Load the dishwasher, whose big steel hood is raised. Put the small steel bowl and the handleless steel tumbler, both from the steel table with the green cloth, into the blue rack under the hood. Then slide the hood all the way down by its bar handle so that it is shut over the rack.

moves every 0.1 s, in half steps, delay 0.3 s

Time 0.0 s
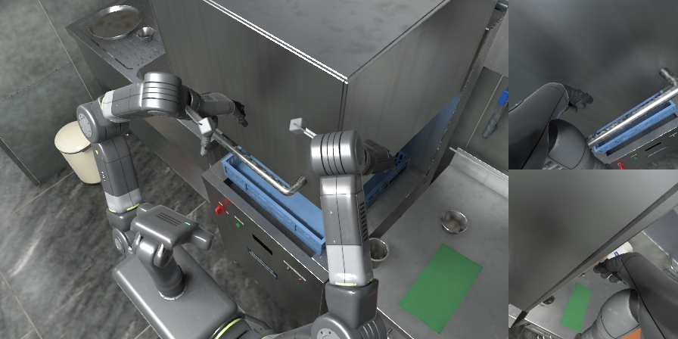C554 R540687367500600500572500569096t515488623i521606624m504606625r487607622l472604602e526689290 L469687400500600500428500431096t515512623i521394624m504394625r487393622l472396602e396684416

hold
R504512491502498499500
R512534477504494500500
R521560460507490501500 L500498500
R531580450510486501500
R535592448512486500500
R535598452513486502500
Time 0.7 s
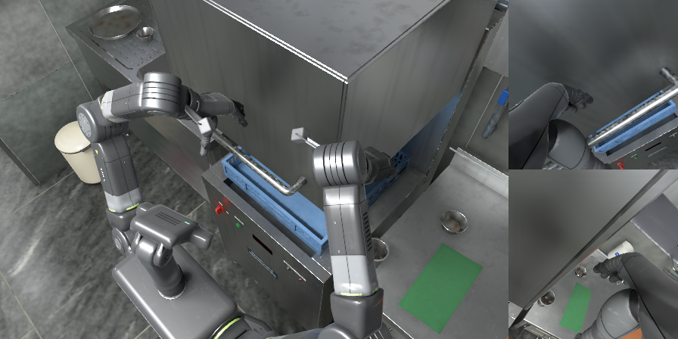C554 R541692364500600502570498571096t515488623i521606624m504606625r487607622l472604602e528692286 L469687400500600500428500431096t515512623i521394624m504394625r487393622l472396602e396684416

R531600462511486503500
R531602469508486502500
R532604479506486503500
R533606488506486503500
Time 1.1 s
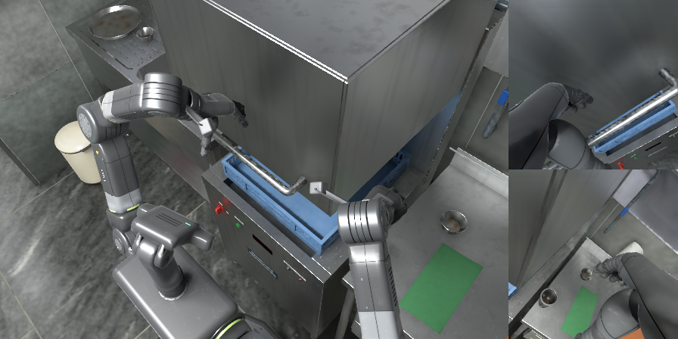C554 R548711354499599511563492577096t515488623i521606624m504606625r487607622l472604602e539708269 L469687400500600500428500431096t515512623i521394624m504394625r487393622l472396602e396684416

R532606500506488503500
R531606510505490501500
R530604520504492502500
R528602533502494503500
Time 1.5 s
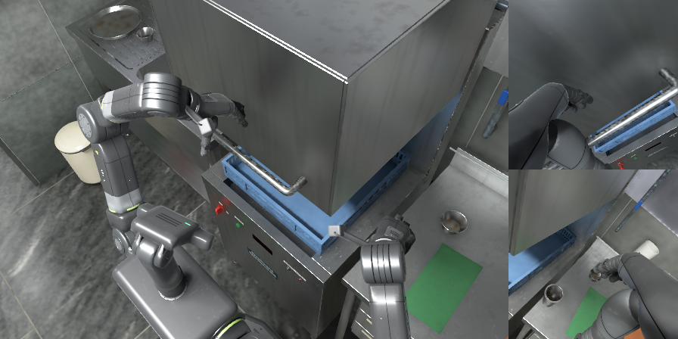C554 R555733350496599515555489583096t515488623i521606624m504606625r487607622l472604602e545727257 L469687400500600500428500431096t515512623i521394624m504394625r487393622l472396602e396684416

R526602542499496503500
R525598552499498503500e514508520
R524594558499498503500e517500530
R525592560499498503500e521502537
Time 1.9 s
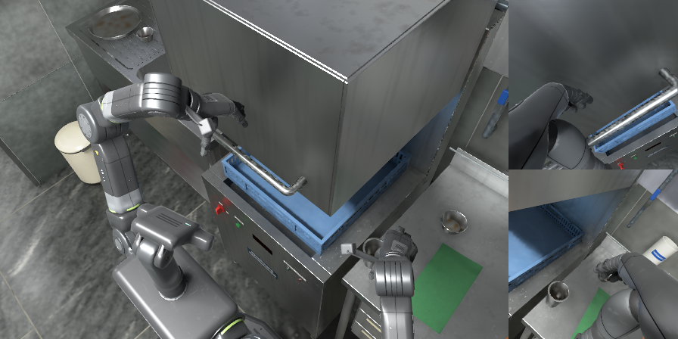C554 R561754355493598517551489585096t515488623i521606624m504606625r487607622l472604602e546738253 L469687400500600500428500431096t515512623i521394624m504394625r487393622l472396602e396684416

R525594560499498503500e523502544
R523592561
R523594561498500501500
R521594557498500501500
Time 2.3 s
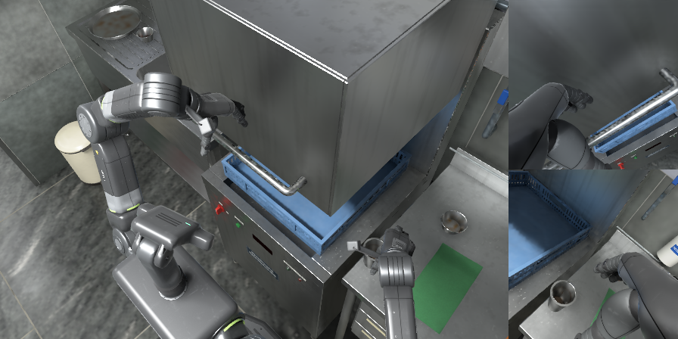C554 R566774366490598516549491586096t515488623i521606624m504606625r487607622l472604602e550740259 L469687400500600500428500431096t515512623i521394624m504394625r487393622l472396602e396684416

R518592552498500501500
R516586544
R513572534500500500500
R507560524e509510532
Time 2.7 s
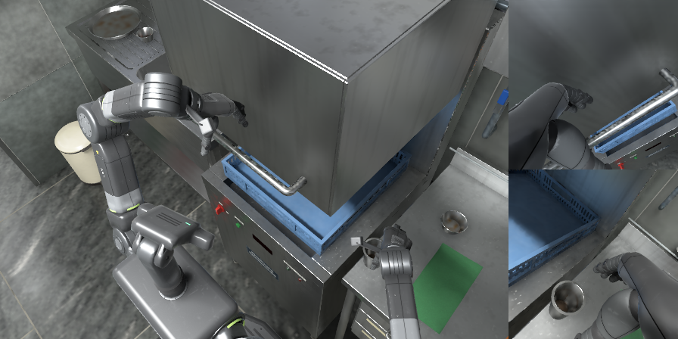C554 R570794377489598514549493587096t515488623i521606624m504606625r487607622l472604602e555741270 L469687400500600500428500431096t515512623i521394624m504394625r487393622l472396602e396684416

R503536514e506508522
Re502504508
hold
hold
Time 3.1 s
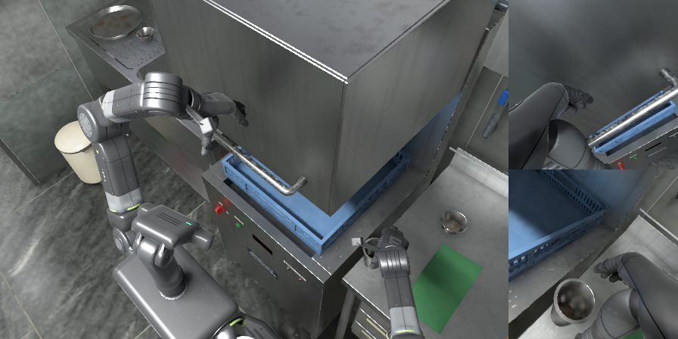C554 R572809384488598514548494587096t515488623i521606624m504606625r487607622l472604602e558745279 L470687400500600500428500431096t515512623i521394624m504394625r487393622l472396602e396684416

hold
hold
R498498501
R498496501
R497496502
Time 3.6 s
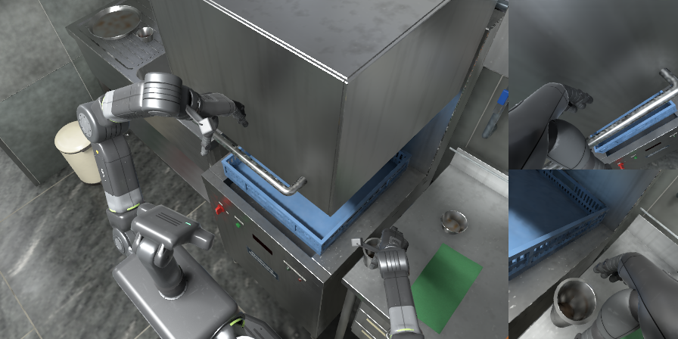C554 R573809384488598514549493587096t515488623i521606624m504606625r487607622l472604602e558745280 L469687400500600500428500431096t515512623i521394624m504394625r487393622l472396602e396684416

hold
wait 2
R501518513t500503501i500497501m500497500r500497500l500498501
R500540525t500505501i500495501m500495500r500495500l500497502
R497556527m500495500r500495500
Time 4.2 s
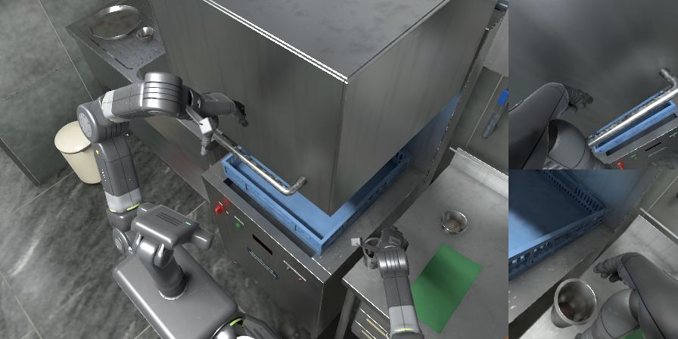C554 R572809384488598514549493587096t515488623i521606624m504606625r487607622l472604602e558745280 L469687400500600500428500431096t515512623i521394624m504394625r487393622l472396602e396684416

R495560519t500505501i500494500m500495500r500495500
R494554513t500506500i500495500m500495500r500495500l500497502
R493542508i500495500m500495500r500495500l500497502
R494528506t500504500i500495500m500495500r500495500l500497502
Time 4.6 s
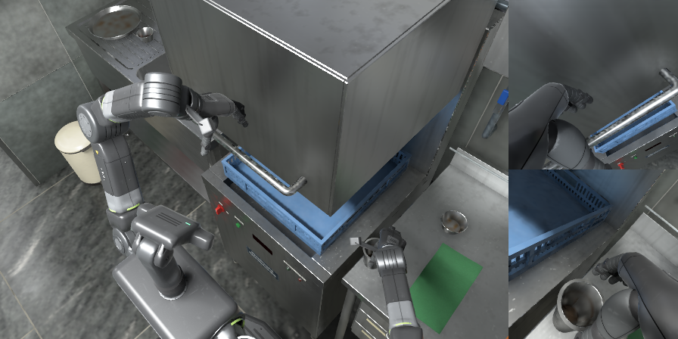C554 R573816388488598514549493587094t515492624i521601625m504602625r488602622l472602604e559748285 L469687400500600500428500431096t515512623i521394624m504394625r487393622l472396602e396684416

R497516502t500504500i500495500m500495500r500495500l501497502
R498508501t500505500i500495500m500495500r500495500l501496502
Rt500505500i500495500m500495500r500495500
Rt500505500i500495500m500495500r500495500l500495502
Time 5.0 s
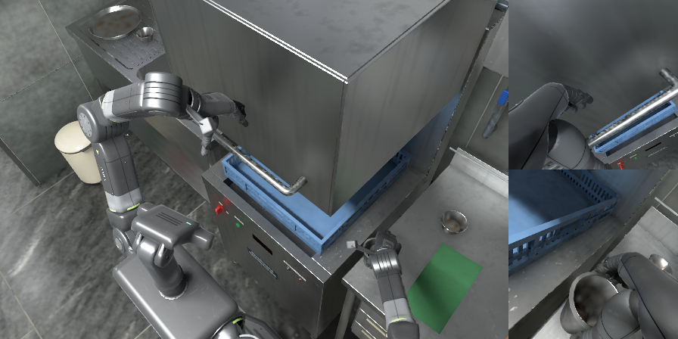C554 R572826390488598514549493587082t515498624i521595625m504596625r488596622l472598606e559752288 L469687400500600500428500431096t515512623i521394624m504394625r487393622l472396602e396684416

Rt500505500i500495500m500495500r500495500
Rt500505500i500495500m500495500r500495500l500496502
Rt500504500i500495500m500495500r500495500l500496501
Rt500504500i500495500m500495500r500495500l500495501
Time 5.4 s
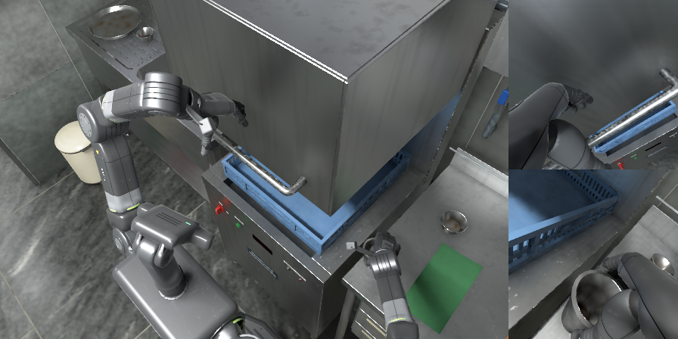C554 R572827390488598514549493587071t515504624i521588625m504590625r488590622l473594607e560753289 L469687400500600500428500431096t515512623i521394624m504394625r487393622l472396602e396684416

Rt500504500i500495500m500495500r500495500l500497500
Rt500499500i500501500m500495500r500495500l499500499
Rt500508500i500497500m500499500r500495500l499497498
Rt501518498i500493499m500497499r500497500l499497498
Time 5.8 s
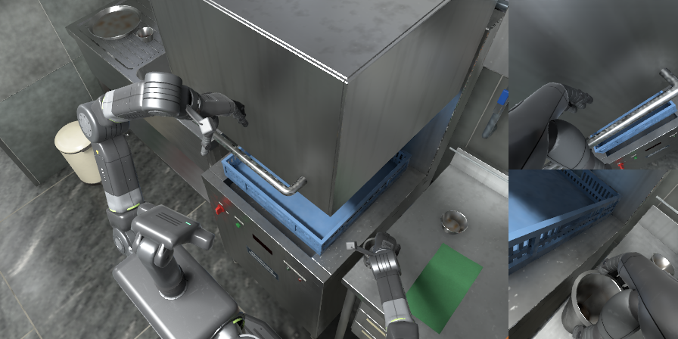C554 R572827390488598514549493587061t515508624i521583625m504584625r488584622l473586610e560753289 L469687400500600500428500431096t515512623i521394624m504394625r487393622l472396602e396684416

Rt501526497i500488499m500496499
Rt501523497m500494499
Rt501524497i499485499m500490499r500497500l500498500
Ri499485498
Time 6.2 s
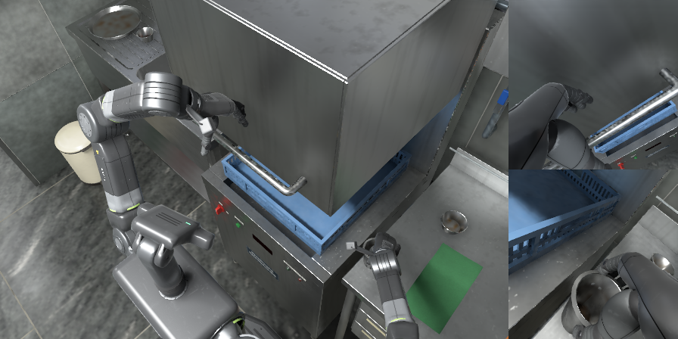C554 R572827390488598514549493587058t515510624i521581625m504583625r488578622l473580610e560753289 L469687400500600500428500431096t515512623i521394624m504394625r487393622l472396602e396684416

hold
Rr500497499
R497492499
R496480500503500501500
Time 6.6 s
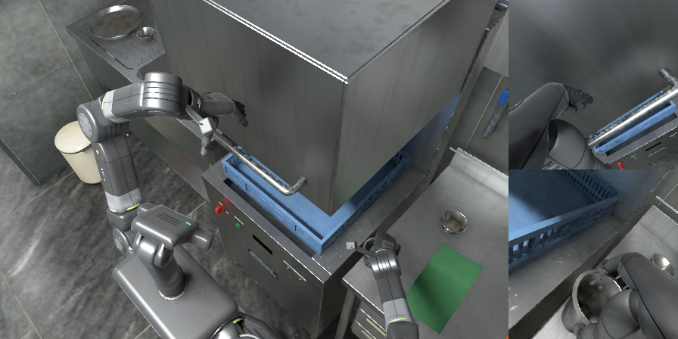C554 R572827390488598514549493587056t516511625i521580625m503583625r488577622l473578609e560753289 L469687400500600500428500431096t515512623i521394624m504394625r487393622l472396602e396684416

R495464503504500500500e499482494
R494452506506500499500
R489436509511500499500
R486420512517502497500
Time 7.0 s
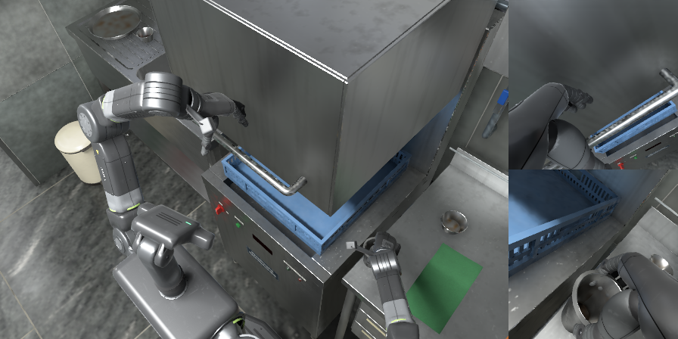C554 R571825390488598515549492587056t516511625i521580625m503582625r487576621l473577609e559752288 L470687400500600500428500431096t515512623i521394624m504394625r487393622l472396602e396684416

R480406521523504496500t500525496i499487499m501492499r500498500
R470406528526504497500
R456424544526506497500
R443456562523508496500
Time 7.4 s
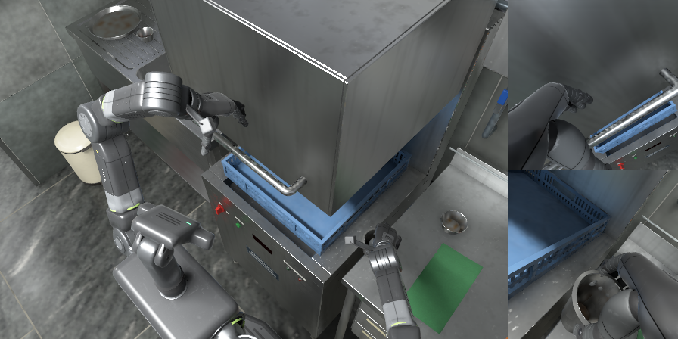C554 R570811392490596524549484585056t516511625i521580625m503582625r487576621l473577609e559749284 L469687400500600500428500431096t515512623i521394624m504394625r487393622l472396602e396684416

R433484577519508496500
R430496583512510498500
R428498584504510500500e503516597
R427498583500510500500e496506606
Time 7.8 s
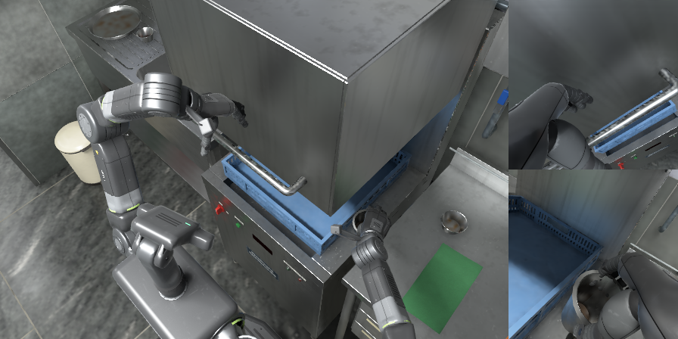C554 R560798403494591541553468579056t515511625i521580626m503583625r487577621l473577609e559750285 L469687400500600500428500431096t515512623i521394624m504394625r487393622l472396602e396684416

R429500582497510499500e486502614
R431504581494512501500 L497498499
R435524576489510504500
R445548566481508506500t499525496i499487498m502491498
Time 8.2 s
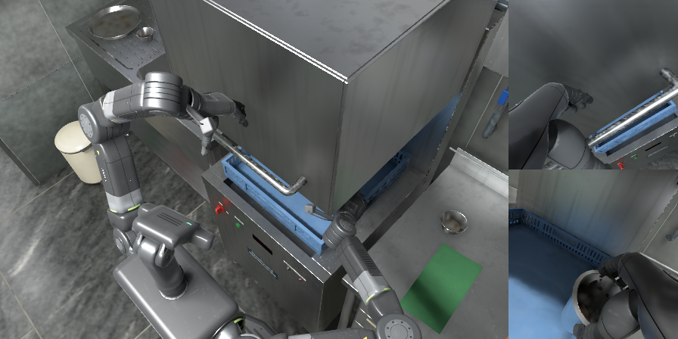C554 R546798420497590544558466574056t515511625i521580626m503583625r487577621l473577609e559754303 L469687400500600500428500431096t515512623i521394624m504394625r487393622l472396602e396685415

R463566549474506508500
R479574528471504510500
R493570511474502508500
R499558503482500505500
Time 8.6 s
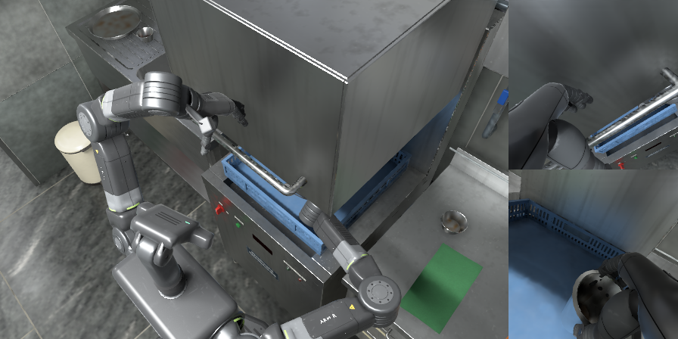C554 R534805434496594534564476573056t515511625i521580626m504583625r487577621l473577609e554755326 L469687401500600500428500431096t515512623i521394624m504394625r487393622l472396602e396684416

R500544500489500504500
R499532498
R499524498
R499518498
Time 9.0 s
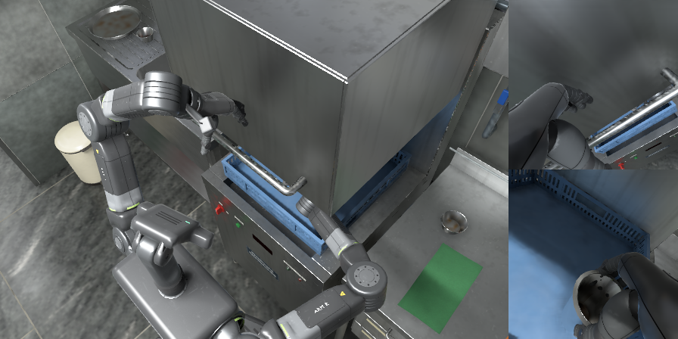C554 R532819437492598519565491575056t514511625i521580626m504583625r487577622l473577609e549759336 L469687401500600500428500431096t515512623i521394624m504394625r487393622l472396602e396684416

R499510498500500500500
hold
hold
hold
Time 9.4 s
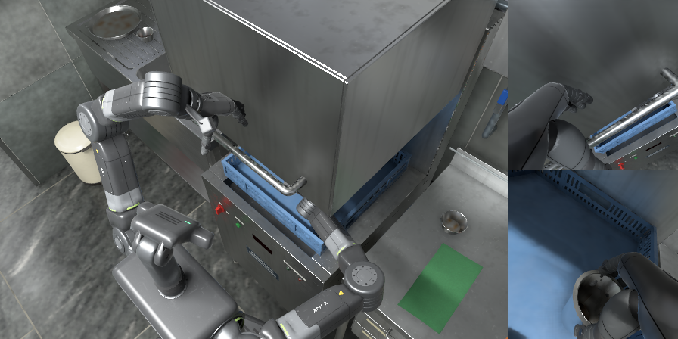C554 R532825437491598517566493575056t514511625i521580626m504583625r487577622l473577609e548761337 L469687401500600500428500431096t515512623i521394624m504394625r487393622l472396602e396684416

hold
hold
R500498496t501525496r501497500
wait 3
R501500497t500513499i499494499m500496499r500499500 Lt500495501i500505501m500506500r500506500l500504502
Rt499500500i500499500m500499500r499500500 Lt500489501i500511501m500511500r500511500l500508504
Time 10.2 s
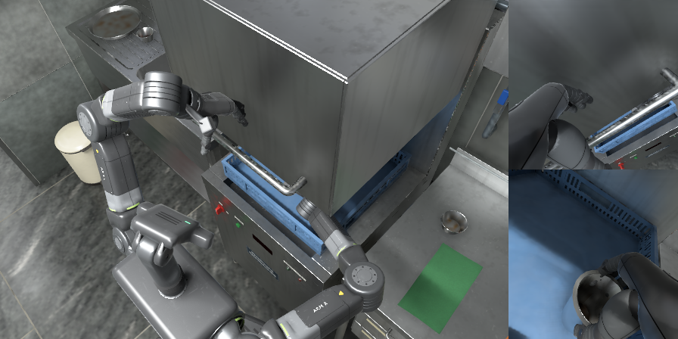C554 R532825436491598517566493575056t515511625i521580626m504583625r488577622l473577609e548762337 L469687401500600500428500431096t515512623i521394624m504394625r487393622l472396602e396684416

R501498497t500499500i500501500m500501500r500501500l500501500 Lt500492501i500512501m500512500r500512500l500508504
R499498498t500498500i500501500m500502500r500502500l500502500 Lt500494500i500505500m500505500r500505500
Rt500499500i500502500m500503500r501503500l500503500 Lt500495500i500504500m500505500r500505500l501504502
Rt500498500i500503500m500503500r500503500l500504500 Lt500491501i500503500m500502500r500503500
Rt500493500i500510500m500508500r500513500l500513499 Lt500498500i500501500r500502500
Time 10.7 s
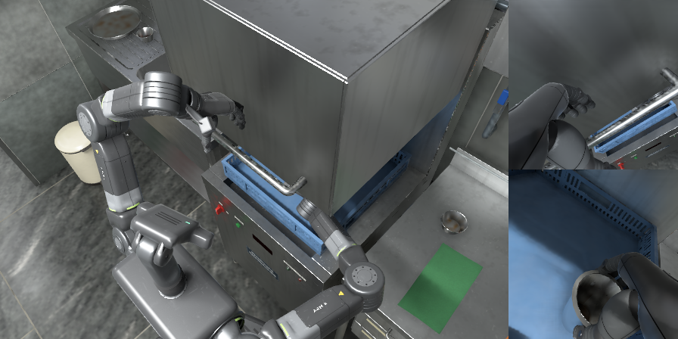C554 R532825436491598517566493575059t515508625i522581625m504584625r487577622l473578609e548762337 L469687401500600500428500431082t515503624i521406626m504405625r488404622l472403606e396684416

Rt500489500i500514500m500512500r500516500l500517497 Lt500493500i500503500m500502500r500501500
Rt500486500i499517500m500516500r500520500l500518494 Lt500502500i500499500m500501500
Rt500485498i499512499m500514500r500517499l500513494 Li500500499
Li500499500
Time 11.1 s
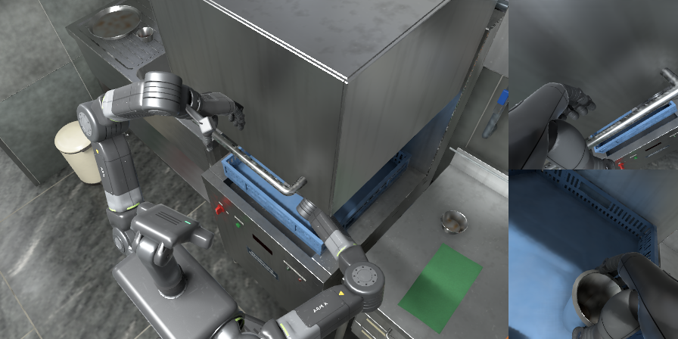C554 R532825436491598517566493575070t515504625i522588626m504590625r488586622l472588609e548762337 L469687401500600500428500431074t515497625i521408626m504407625r488407622l473406608e396684416

Rt500495499i500504499r500506499
Rr500502500
hold
hold
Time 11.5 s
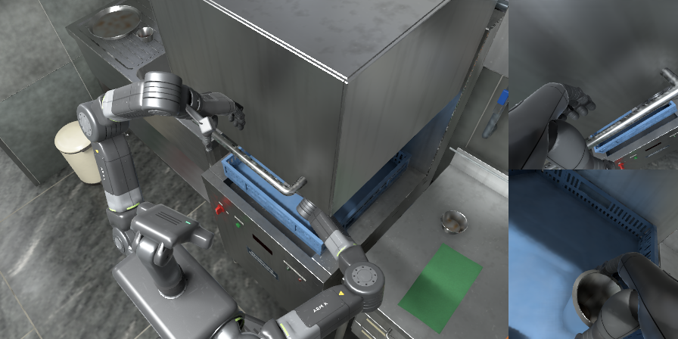C554 R532825436491598517566493575096t515488623i521600626m504606625r488605621l472603603e548762337 L469687401500600500428500431075t515498625i521408625m504408625r488408622l473406608e396684416

hold
hold
R499496498
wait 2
R501492497
R502482496502504499500
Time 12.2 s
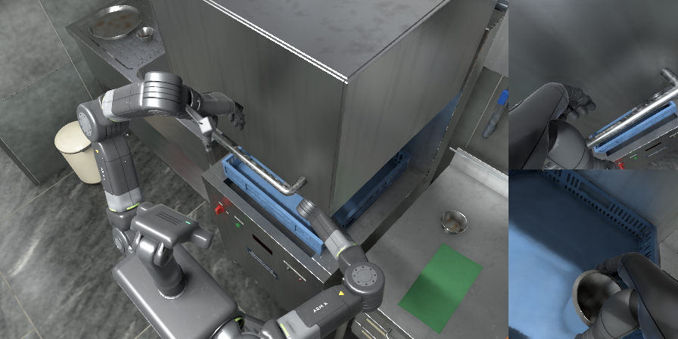C554 R532825436491598517566493575096t515487623i521604625m504606625r488607622l472604602e548762337 L469687401500600500428500431075t515498625i521408625m504408625r488408622l473406608e396684416

R506472494503508501500
R509464492504510502500
R523460487505514501500 L488498502500500496500
R540456482506520503500 L469500511499502489500
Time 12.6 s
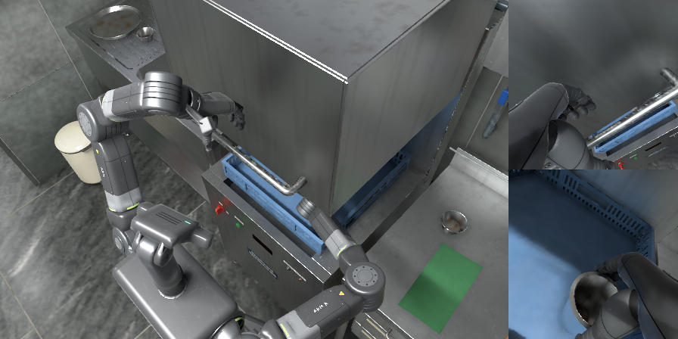C554 R532823436492598518567492574096t515487623i521604625m504606625r488607622l472604602e548761337 L469687401500600500428500431075t515498625i521408625m504408625r488408622l473406608e396684416

R562458479508524502500 L443504521496504481500
R583468476509528504500 L418508530493506476500
R597482472507530505500 L400514531492508470500
R602490472508528507500 L395518525491510468500e404592562
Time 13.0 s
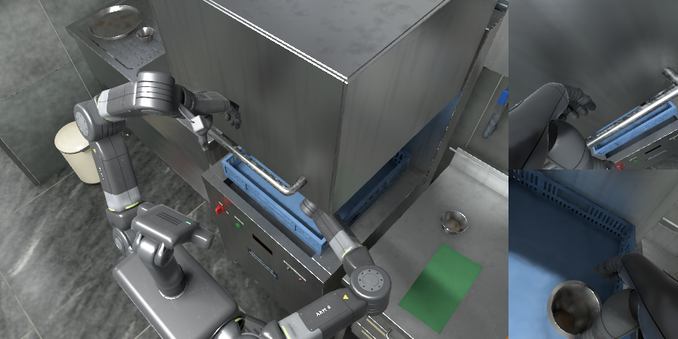C554 R539815434492597523575491565096t515487623i521604625m504606625r488607622l472604602e550758334 L466687402505600499427503431075t515498625i521408625m504408625r488408622l473406608e393686418

R603496471508528507500 L393524517491510468500e416604559
R605500470509528504500 L395530509491510468500e424610552
R605502470509528504500 L398534498491512468500e429612541
R603502471509528504500 L398538491491514468500e429614524
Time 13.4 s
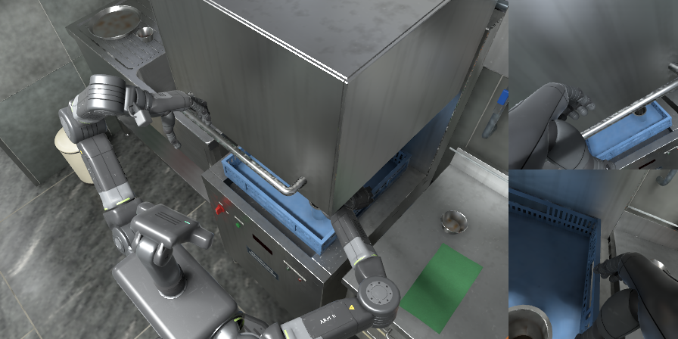C554 R558811429494595530587491549096t515487623i521604625m504606625r488607622l472604602e554757326 L447691408526596493425515435075t515498625i521408625m504408625r488408622l473406608e374700429

R603508471509528504500 L404540485491514473500e435610512
R602508472508528502500 L417538483492512477500e443600500
R604514468508528502500 L435532482495510482500e454580492
R603514471511528503500 L451524482495508487500e467562491
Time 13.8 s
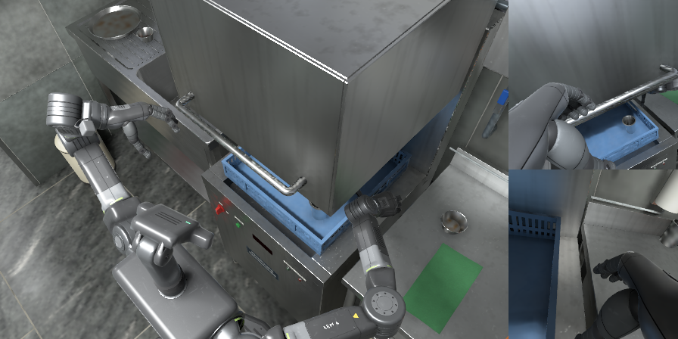C554 R580812424497593536595491530096t515487623i521604625m504606625r488607622l472604602e556759320 L426698408547587484425529440075t515498625i521408625m504408625r488408622l473406608e358723438

R599518471510528501500 L471514485498506492500
R586516477509524500500 L489506493498502497500
R570512481507520501500
R556510484505516501500
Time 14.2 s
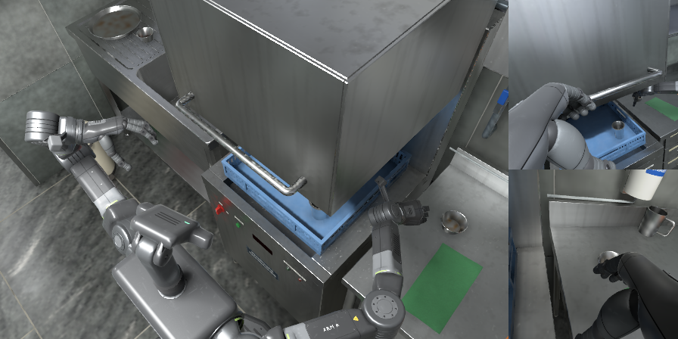C554 R601815419502590543599493510096t515487623i521604625m504606625r488607622l472604602e556762319 L414704404556580478426537444075t515498625i521408625m504408625r488408622l473406608e348741437

R534508492504510500500
R516502496
R503498498
hold
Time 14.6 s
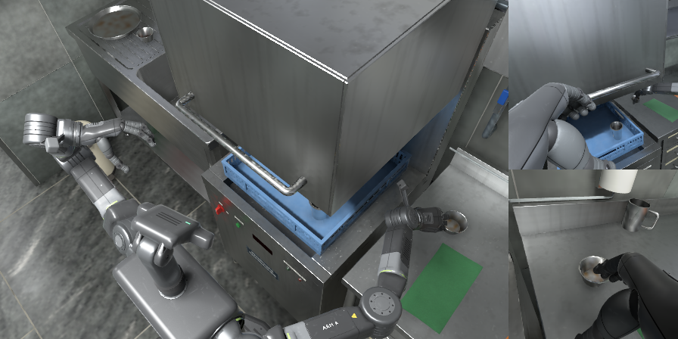C554 R614818416507589546600493497096t515487623i521604625m504606625r488607622l472604602e555765322 L413705404557579477426537444075t515498625i521408625m504408625r488408622l473406608e347743436

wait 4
L500496496
hold
hold
hold
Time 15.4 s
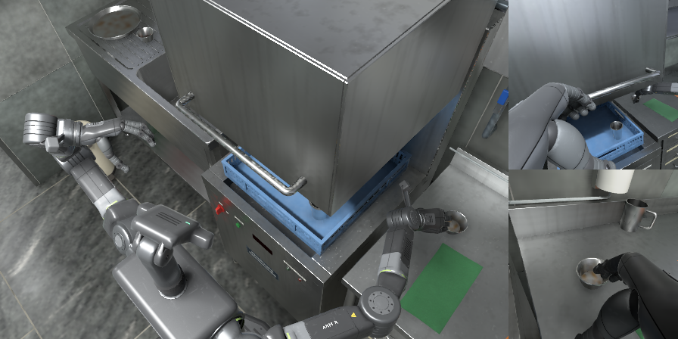C554 R616818416509588546600493496096t515487623i521604625m504606625r488607622l472604602e554766323 L413705404557579477426537444075t515498625i521408625m504408625r488408622l473406608e347743436

L502500496
L503502498
Re502498499 L502506499e508506507
R501496497e503502498 L502512499e512512509
Re505508497 L502518499e512516509
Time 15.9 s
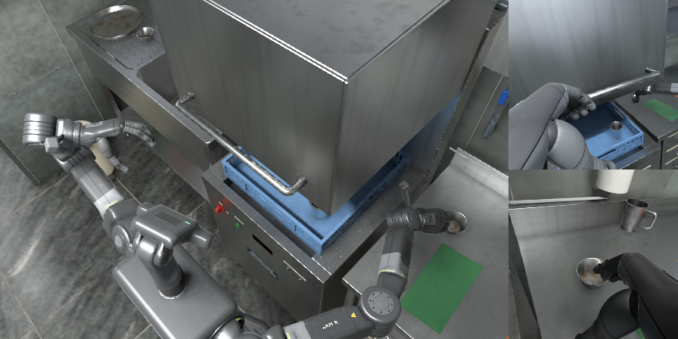C554 R615818416509588546600493496096t515487623i521604625m504606625r488607622l472604602e554766323 L413705403557579477426537444075t515498625i521408625m504408625r488408622l473406608e347743436

Re507512496 L501520497e511520507
Re509514495 L501524497e512522509
Re510516494 L501528497e515526510
Re510516494 L503530498e515528510
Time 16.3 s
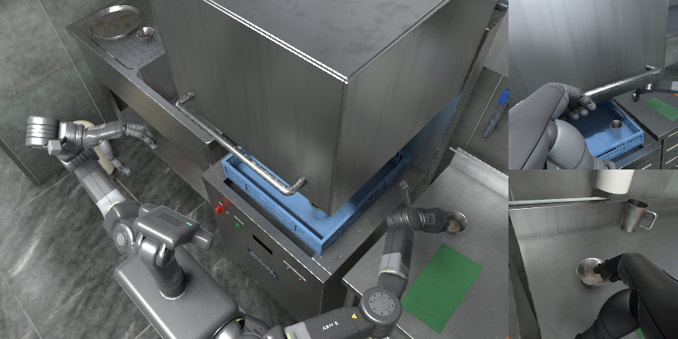C554 R615817416508588546600493496096t515487623i521604625m504606625r488607622l472604602e555766322 L413708404557579477426537444075t515498625i521408625m504408625r488408622l473406608e349745438

R500498500e510520494 L502534499e516532512
Re510520494 L502536499e516534512
Re512520493 L501540497e516536512
R501496497e512522493 L501542497e519538512
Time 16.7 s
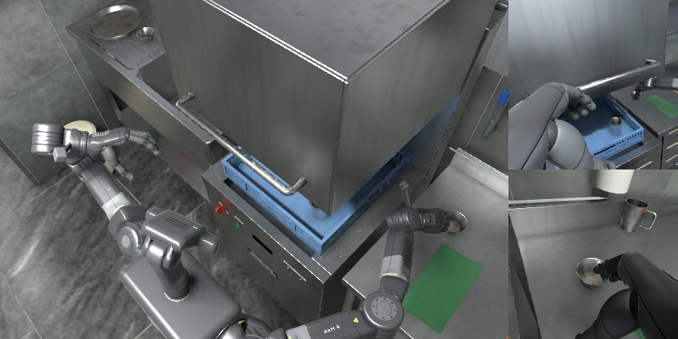C554 R615818416509588546600493496096t515487623i521604625m504606625r488607622l472604602e557769321 L413714404557579477426537444075t515498625i521408625m504408625r488408622l473406608e351751440

Re512524493 L501544497e517540513
Re513524495 L502544499e514540513
Re511524496 L502546499499500503500e517540513
Re512524498 L501542497e522534515
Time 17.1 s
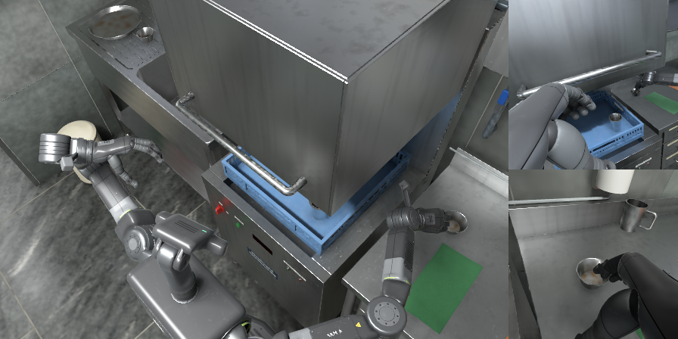C554 R615817416509588546600493496096t515487623i521604625m504606625r488607622l472604602e559774320 L413723404557579477426537444075t515498625i521408625m504408625r488408622l473406608e354759442

Re512526498 L502540496e525532516
Re514528497 L501540497e526534517
Re514528497 L501542497e530534520
Re513530499 L499542498e531532519
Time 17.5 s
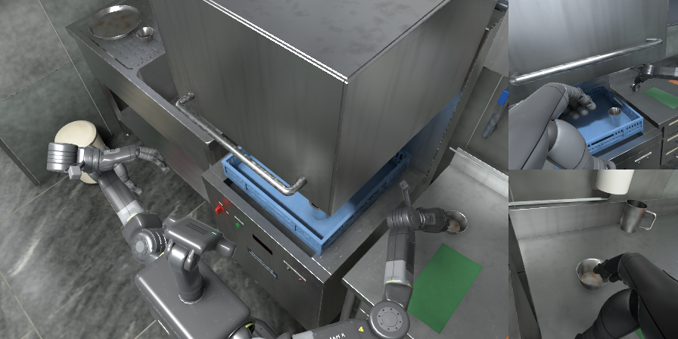C554 R616817416509588546600493496096t515487623i521604625m504606625r488607622l472604602e562779319 L414732404556579477426536443075t515498625i521408625m504408625r488408622l473406608e358767445

Re513530499 L501540497e529532518
Re514530501 L501538497e530528517
Re514532501 L500536496e529526515
R499498498e515532503 L498534497e526524513
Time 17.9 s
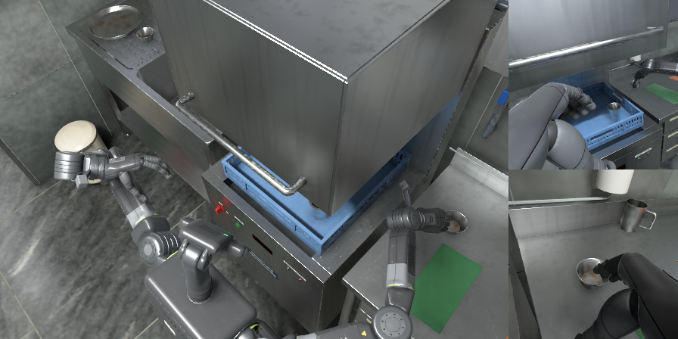C554 R616817416509588546600493496096t515487623i521604625m504606625r488607622l472604602e565785318 L414742404556579477426536443075t515498625i521408625m504408625r488408622l473406608e363773449

Re513528502 L498530497e516526507
R499498498e511522503 L497526495e506526503
Re506518503 L497520495e500522500
R499500498e505516504 L497516495e498520501
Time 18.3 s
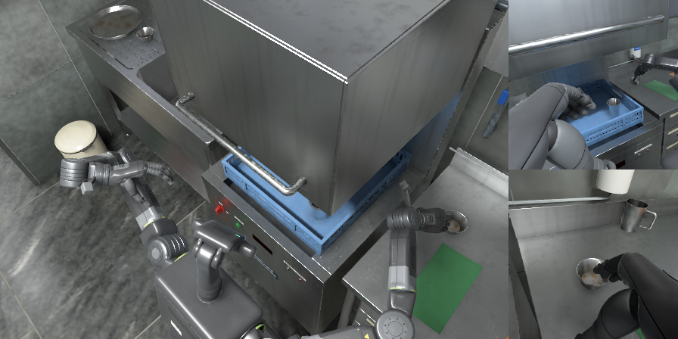C554 R616817416509588546600493496096t515487623i521604625m504606625r488607622l472604602e568791318 L414749404556580477426536443075t515498625i521408625m504408625r488408622l473406608e369779452

R501500497e504512502 L500512496e497516499
Re504510502 L500510496e498514501
L498504497502500499500e498508501
R499498498
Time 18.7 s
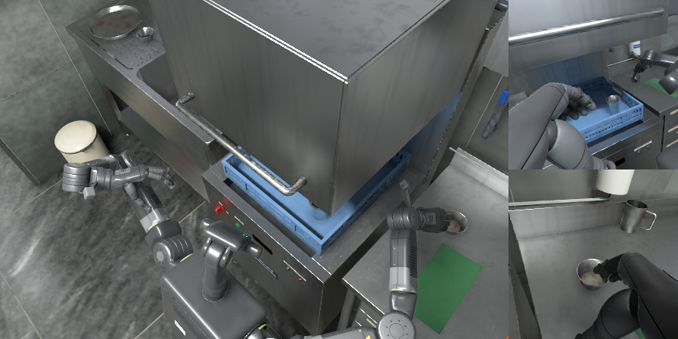C554 R616817416509588546600493496096t515487623i521604625m504606625r488607622l472604602e569795319 L413753404556580477426536444075t515498625i521408625m504408625r488408622l473406608e370783452

hold
hold
L501500497
hold
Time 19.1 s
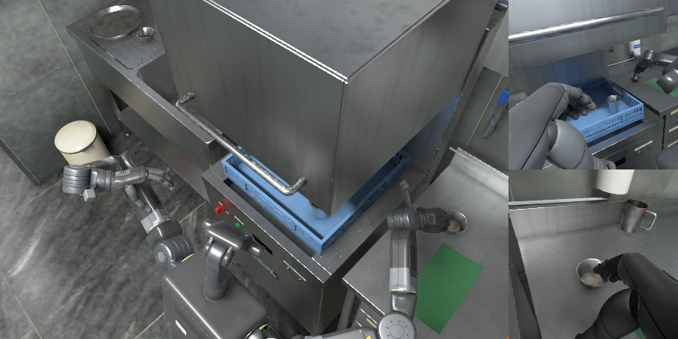C554 R616817416509588546600493496096t515487623i521604625m504606625r488607622l472604602e570796319 L413754404556579478426537444075t515498625i521408625m504408625r488408622l473406608e369784452

R503500498
R520500495
R542500492500502500500
R563504489
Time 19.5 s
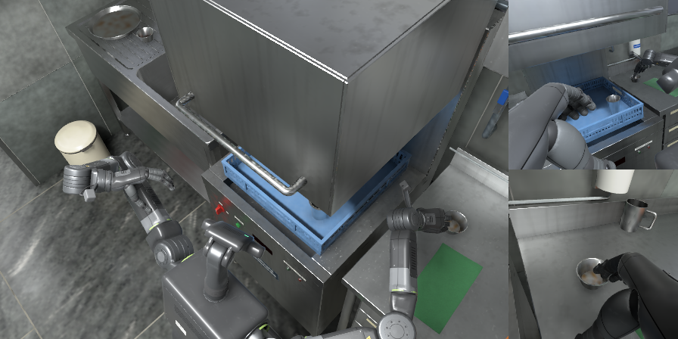C554 R616818416508588546600493496096t515487623i521604625m504606625r488607622l472604602e570796319 L413755404556580477426537444075t515498625i521408625m504408625r488408622l473406608e369784452

R578508488500502500500
R579514485
R571516487500504500500
R556516489
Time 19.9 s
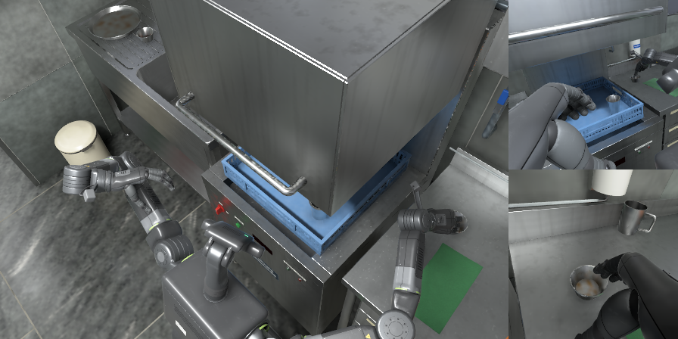C554 R625818415509588546600493495096t515487623i521604625m504606625r488607622l472604602e569796320 L413755404556579478426537444075t515498625i521408625m504408625r488408622l473406608e369784452

R542512492502502499500
R522506494
hold
hold
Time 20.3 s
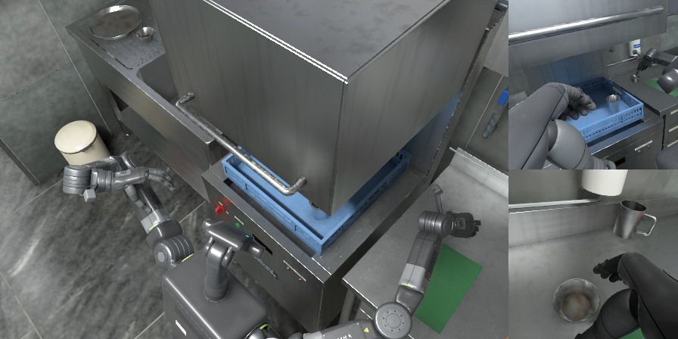C554 R639822412509589546600494493096t515487623i521604625m504606625r488607622l472604602e569798326 L413755404556580478426537444075t515498625i521408625m504408625r488408622l473406608e369784452

hold
hold
R511516503t500506502i500495501m500495500r500495500l500497502
R520534511i500495501
R521548520t500506501i500496500m500495500r500495500l500497502
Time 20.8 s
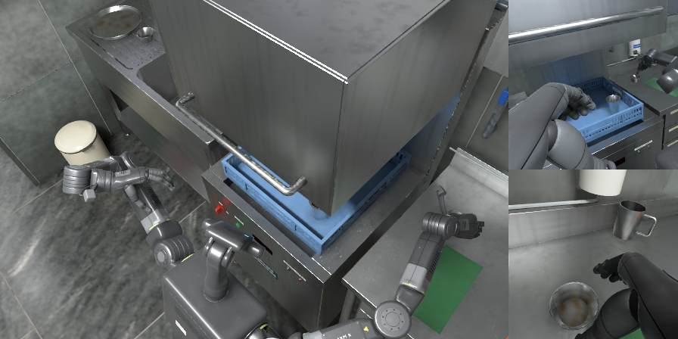C554 R641822412509588546600493493096t515487623i521604625m504606625r488607622l472604602e568799327 L413755404556580478426537444075t515498625i521408625m504408625r488408622l473406608e369784452

R514548524t500505500i500501499m500495500r500495500l500496502
R507544521502502499500i500504498m500495500r500495500
R503534517t500504500m500495500r500495500l500497502
R501522511t500505500i501509498m500495500r500495500
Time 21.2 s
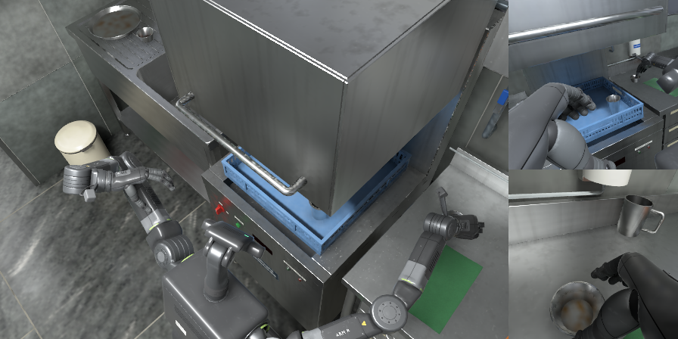C554 R644830415509588546600493493089t515494625i521595627m504601625r488601622l472601604e567801331 L413755404556580478426537444075t515498625i521408625m504408625r488408622l473406608e369784452

R500514504t500505500m500495500r500495500l500498501
R500506500t500505500m500495500r500495500l500495502
Rt500505500i500504499m500495500r500495500l500495502
R499498498t500505500m500495500r500495500l500495502
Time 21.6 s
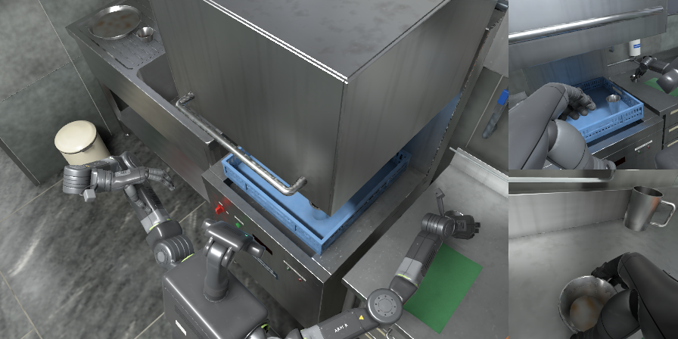C554 R645836419510588547599493492082t515499624i521598627m504595625r488595622l472597606e566805337 L413755404556580478426537444075t515498625i521408625m504408625r488408622l473406608e369784452

Rt500505500m500495500r500495500l500494501
Ri500498501m500499500r500502500l500503499
Rt501513500i500493502m500497500
Rt501522499i499489503m500494499
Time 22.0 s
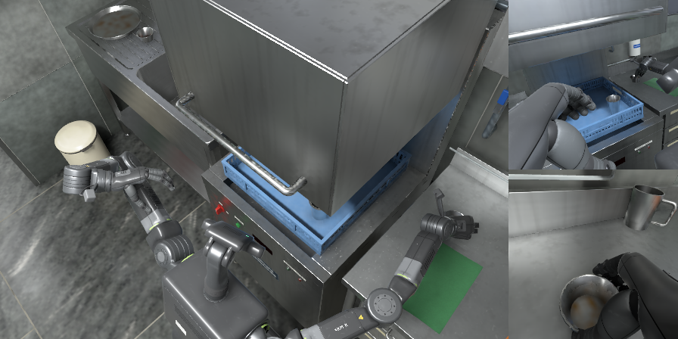C554 R645837419510588547599493492078t515504624i521603625m504590625r488589621l473590609e566805337 L413755404556580477426537444075t515498625i521408625m504408625r488408622l473406608e369784452

Rt501522498i499490502m500494499
Rt501522498i499488502m500491499r500499500l500499500
Rm501490499r500498500l500498501
Rt500521497i499488501m501489499r500497500l500497501
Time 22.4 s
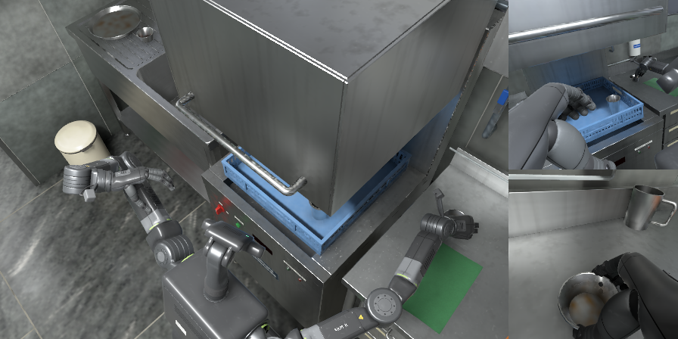C554 R645837419510588547599493492070t515509625i521600626m503589625r488591622l472593608e566805337 L413755404556579477426537444075t515498625i521408625m504408625r488408622l473406608e369784452

R499490498
R499478498
R496462500500498500500
R488450502
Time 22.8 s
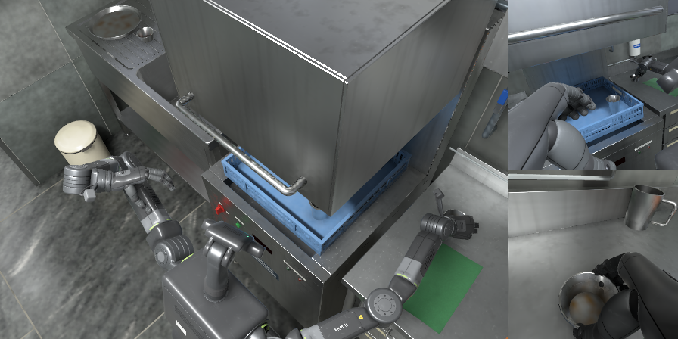C554 R645837419510588546599493492068t515510625i521597626m503589625r488589621l472591609e566805337 L413755404556580477426537444075t515498625i521408625m504408625r488408622l473406608e369784452

R477436508500496500500
R465422515502494499500
R446420526502490499500
R427432537500486500500
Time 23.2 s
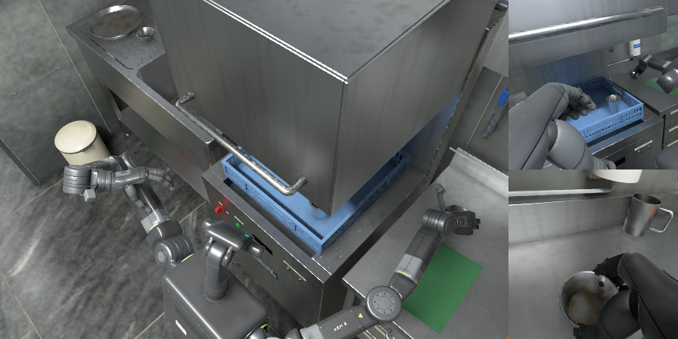C554 R644830420509588546600493493068t515510624i521597626m503589625r488588622l473590609e565802338 L413755404556580477426537444075t515498625i521408625m504408625r488408622l473406608e369784452

R413452545500482500500
R404466550502482499500
R402478551500482500500
R402482551500480500500
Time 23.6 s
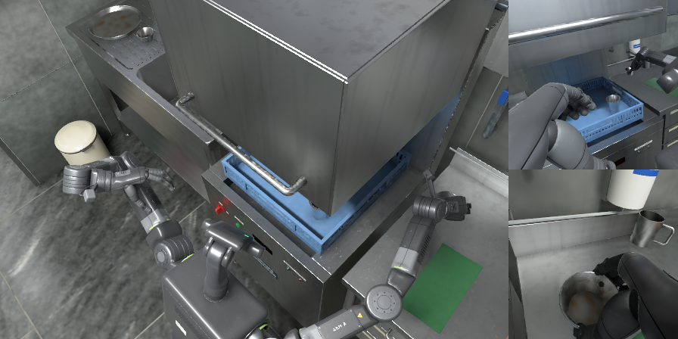C554 R632815427506588547600492501068t515510624i521597626m503589625r488588622l473590609e564796337 L413755404556580477426537444075t515498625i521408625m504408625r488408622l473406608e369784452

R399482553500480500500
R401486549501480502500
R401488552501480502500
R401490552500480500500
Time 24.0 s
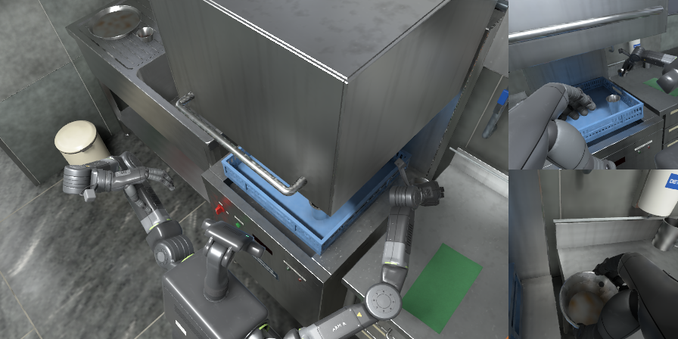C554 R612811438500588548599492514068t515510624i521597626m503589625r488588622l473590609e564793337 L413755404556579477426537444075t515498625i521408625m504408625r488408622l473406608e369784452

R401492552500480500500
R401494552501480502500
R401498552501480502500
R401500552500480500500
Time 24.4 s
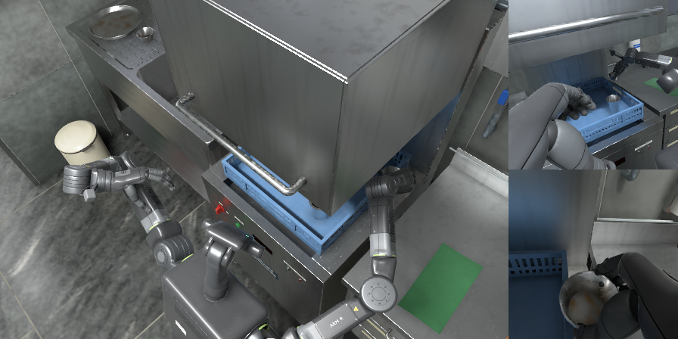C554 R591809449494588548596492528068t515510624i521597626m503589625r488588622l473590609e561792342 L413755404556579477426537444075t515498625i521408625m504408625r488408622l473406608e369784452

R406514549500482500500
R413534545500484500500
R432560534500488500500
R461578520500492500500
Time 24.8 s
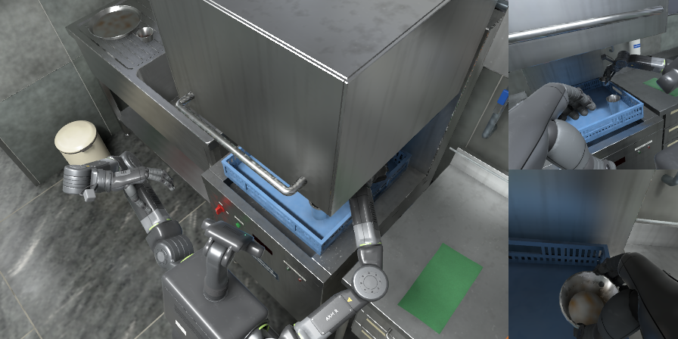C554 R570809460487588546591492541068t515510624i521597626m503589625r488588622l473590609e557791349 L413755404556579477426537444075t515498625i521408625m504408625r488408622l473406608e369784452

R483580507499496503500
R496566500
R496548498t499521497i499491501m502489499
R496536498
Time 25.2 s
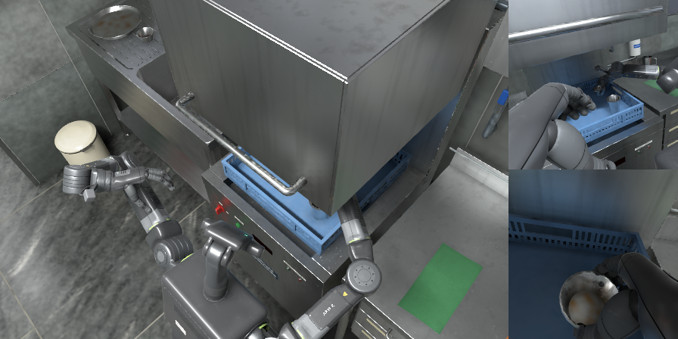C554 R558823467483588544588492548068t515510624i521597626m503589625r488588622l473590609e554796355 L413755404556579477426537444075t515498625i521408625m504408625r488408622l473406608e369784452

R499526498
R501518497
R501512497
hold
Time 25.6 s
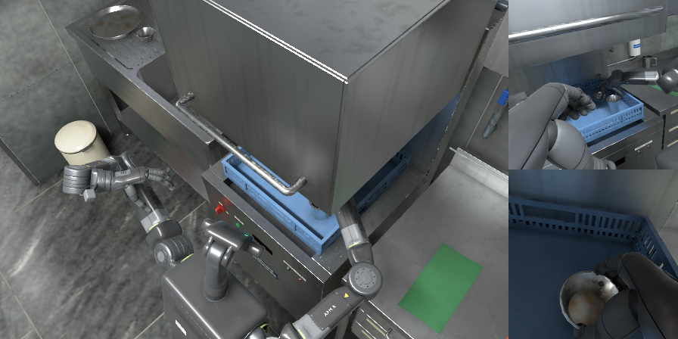C554 R557833467482588544587493548068t514510624i521597626m504589625r488588622l473590609e556802355 L413755404556579477426537444075t515498625i521408625m504408625r488408622l473406608e369784452

hold
hold
Rt500511499i499496501m501494500
Rt499500500i500499500m500499500
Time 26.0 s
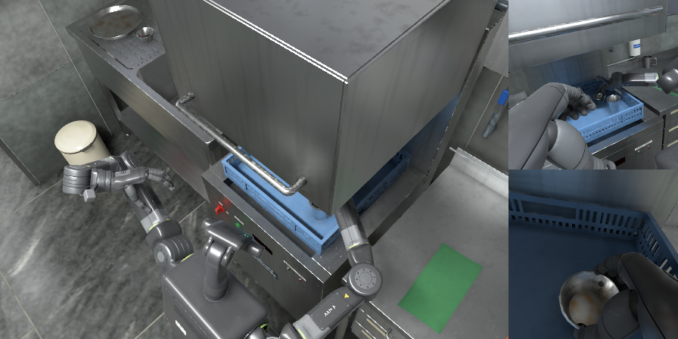C554 R558835467482588544587493548068t514510624i522597626m504589625r488588622l473590609e556803355 L413755404556579477426537444075t515498625i521408625m504408625r488408622l473406608e369784452

Rt500499500i500501500m500501500r500501500l500501500
Rt500499500i500501500m500502500r500502500l500502499
Rt500499500m500503500r500503500l500503499
Rt500498500i499500501m500503500r500504500l500503499
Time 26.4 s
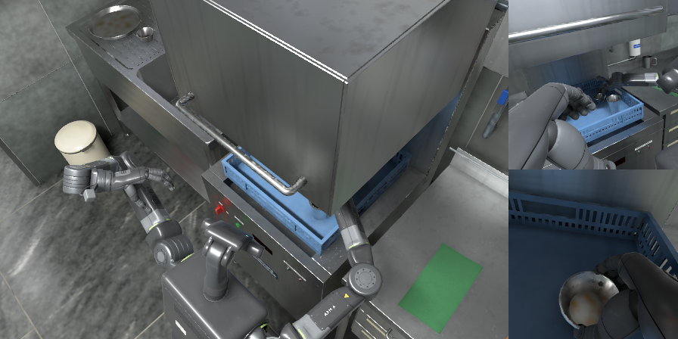C554 R558835467483588544587493548070t514509624i522597626m504589625r488588622l473590609e556803355 L413755404556579477426537444075t515498625i521408625m504408625r488408622l473406608e369784452

Rt500487500i499506499m500508500r500508500l500507497
Rt501484500i499507498m500512500r500512500l500508497
Rt501483499m500512500r500514500l500507496
Ri500502499r500509500l500507497
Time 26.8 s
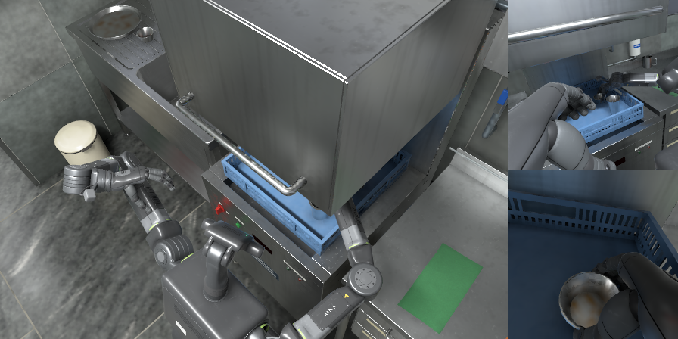C554 R558835467482588544588493548075t514507624i522600626m504593625r488592622l473593608e556803355 L413755404556579477426537444075t515498625i521408625m504408625r488408622l473406608e369784452

Rl499507497
Rl500503499
Rl499502499
hold
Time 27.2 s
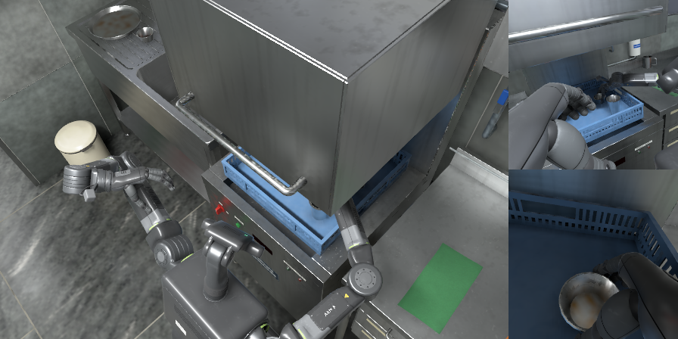C554 R558835467482588544588493548096t515489623i521603625m504605625r488606622l473601604e556803355 L413755404556579477426537444075t515498625i521408625m504408625r488408622l473406608e369784452

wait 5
R501496497
hold
hold
R498496497
hold
R501490497
R502482496501500497500
R501470495
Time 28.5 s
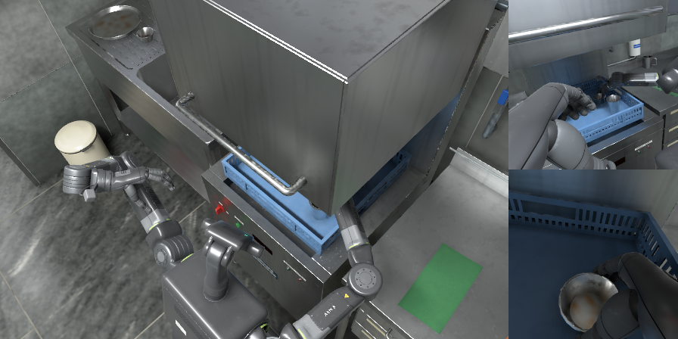C554 R557835467482588544587493548096t515488623i521602625m504606625r488607622l472604602e556803355 L413755404556579477426537444075t515498625i521408625m504408625r488408622l473406608e369784452

R501460495502498499500
R503446494503498498500
R507430489
R517422474503498498500
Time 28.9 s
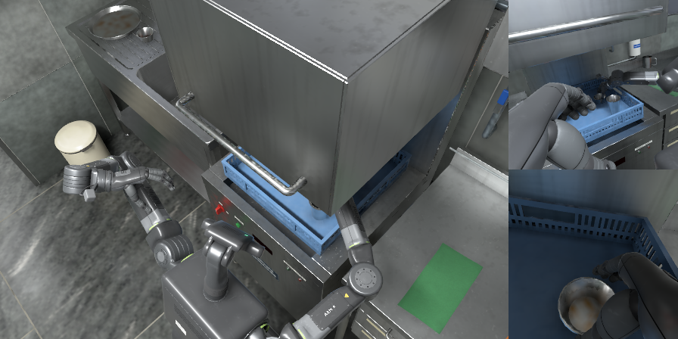C554 R558831466483588544587492548096t515488623i521602625m504606625r488607622l472604602e556801354 L413755404556579477426537444075t515498625i521408625m504408625r488408622l473406608e369784452

R534422455503498498500
R553442435504498500500
R567466420504498502500
R572488413502496503500
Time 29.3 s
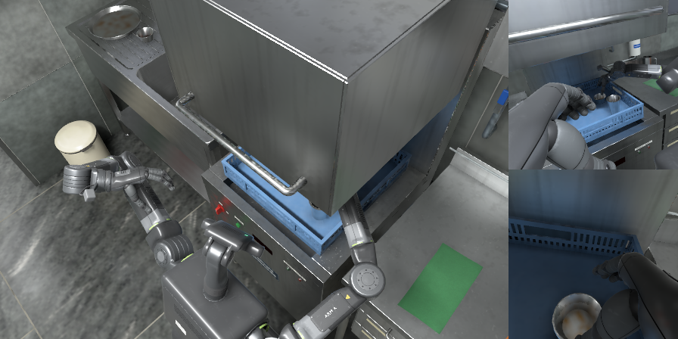C554 R560818463484587546587490549096t515488623i521602625m504606625r488607622l472604602e556796352 L413755404556579477426537444075t515498625i521408625m504408625r488408622l473406608e369784452

R571496411502496503500
R571500411502496503500
R571500411502498503500
R573500410502498503500
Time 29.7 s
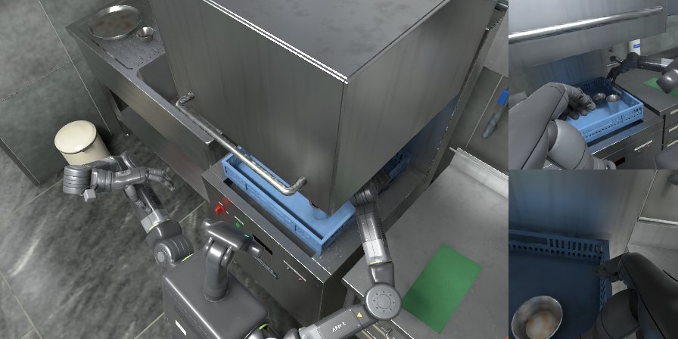C554 R574812448482586548586490550096t515488623i521602625m504606625r488607622l472604602e564794338 L413755404556580477426537444075t515498625i521408625m504408625r488408622l473406608e369784452

R571500411502496503500
R572500413502496503500
R569500415502498503500
R560498427502498503500
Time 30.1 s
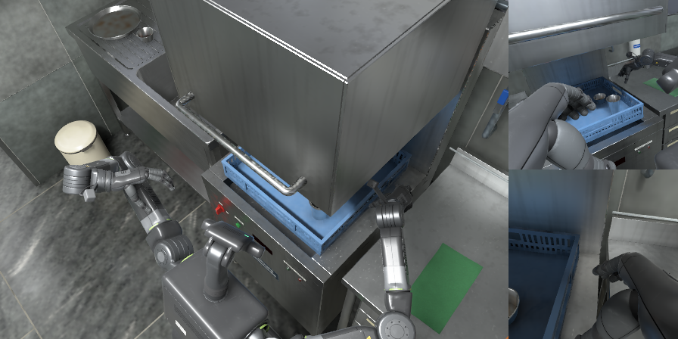C554 R588812430480585549585491552096t515488623i521602625m504606625r488607622l472604602e570798320 L413755404556579477426537444075t515498625i521408625m504408625r488408622l473406608e369784452

R549500440
R532498459
R514498480
hold
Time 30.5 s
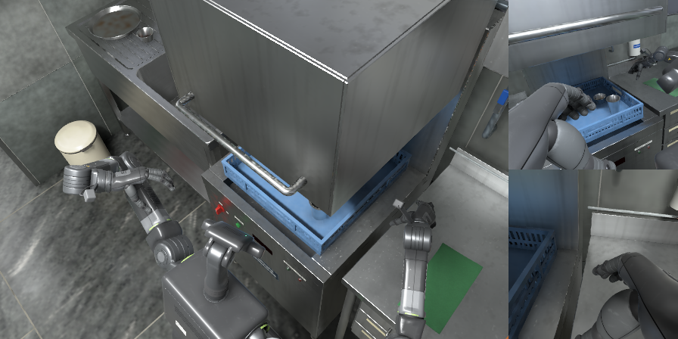C554 R602812414477584550584492553096t515488623i521602625m504606625r488607622l472604602e571802307 L413755403556580477426537444075t515498625i521408625m504408625r488408622l473406608e369784452

hold
hold
R499498498501500502500
hold
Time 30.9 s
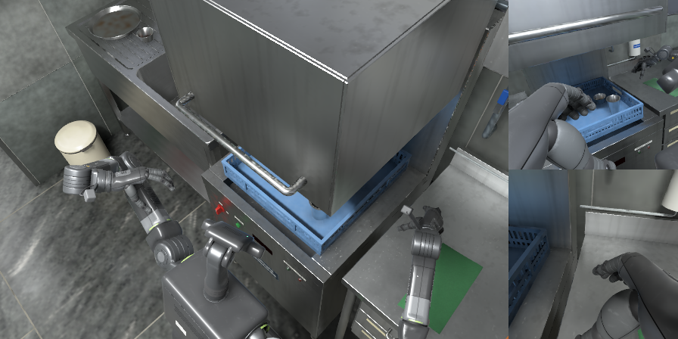C554 R605812411476584549584492553096t515488623i521602625m504606625r488607622l472604602e571803303 L413755404556580477426537444075t515498625i521408625m504408625r488408622l473406608e369784452

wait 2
R499496498
R498488497 L498492497
R495476496e497486502 L494482494e496486498
R495462496501500497500e490474503 L493470492501500497500e493476495
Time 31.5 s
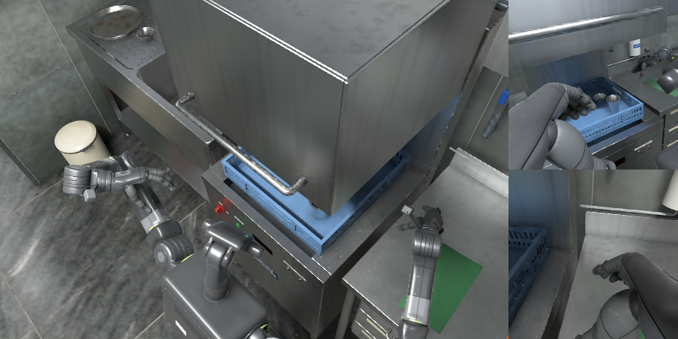C554 R605812411476583550584493553096t515488623i521602625m504606625r488607622l472604602e571803303 L413755404556580477426537444075t515498625i521408625m504408625r488408622l473406608e369784452

R495450496e487462505 L493460492e487468494
R496448498e486456508 L495452496e489462493
R499442498e485452511 L499442498e499450494
R502448499e486454508 L502446499e496454493
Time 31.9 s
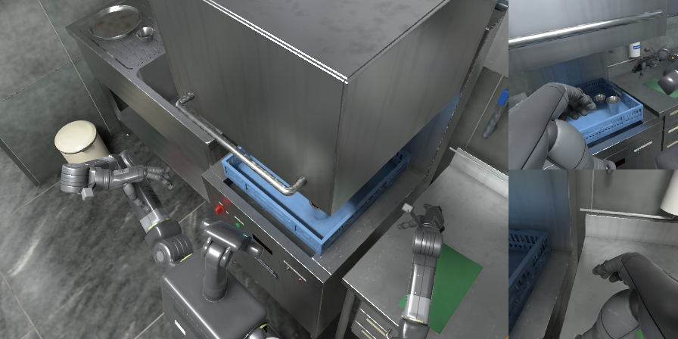C554 R604808410476583550584492553096t515488623i521602625m504606625r488607622l472604602e571800304 L413751403557579478426537444075t515498625i521408625m504408625r488408622l473406608e369781451

R502458499e487458505 L501456497e489464493
R501462497e488458502 L499462498e484470493
R497456499e488454502 L499458498e487466494
R499456498e488456502 L499458498e487466494
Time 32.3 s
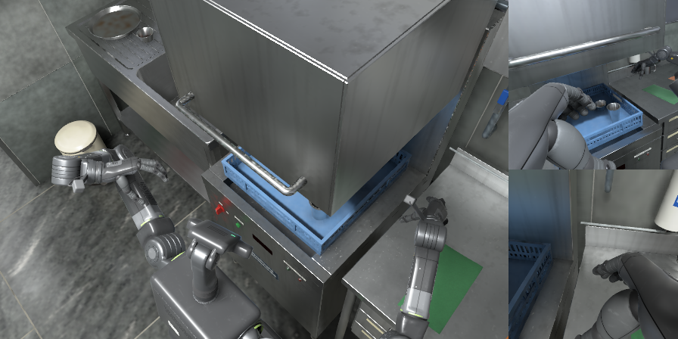C554 R604796410477583550584492553096t515488623i521602625m504606625r488607622l472604602e568790305 L412741402557579478426537444075t515498625i521408625m504408625r488408622l473406608e368772450

R499458498e489456504 L499456498e489464493
R499460498e488458502 L501460497e486468492
R501462497e489458504 L501458497e486468492
R502462499e489458504 L500458500e487466494
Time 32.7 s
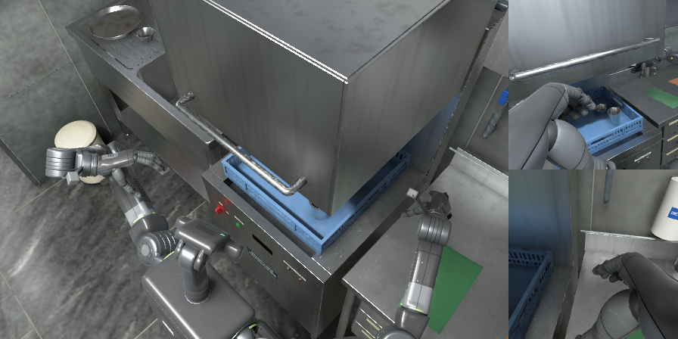C554 R604789410477583550584492553096t515488623i521602625m504606625r488607622l472604602e565781306 L412733402557579478426537444075t515498625i521408625m504408625r488408622l473406608e365765448

R502456499e488452507 L500454500e492462493
R500456500e490452506 L502454499e492460493
R502458499e490456506 L502456499e493462495
R500460500e490456506 L503456501e493462495
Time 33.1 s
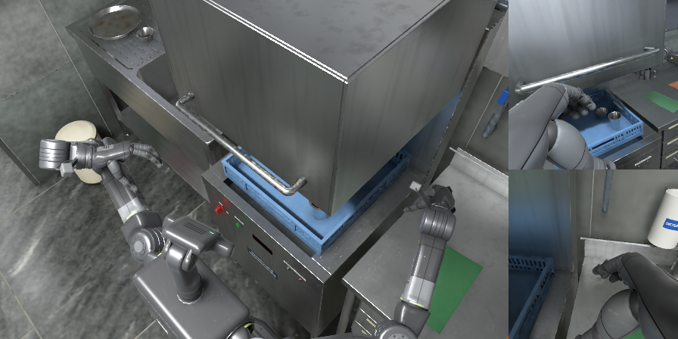C554 R604780410477583550584492553096t515488623i521603625m504606625r488607622l472604602e563773307 L412724403557579478426538444075t515498625i521408625m504408625r488408622l473406608e363758447

R500456500e490452506 L503454501e490460494
R502454499500500500500e490450506 L503452501e493456495
R502458499e491452505 L502454499498500501500e493458495
R502464499e493456504 L502462499e487466494
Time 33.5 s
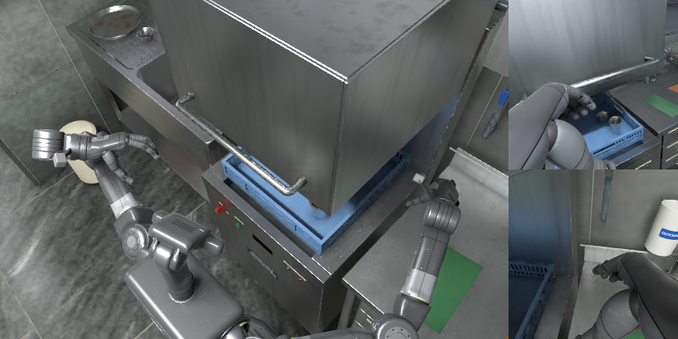C554 R604772410476583550584492553096t515488623i521603625m504606625r488607622l472604602e561763308 L412715403557579478426538444075t515498625i521408625m504408625r488408622l473406608e361750446

R502476499498500501500e495466503 L502472499e485478495
R502488499 L502484499e495488499
hold
hold
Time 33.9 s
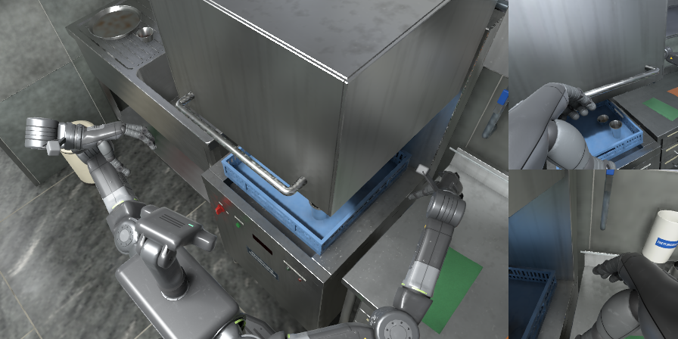C554 R604763410476583550584492554096t515488623i521603625m504606625r488607622l472604602e559753309 L413706403557579477426537444075t515498625i521408625m504408625r488408622l473406608e359742445

hold
hold
L499498498
hold
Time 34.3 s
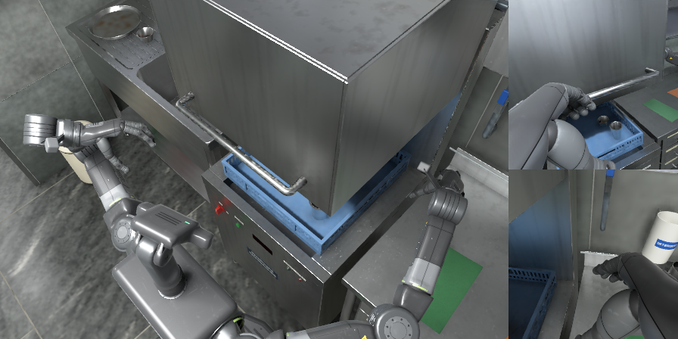C554 R605763411476584549584493554096t515488623i521603625m504606625r488607622l472604602e558751310 L413705403557579477426537444075t515498625i521408625m504408625r488408622l473406608e359740444

hold
hold
hold
hold
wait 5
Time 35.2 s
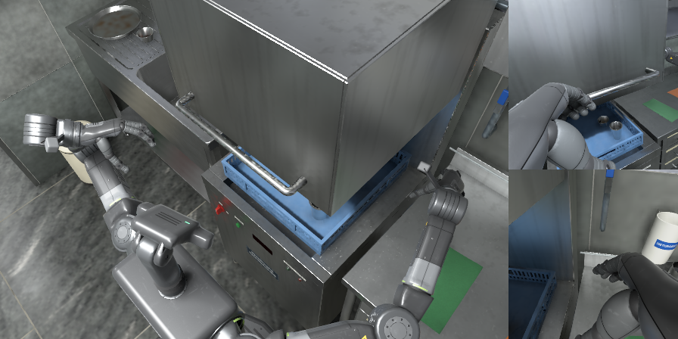C554 R605762411476584549584493554096t515488623i521604625m504606625r488607622l472604602e558751309 L413705403557579477426537444075t515498625i521408625m504408625r488408622l473406608e359740444

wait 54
L517486506502504496500e497502499
L536472514501508490500e497504499
L555458524502512483500e507506505
L566450531502516478500e524506514
L572446537504520475500e531510519
L569446541505522472500e532518521
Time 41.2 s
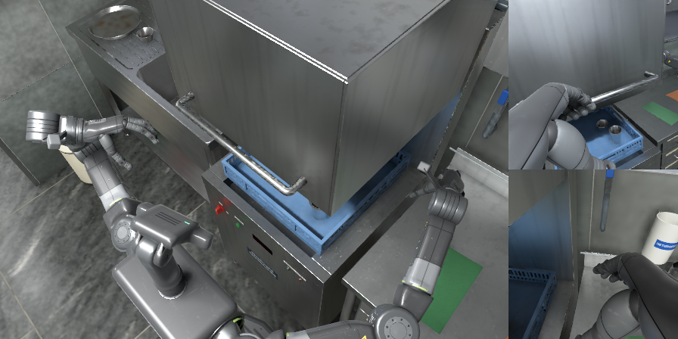C554 R604762411476584549584493554096t515488623i521604625m504606625r488607622l472604602e558751309 L416702405558578476426539446075t515498625i521408625m504408625r488408622l473406608e358741444

L558452541504524470500e526526517
L543462540503524468500e517536513
L528472537505524468500
L514482536505522468500
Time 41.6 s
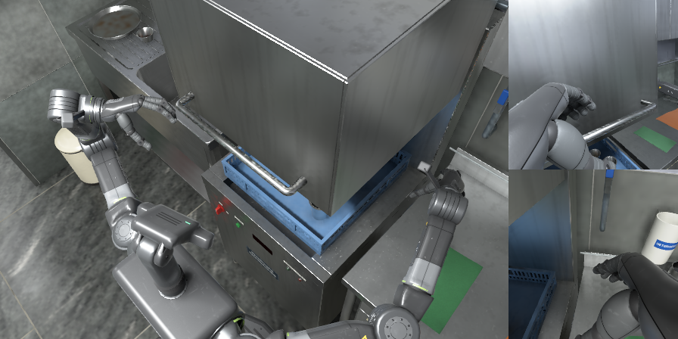C554 R605762411476584549584493554096t515488623i521604625m504606625r488607622l472604602e558751310 L430691412567568469427552457075t515498625i521408625m504408625r488408622l473406608e364742448

L496496534506522469500
L481506536506520469500
L468520541505514472500e519580505
L461534550506508474500
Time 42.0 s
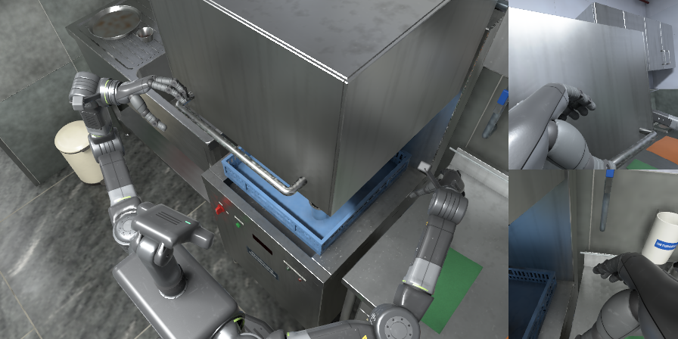C554 R605762411476584549584493554096t515488623i521604625m504606625r488607622l472604602e558751309 L437685420574554459433569471075t515498625i521408625m504408625r488408622l473406608e367751450

L460548559506498478500
L458558568505484485500
L458566568507474492500
R498498497 L459570565506468499500
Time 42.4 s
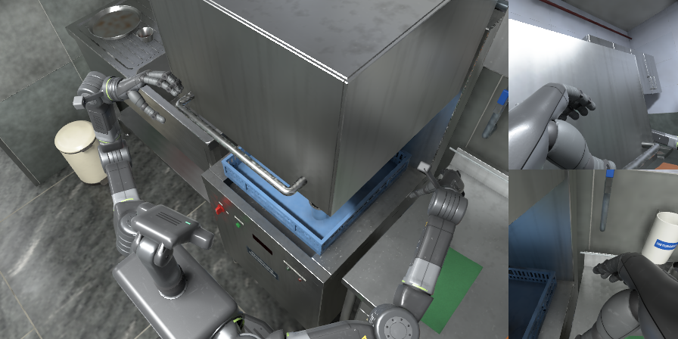C554 R605762411476584549584493554096t515488623i521604625m504606625r488607622l472604602e558751310 L432688429579540453447583481075t515498625i521408625m504408625r488408622l473406608e370767451

L464564557505468501500
L470554549505470504500
L480542537503474505500
L485530527502480503500
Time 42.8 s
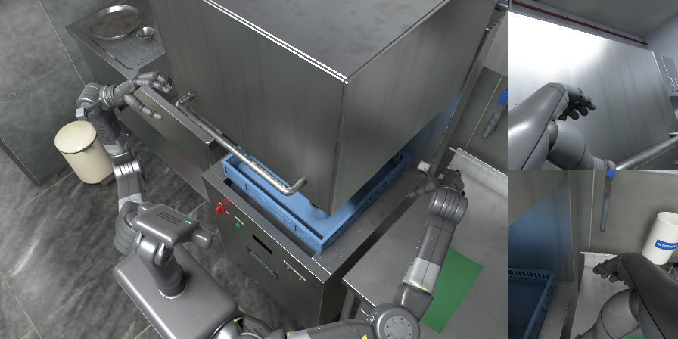C554 R605762411476584549584493554096t515488623i521604625m504606625r488607622l472604602e558751310 L423701444588534468458588477075t515498625i521408625m504408625r488408622l473406608e375784448

L490518515501488502500
L496508505501494502500
hold
hold
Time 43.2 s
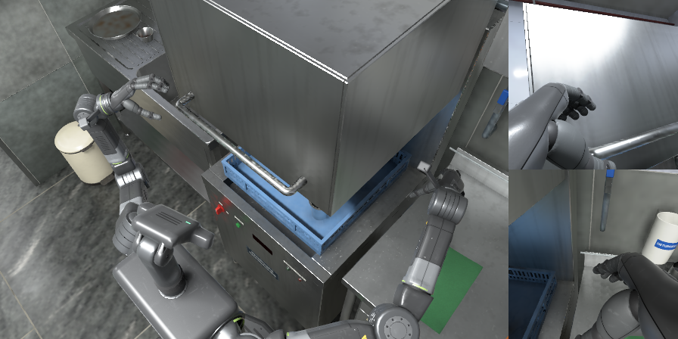C554 R605762411476584549584493554096t515488623i521604625m504606625r488607622l472604602e558751310 L418711454592536486461587471075t515498625i521408625m504408625r488408622l473406608e375791445

hold
L500496496
hold
L499496494
L499496494
hold
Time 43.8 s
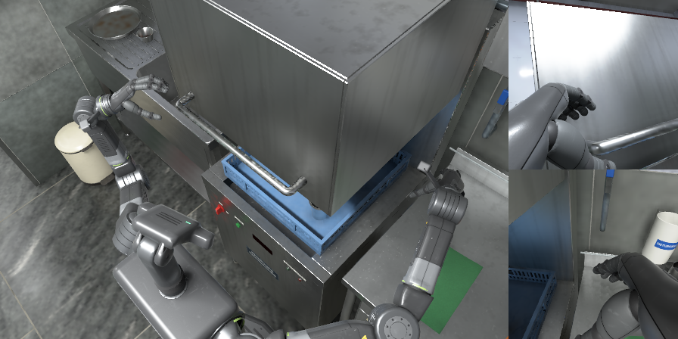C554 R605762411476584549584493554096t515488623i521604625m504606625r488607622l472604602e558751310 L418712455592537488461587470075t515498625i521408625m504408625r488408622l473406608e375792445

hold
hold
hold
hold
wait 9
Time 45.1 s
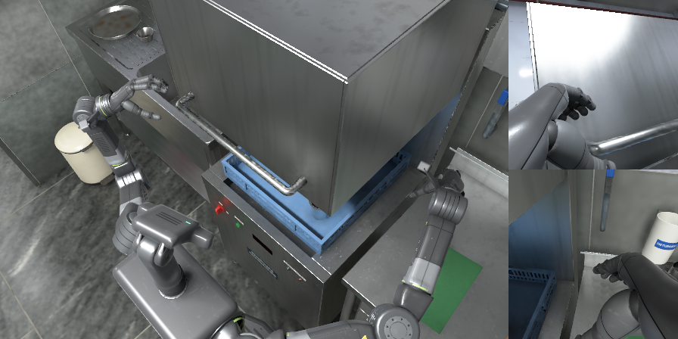C554 R605762411476584549584493554096t515488623i521604625m504606625r488607622l472604602e558751310 L418712454592537488461587470075t515498625i521408625m504408625r488408622l473406608e375792445

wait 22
L519506485503498498500t500499500i500503500m500504500r500504500l500503501
L539516476505494497500t500497500i500504500m500505500r500505500l500504502
L561526470507492496500i500504500m500505500r500505500
L568528473507494496500i500505500m500505500r500505500l500506501
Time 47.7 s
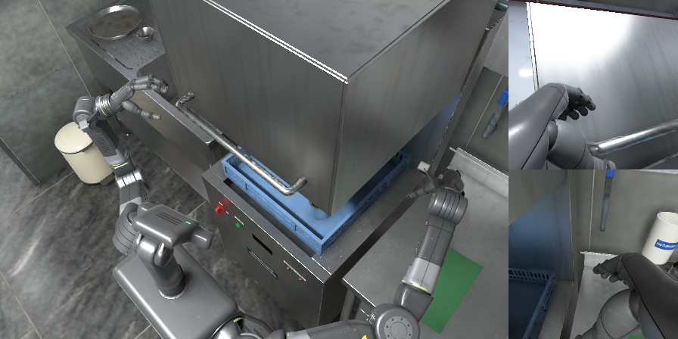C554 R605762411476584549584493554096t515488623i521604625m504606625r488607622l472604602e558751310 L418712454592537488461587470075t515498625i521408625m504408625r488408622l473406608e375792445

L562524479505496497500t500497500i500505500m500505500r500505500l500504500
L549518486i500505500m500505500r500505500l499501499
L536512491t500497500i500505500m500505500r500505500l499498499
L525508495t500497500i500505500m500505500r500505500l499497498
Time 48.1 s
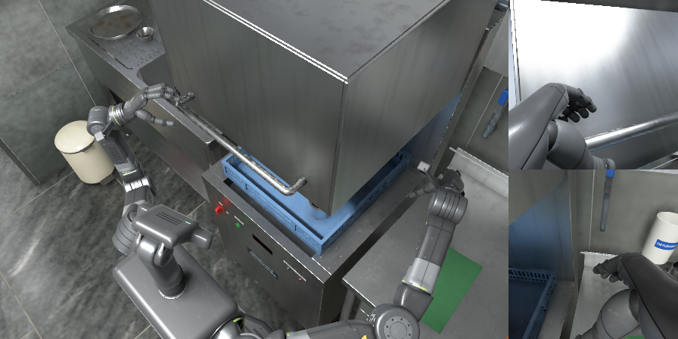C554 R605762411476584549584493554096t515488623i521604625m504606625r488607622l472604602e558751310 L429717450593535494465589472068t515496625i521413625m504414625r488413622l473413610e381799442

L514502497i500505500m500505500r500505500l499497498
Lt500497500i500505500m500505500r500505500l499496498
Lt500497500i500505500m500505500r500505500l499492498
Lt500497500i500505500m500505500r500505500
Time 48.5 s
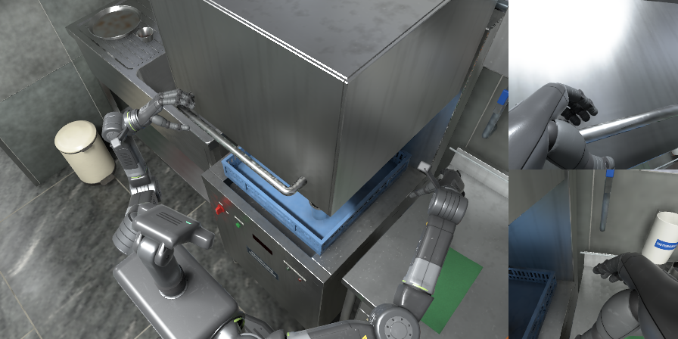C554 R605762411476584549584493554096t515488623i521604625m504606625r488607622l472604602e558751310 L437720449594535495465590472058t515493625i521419625m504420625r488420622l473418611e384803441

Lt500496500i500505500m500505500r500505500
Lt500495500i500505500m500505500r500505500l500497499
Lt500495500i500505500m500505500r500505500
Lt500495500i500505500m500505500r500505500
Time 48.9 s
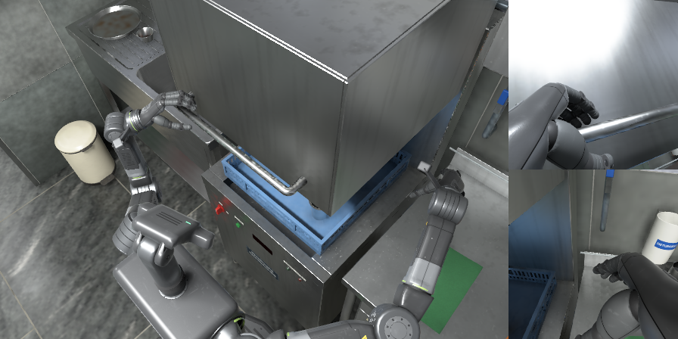C554 R605762411476584549584493554096t515488623i521604625m504606625r488607622l472604602e558751310 L438720449594535495465590472049t515490625i521425626m504426625r488426622l473412610e384803441

Lt500495500i500506500m500505500r500505500
Lt500494500i500506500m500505500r500505500
Lt500494500i500506500m500505500r500505500
Lt500494500i500501500m500505500r500505500
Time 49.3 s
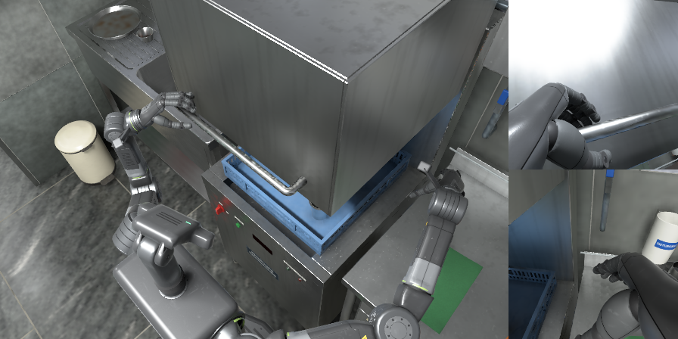C554 R605762411476584549584493554096t515488623i521604625m504606625r488607622l472604602e558751310 L438720449594535495465590472037t515484625i521431626m504432625r488432622l473410609e384803441

Lt500494500m500505500r500505500
Lt500494499i500500499m500500499r500505500
Lt500494499r500505500
Lt500494499r500505500
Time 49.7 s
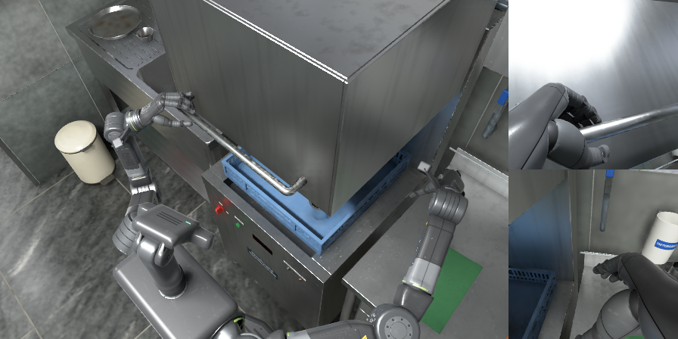C554 R605762411476584549584493554096t515488623i521604625m504606625r488607622l472604602e558751310 L438720449594535495465590472026t515478625i521435626m504437626r488438622l473410609e384803441

Lt500496500r500505500
Lr500505500
Lt500502500r500499500
Lt500491497i500507498m500503499r500494500
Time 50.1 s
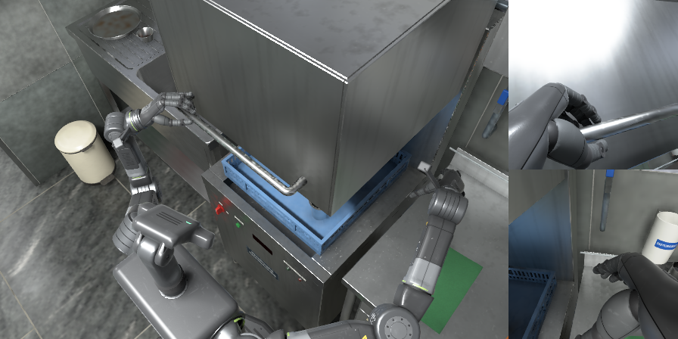C554 R605762411476584549584493554096t515488623i521604625m504606625r488607622l472604602e558751310 L438720449594535495465590472020t516471624i521434625m504437625r488444622l472410609e384803441

Lt502480493i500512497m500506498l500501500
Lt501484495i500510497m500505498
Lt501484494i499510497
Lt502483494i499511497m500505498
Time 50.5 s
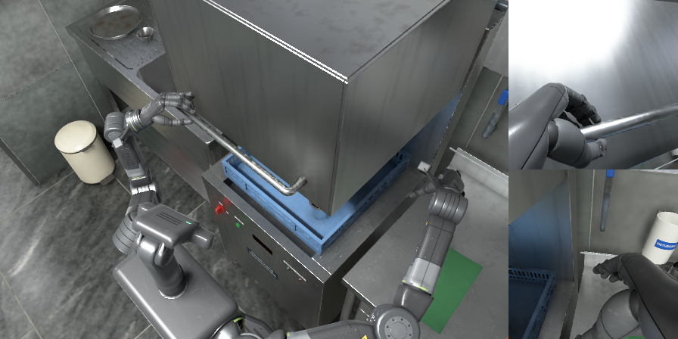C554 R605762411476584549584493554096t515488623i521604625m504606625r488607622l472604602e558751310 L438720449594535495465590472019t515469624i521434625m504437625r488445622l472410609e384803441

Lt502481493i499512496m500506498r500501500
hold
Lt502480493i500513496
hold
Lt502479492i499514496m501506497
Lt502478492
Lm501507497
Lt502477491i500515495
hold
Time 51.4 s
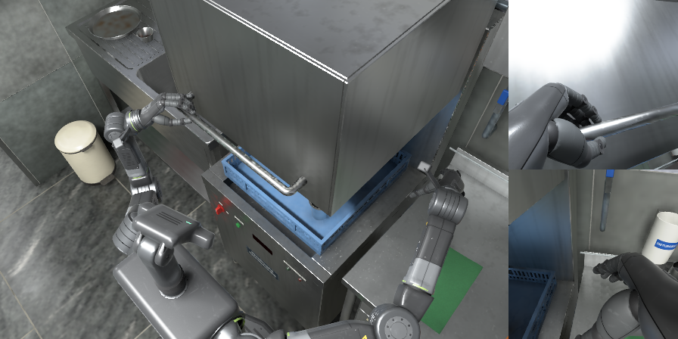C554 R605762411476584549584493554096t515488623i521604625m504606625r488607622l472604602e558751309 L438720449594535495465590472015t515467623i521435625m504438625r488442622l473414610e384803441

Lt502476491
Lt503475489i499516494m500508497
Lt503474489i499517494
hold
L498502497
L498512497
L499526498500500500500
L502546499t502477490i498520493m501510496
L502568499t500482492i497525492m501512495
L502588499
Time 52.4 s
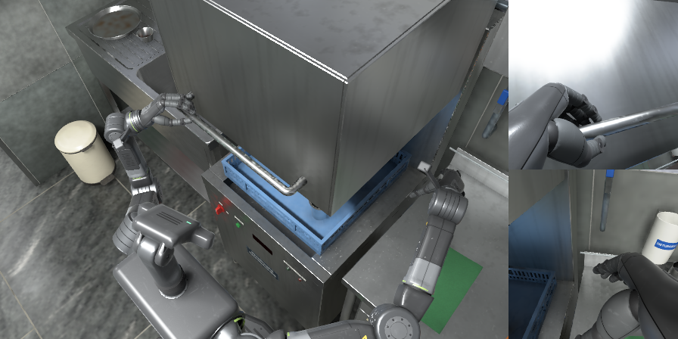C554 R605762411476584549584493554096t515488623i521604625m504606625r488607622l472604602e558751309 L438721449594534495466590472014t516465623i522434626m504438625r488442622l473414610e385804440

L502606499t500484493i498526493m501509496e535578420
L499616498m500506497l499499500
L498622497m500502499l498501501
L498624497
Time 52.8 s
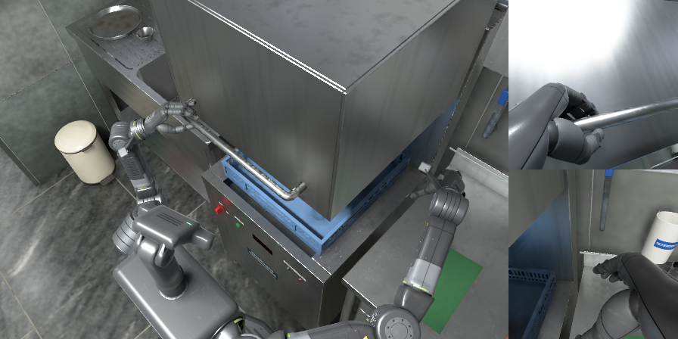C554 R605763410476584549584493554096t515488623i521604625m504606625r488607622l472604602e558751310 L438731449594533496467590472009t518457620i521427627m504439625r488442622l473412609e388814432

L498626497t501488494l498504501
L498626497t501490494i500526492m500503499l498505502e503546388
L498628497e469536384
L496626498t501489494i500525493m500504498l499503501e441522389
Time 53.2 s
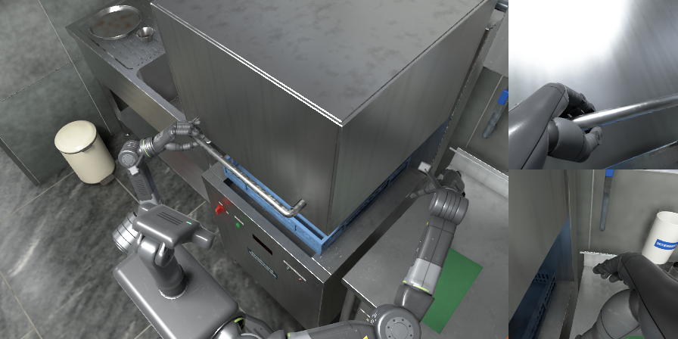C554 R605763411476584549584493554096t515488623i521604625m504606625r488607622l472604602e558751309 L439754449594534497467590473004t517453619i520427627m504441624r488442622l474409609e395828413

L495626496l499502501e430510397
L495626496e431500411
L496628498i501525493e432494426
L496630498e437488442
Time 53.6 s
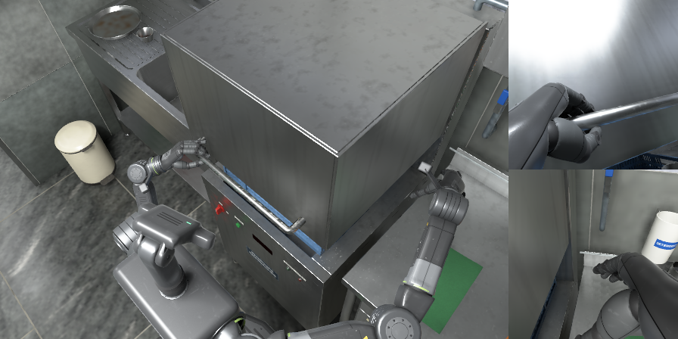C554 R605763410476584549584493554096t515488623i521604625m504606625r488607622l472604602e558751309 L439777449594534497466590473003t517453619i519428626m504442624r488442622l473410609e391835392

L495626496e443484456
L495614496e451484470
L495600496e459486484
L495584496e467488494
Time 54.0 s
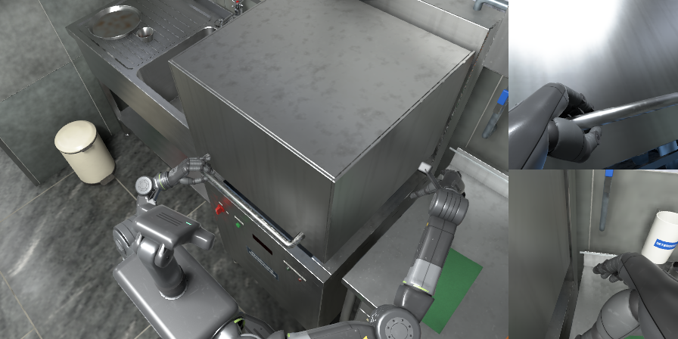C554 R605763410476584549584493554096t515488623i521604625m504606625r488607622l472604602e558751310 L439800449594534496466590473003t517453619i520427626m504443623r488442622l473408608e378834377

L495570496l499503501e476490498
L495556496e490494499
L495546496e501500497
L495538496e505502497
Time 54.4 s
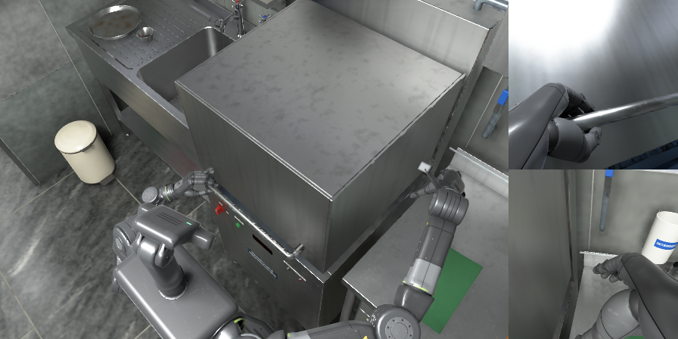C554 R605763410476584549584493554096t515488623i521604625m504606625r488607622l472604602e558751310 L439819450594534496466590473003t517453619i520428626m504443623r488442622l473408608e370832374

L495532496l499503501e503502498
L495528496
L495526496
L495524496
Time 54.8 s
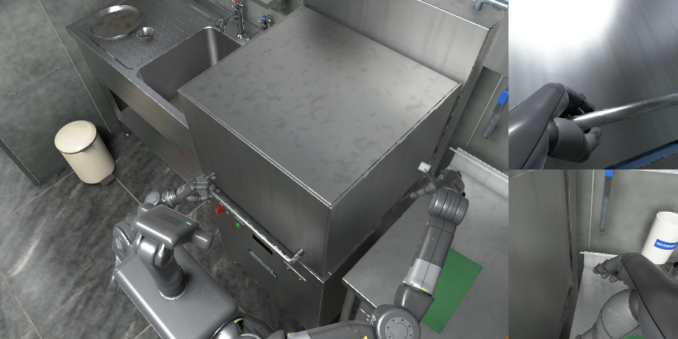C554 R605762410476584549584493554096t515488623i521604625m504606625r488607622l472604602e558751310 L439826450594534496466590473002t517453619i521428626m504443623r488442622l473409608e369831374

L495524496
L494526494
L494528494t501490495
L494532494
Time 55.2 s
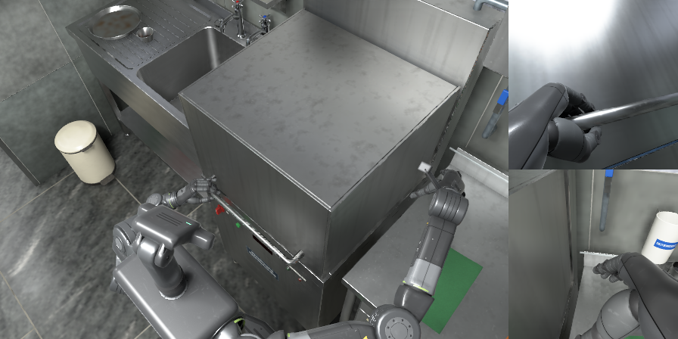C554 R605762410476584549584493554096t515488623i521604625m504606625r488607622l472604602e558751310 L439829450594534496466590473002t517452619i521427627m504443623r488442622l474409608e370832374

L494534494
Lt500493496r500504498
L496532493
hold
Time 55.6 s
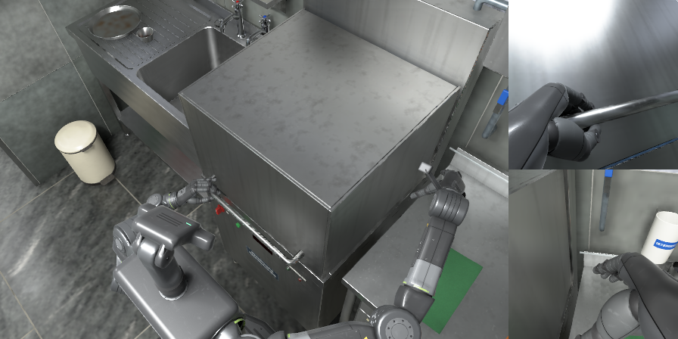C554 R605762410476584549584493554096t515488623i521604625m504606625r488607622l472604602e558751310 L439830450594534497466591475001t518450618i521426627m504442623r488442622l474406607e370832374

Lr500502500
Lr500501500
hold
Lr500502499
hold
hold
Lr500501500
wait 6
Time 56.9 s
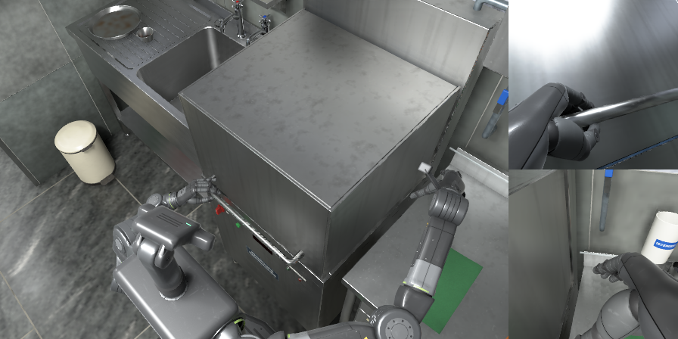C554 R605762410476584549584493554096t515488623i521604625m504606625r488607622l472604602e558751310 L439830450594535497466591475000t517449617i521425627m504442623r488444621l474405607e370832374

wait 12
L493524492i500522495l498505502
L492516491t500498499i500511499m500502500r500501500l499503501
L492510491t501500500i500500501m500499500r500499500l500499500
L492504491t500501500i500499500
L492500491t500502500i500500499m500499499r500498500l500498499
L492494491t500502500i500500499m500499499r500498500l500499500
L492492491t500503500i500499499m500497499r500496500l500498499
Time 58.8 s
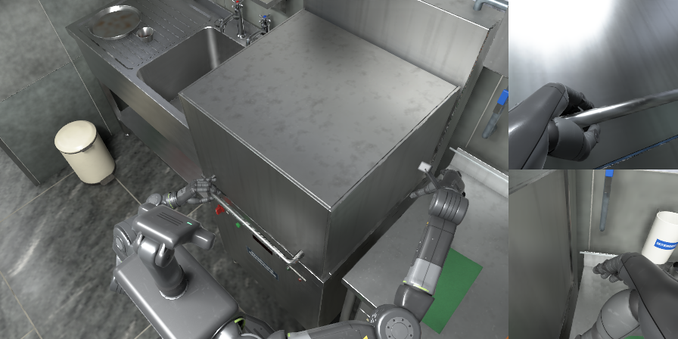C554 R605763411476584549584493554096t515488623i521604625m504606625r488607622l472604602e558751310 L439830449593536496465590474004t517450618i520422627m503440624r488443621l474404606e370832374

L493490492t499521504i501496499m501490500r500489500l499496498
L494488494t499535506i501491499m501482501r500484501l499496498
L494488494t499537505i501486499m501475500r500480501
L495490496t499528503i500487500m502472499r499479500
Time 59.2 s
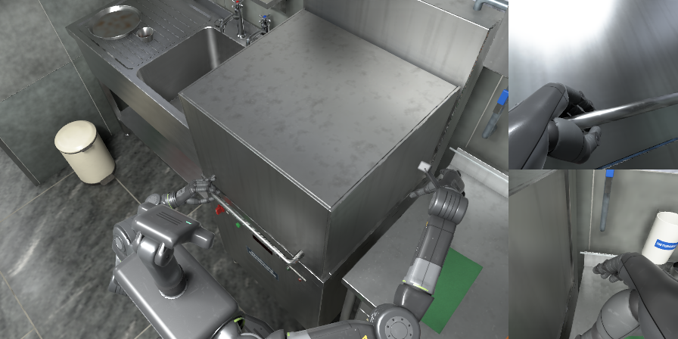C554 R605762411476584549584493554096t515488623i521604625m504606625r488607622l472604602e558751310 L438829449593535495465589472011t516454618i520419626m503436624r488440621l474401605e369831373

L497492499i500494500m501486500r499484500l499497498
L500492500i500501500m500498500
L497494499i500504500m499505501r500496500
L490492499i500504500
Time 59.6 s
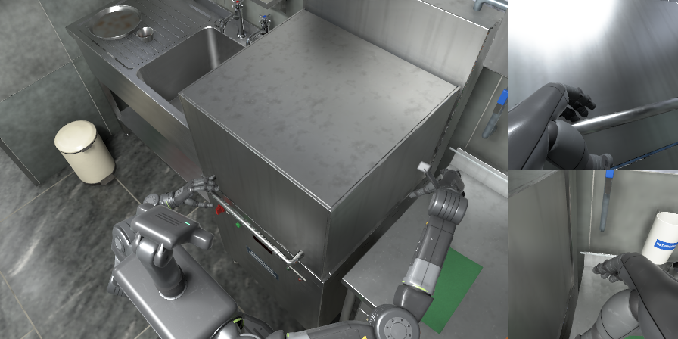C554 R604762410476584549584493554096t515488623i521604625m504606625r488607622l472604602e558751310 L437827448594535495465590472072t515493624i521405626m504407624r488416622l473398603e369831372

L479490500
L470488501l499498499
L460486502l499499499
L446480503
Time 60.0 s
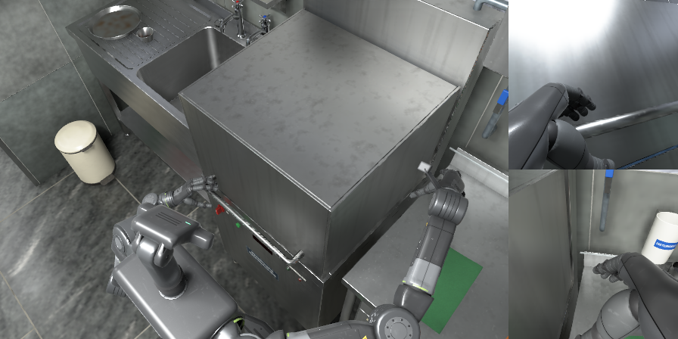C554 R605762410476584549584493554096t515488623i521604625m504606625r488607622l472604602e558751309 L436826448594534495466590472073t515496625i521409626m504409625r487410622l473399604e368831372

L433476504l500501500e463480500
L421472503l500501500e457476501
L418470505e460476502
L430472506l499500500e467482503
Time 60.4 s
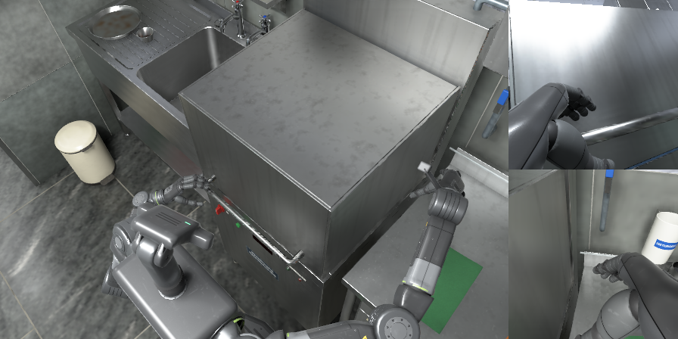C554 R605762410476584549584493554096t515488623i521604625m504606625r488607622l472604602e558751310 L427823448594534495466590472072t515496625i521409626m504409625r488409622l472400605e364829372

L446480503l499500500e476486502
L470488501l499500500
Ll500501500
Ll500501501
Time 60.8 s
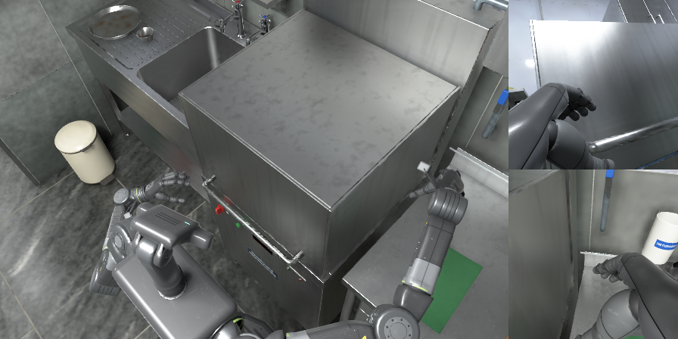C554 R604762410476584549584493554096t515488623i521604625m504606625r488607622l472604602e558751310 L411817449594534495466590472072t515496625i521409626m504409625r488409622l473404607e356824372

Ll500501500
hold
hold
hold
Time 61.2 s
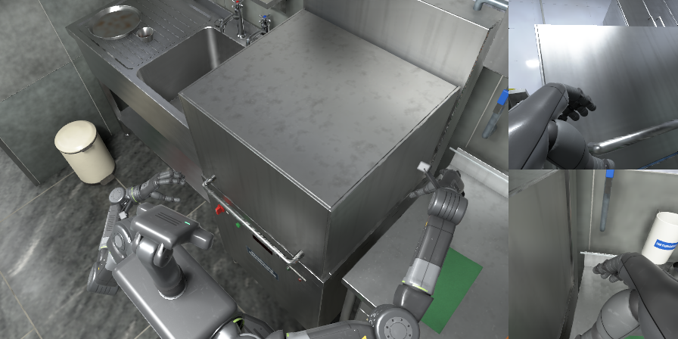C554 R604762410476584549584493554096t515488623i521604625m504606625r488607622l472604602e558751310 L409816449594534495466590472072t515496625i521409626m504409625r488409622l473408608e354823372

L501502502
L502502503
hold
hold
hold
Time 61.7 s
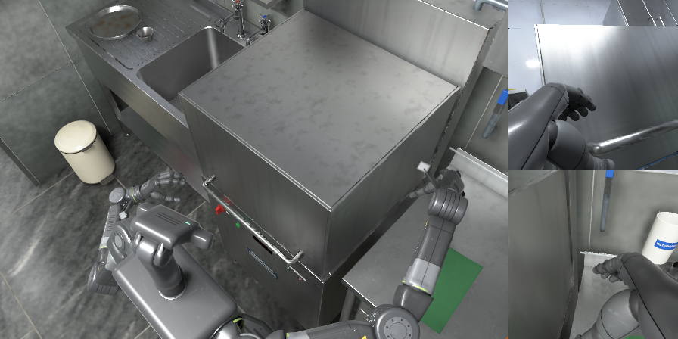C554 R604762410476584549584493554096t515488623i521604625m504606625r488607622l472604602e558751310 L409816449594534495466590472072t515496625i521409626m504409625r488409622l473408608e354824372

hold
hold
hold
hold
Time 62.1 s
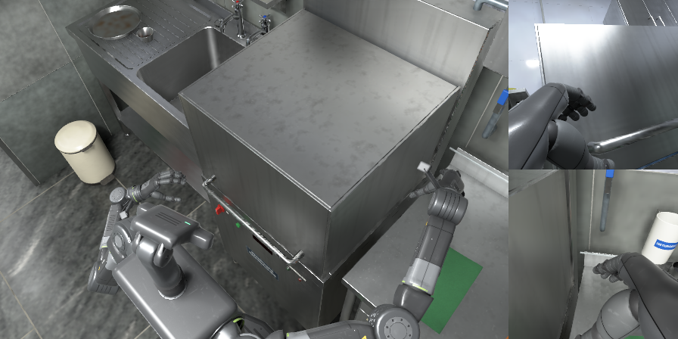C554 R604762410476584549584493554096t515488623i521604625m504606625r488607622l472604602e558751310 L409817450594534495466590472072t515496625i521409626m504409625r488409622l473408608e355824373

hold
hold
hold
hold
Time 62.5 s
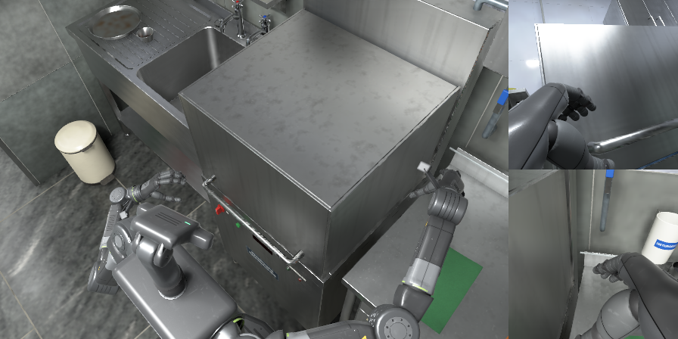C554 R604762410476584549584493554096t515488623i521604625m504606625r488607622l472604602e558751310 L409817450594534495466590472072t515496625i521409626m504409625r488409622l473408608e355824373

hold
hold
hold
hold
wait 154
done
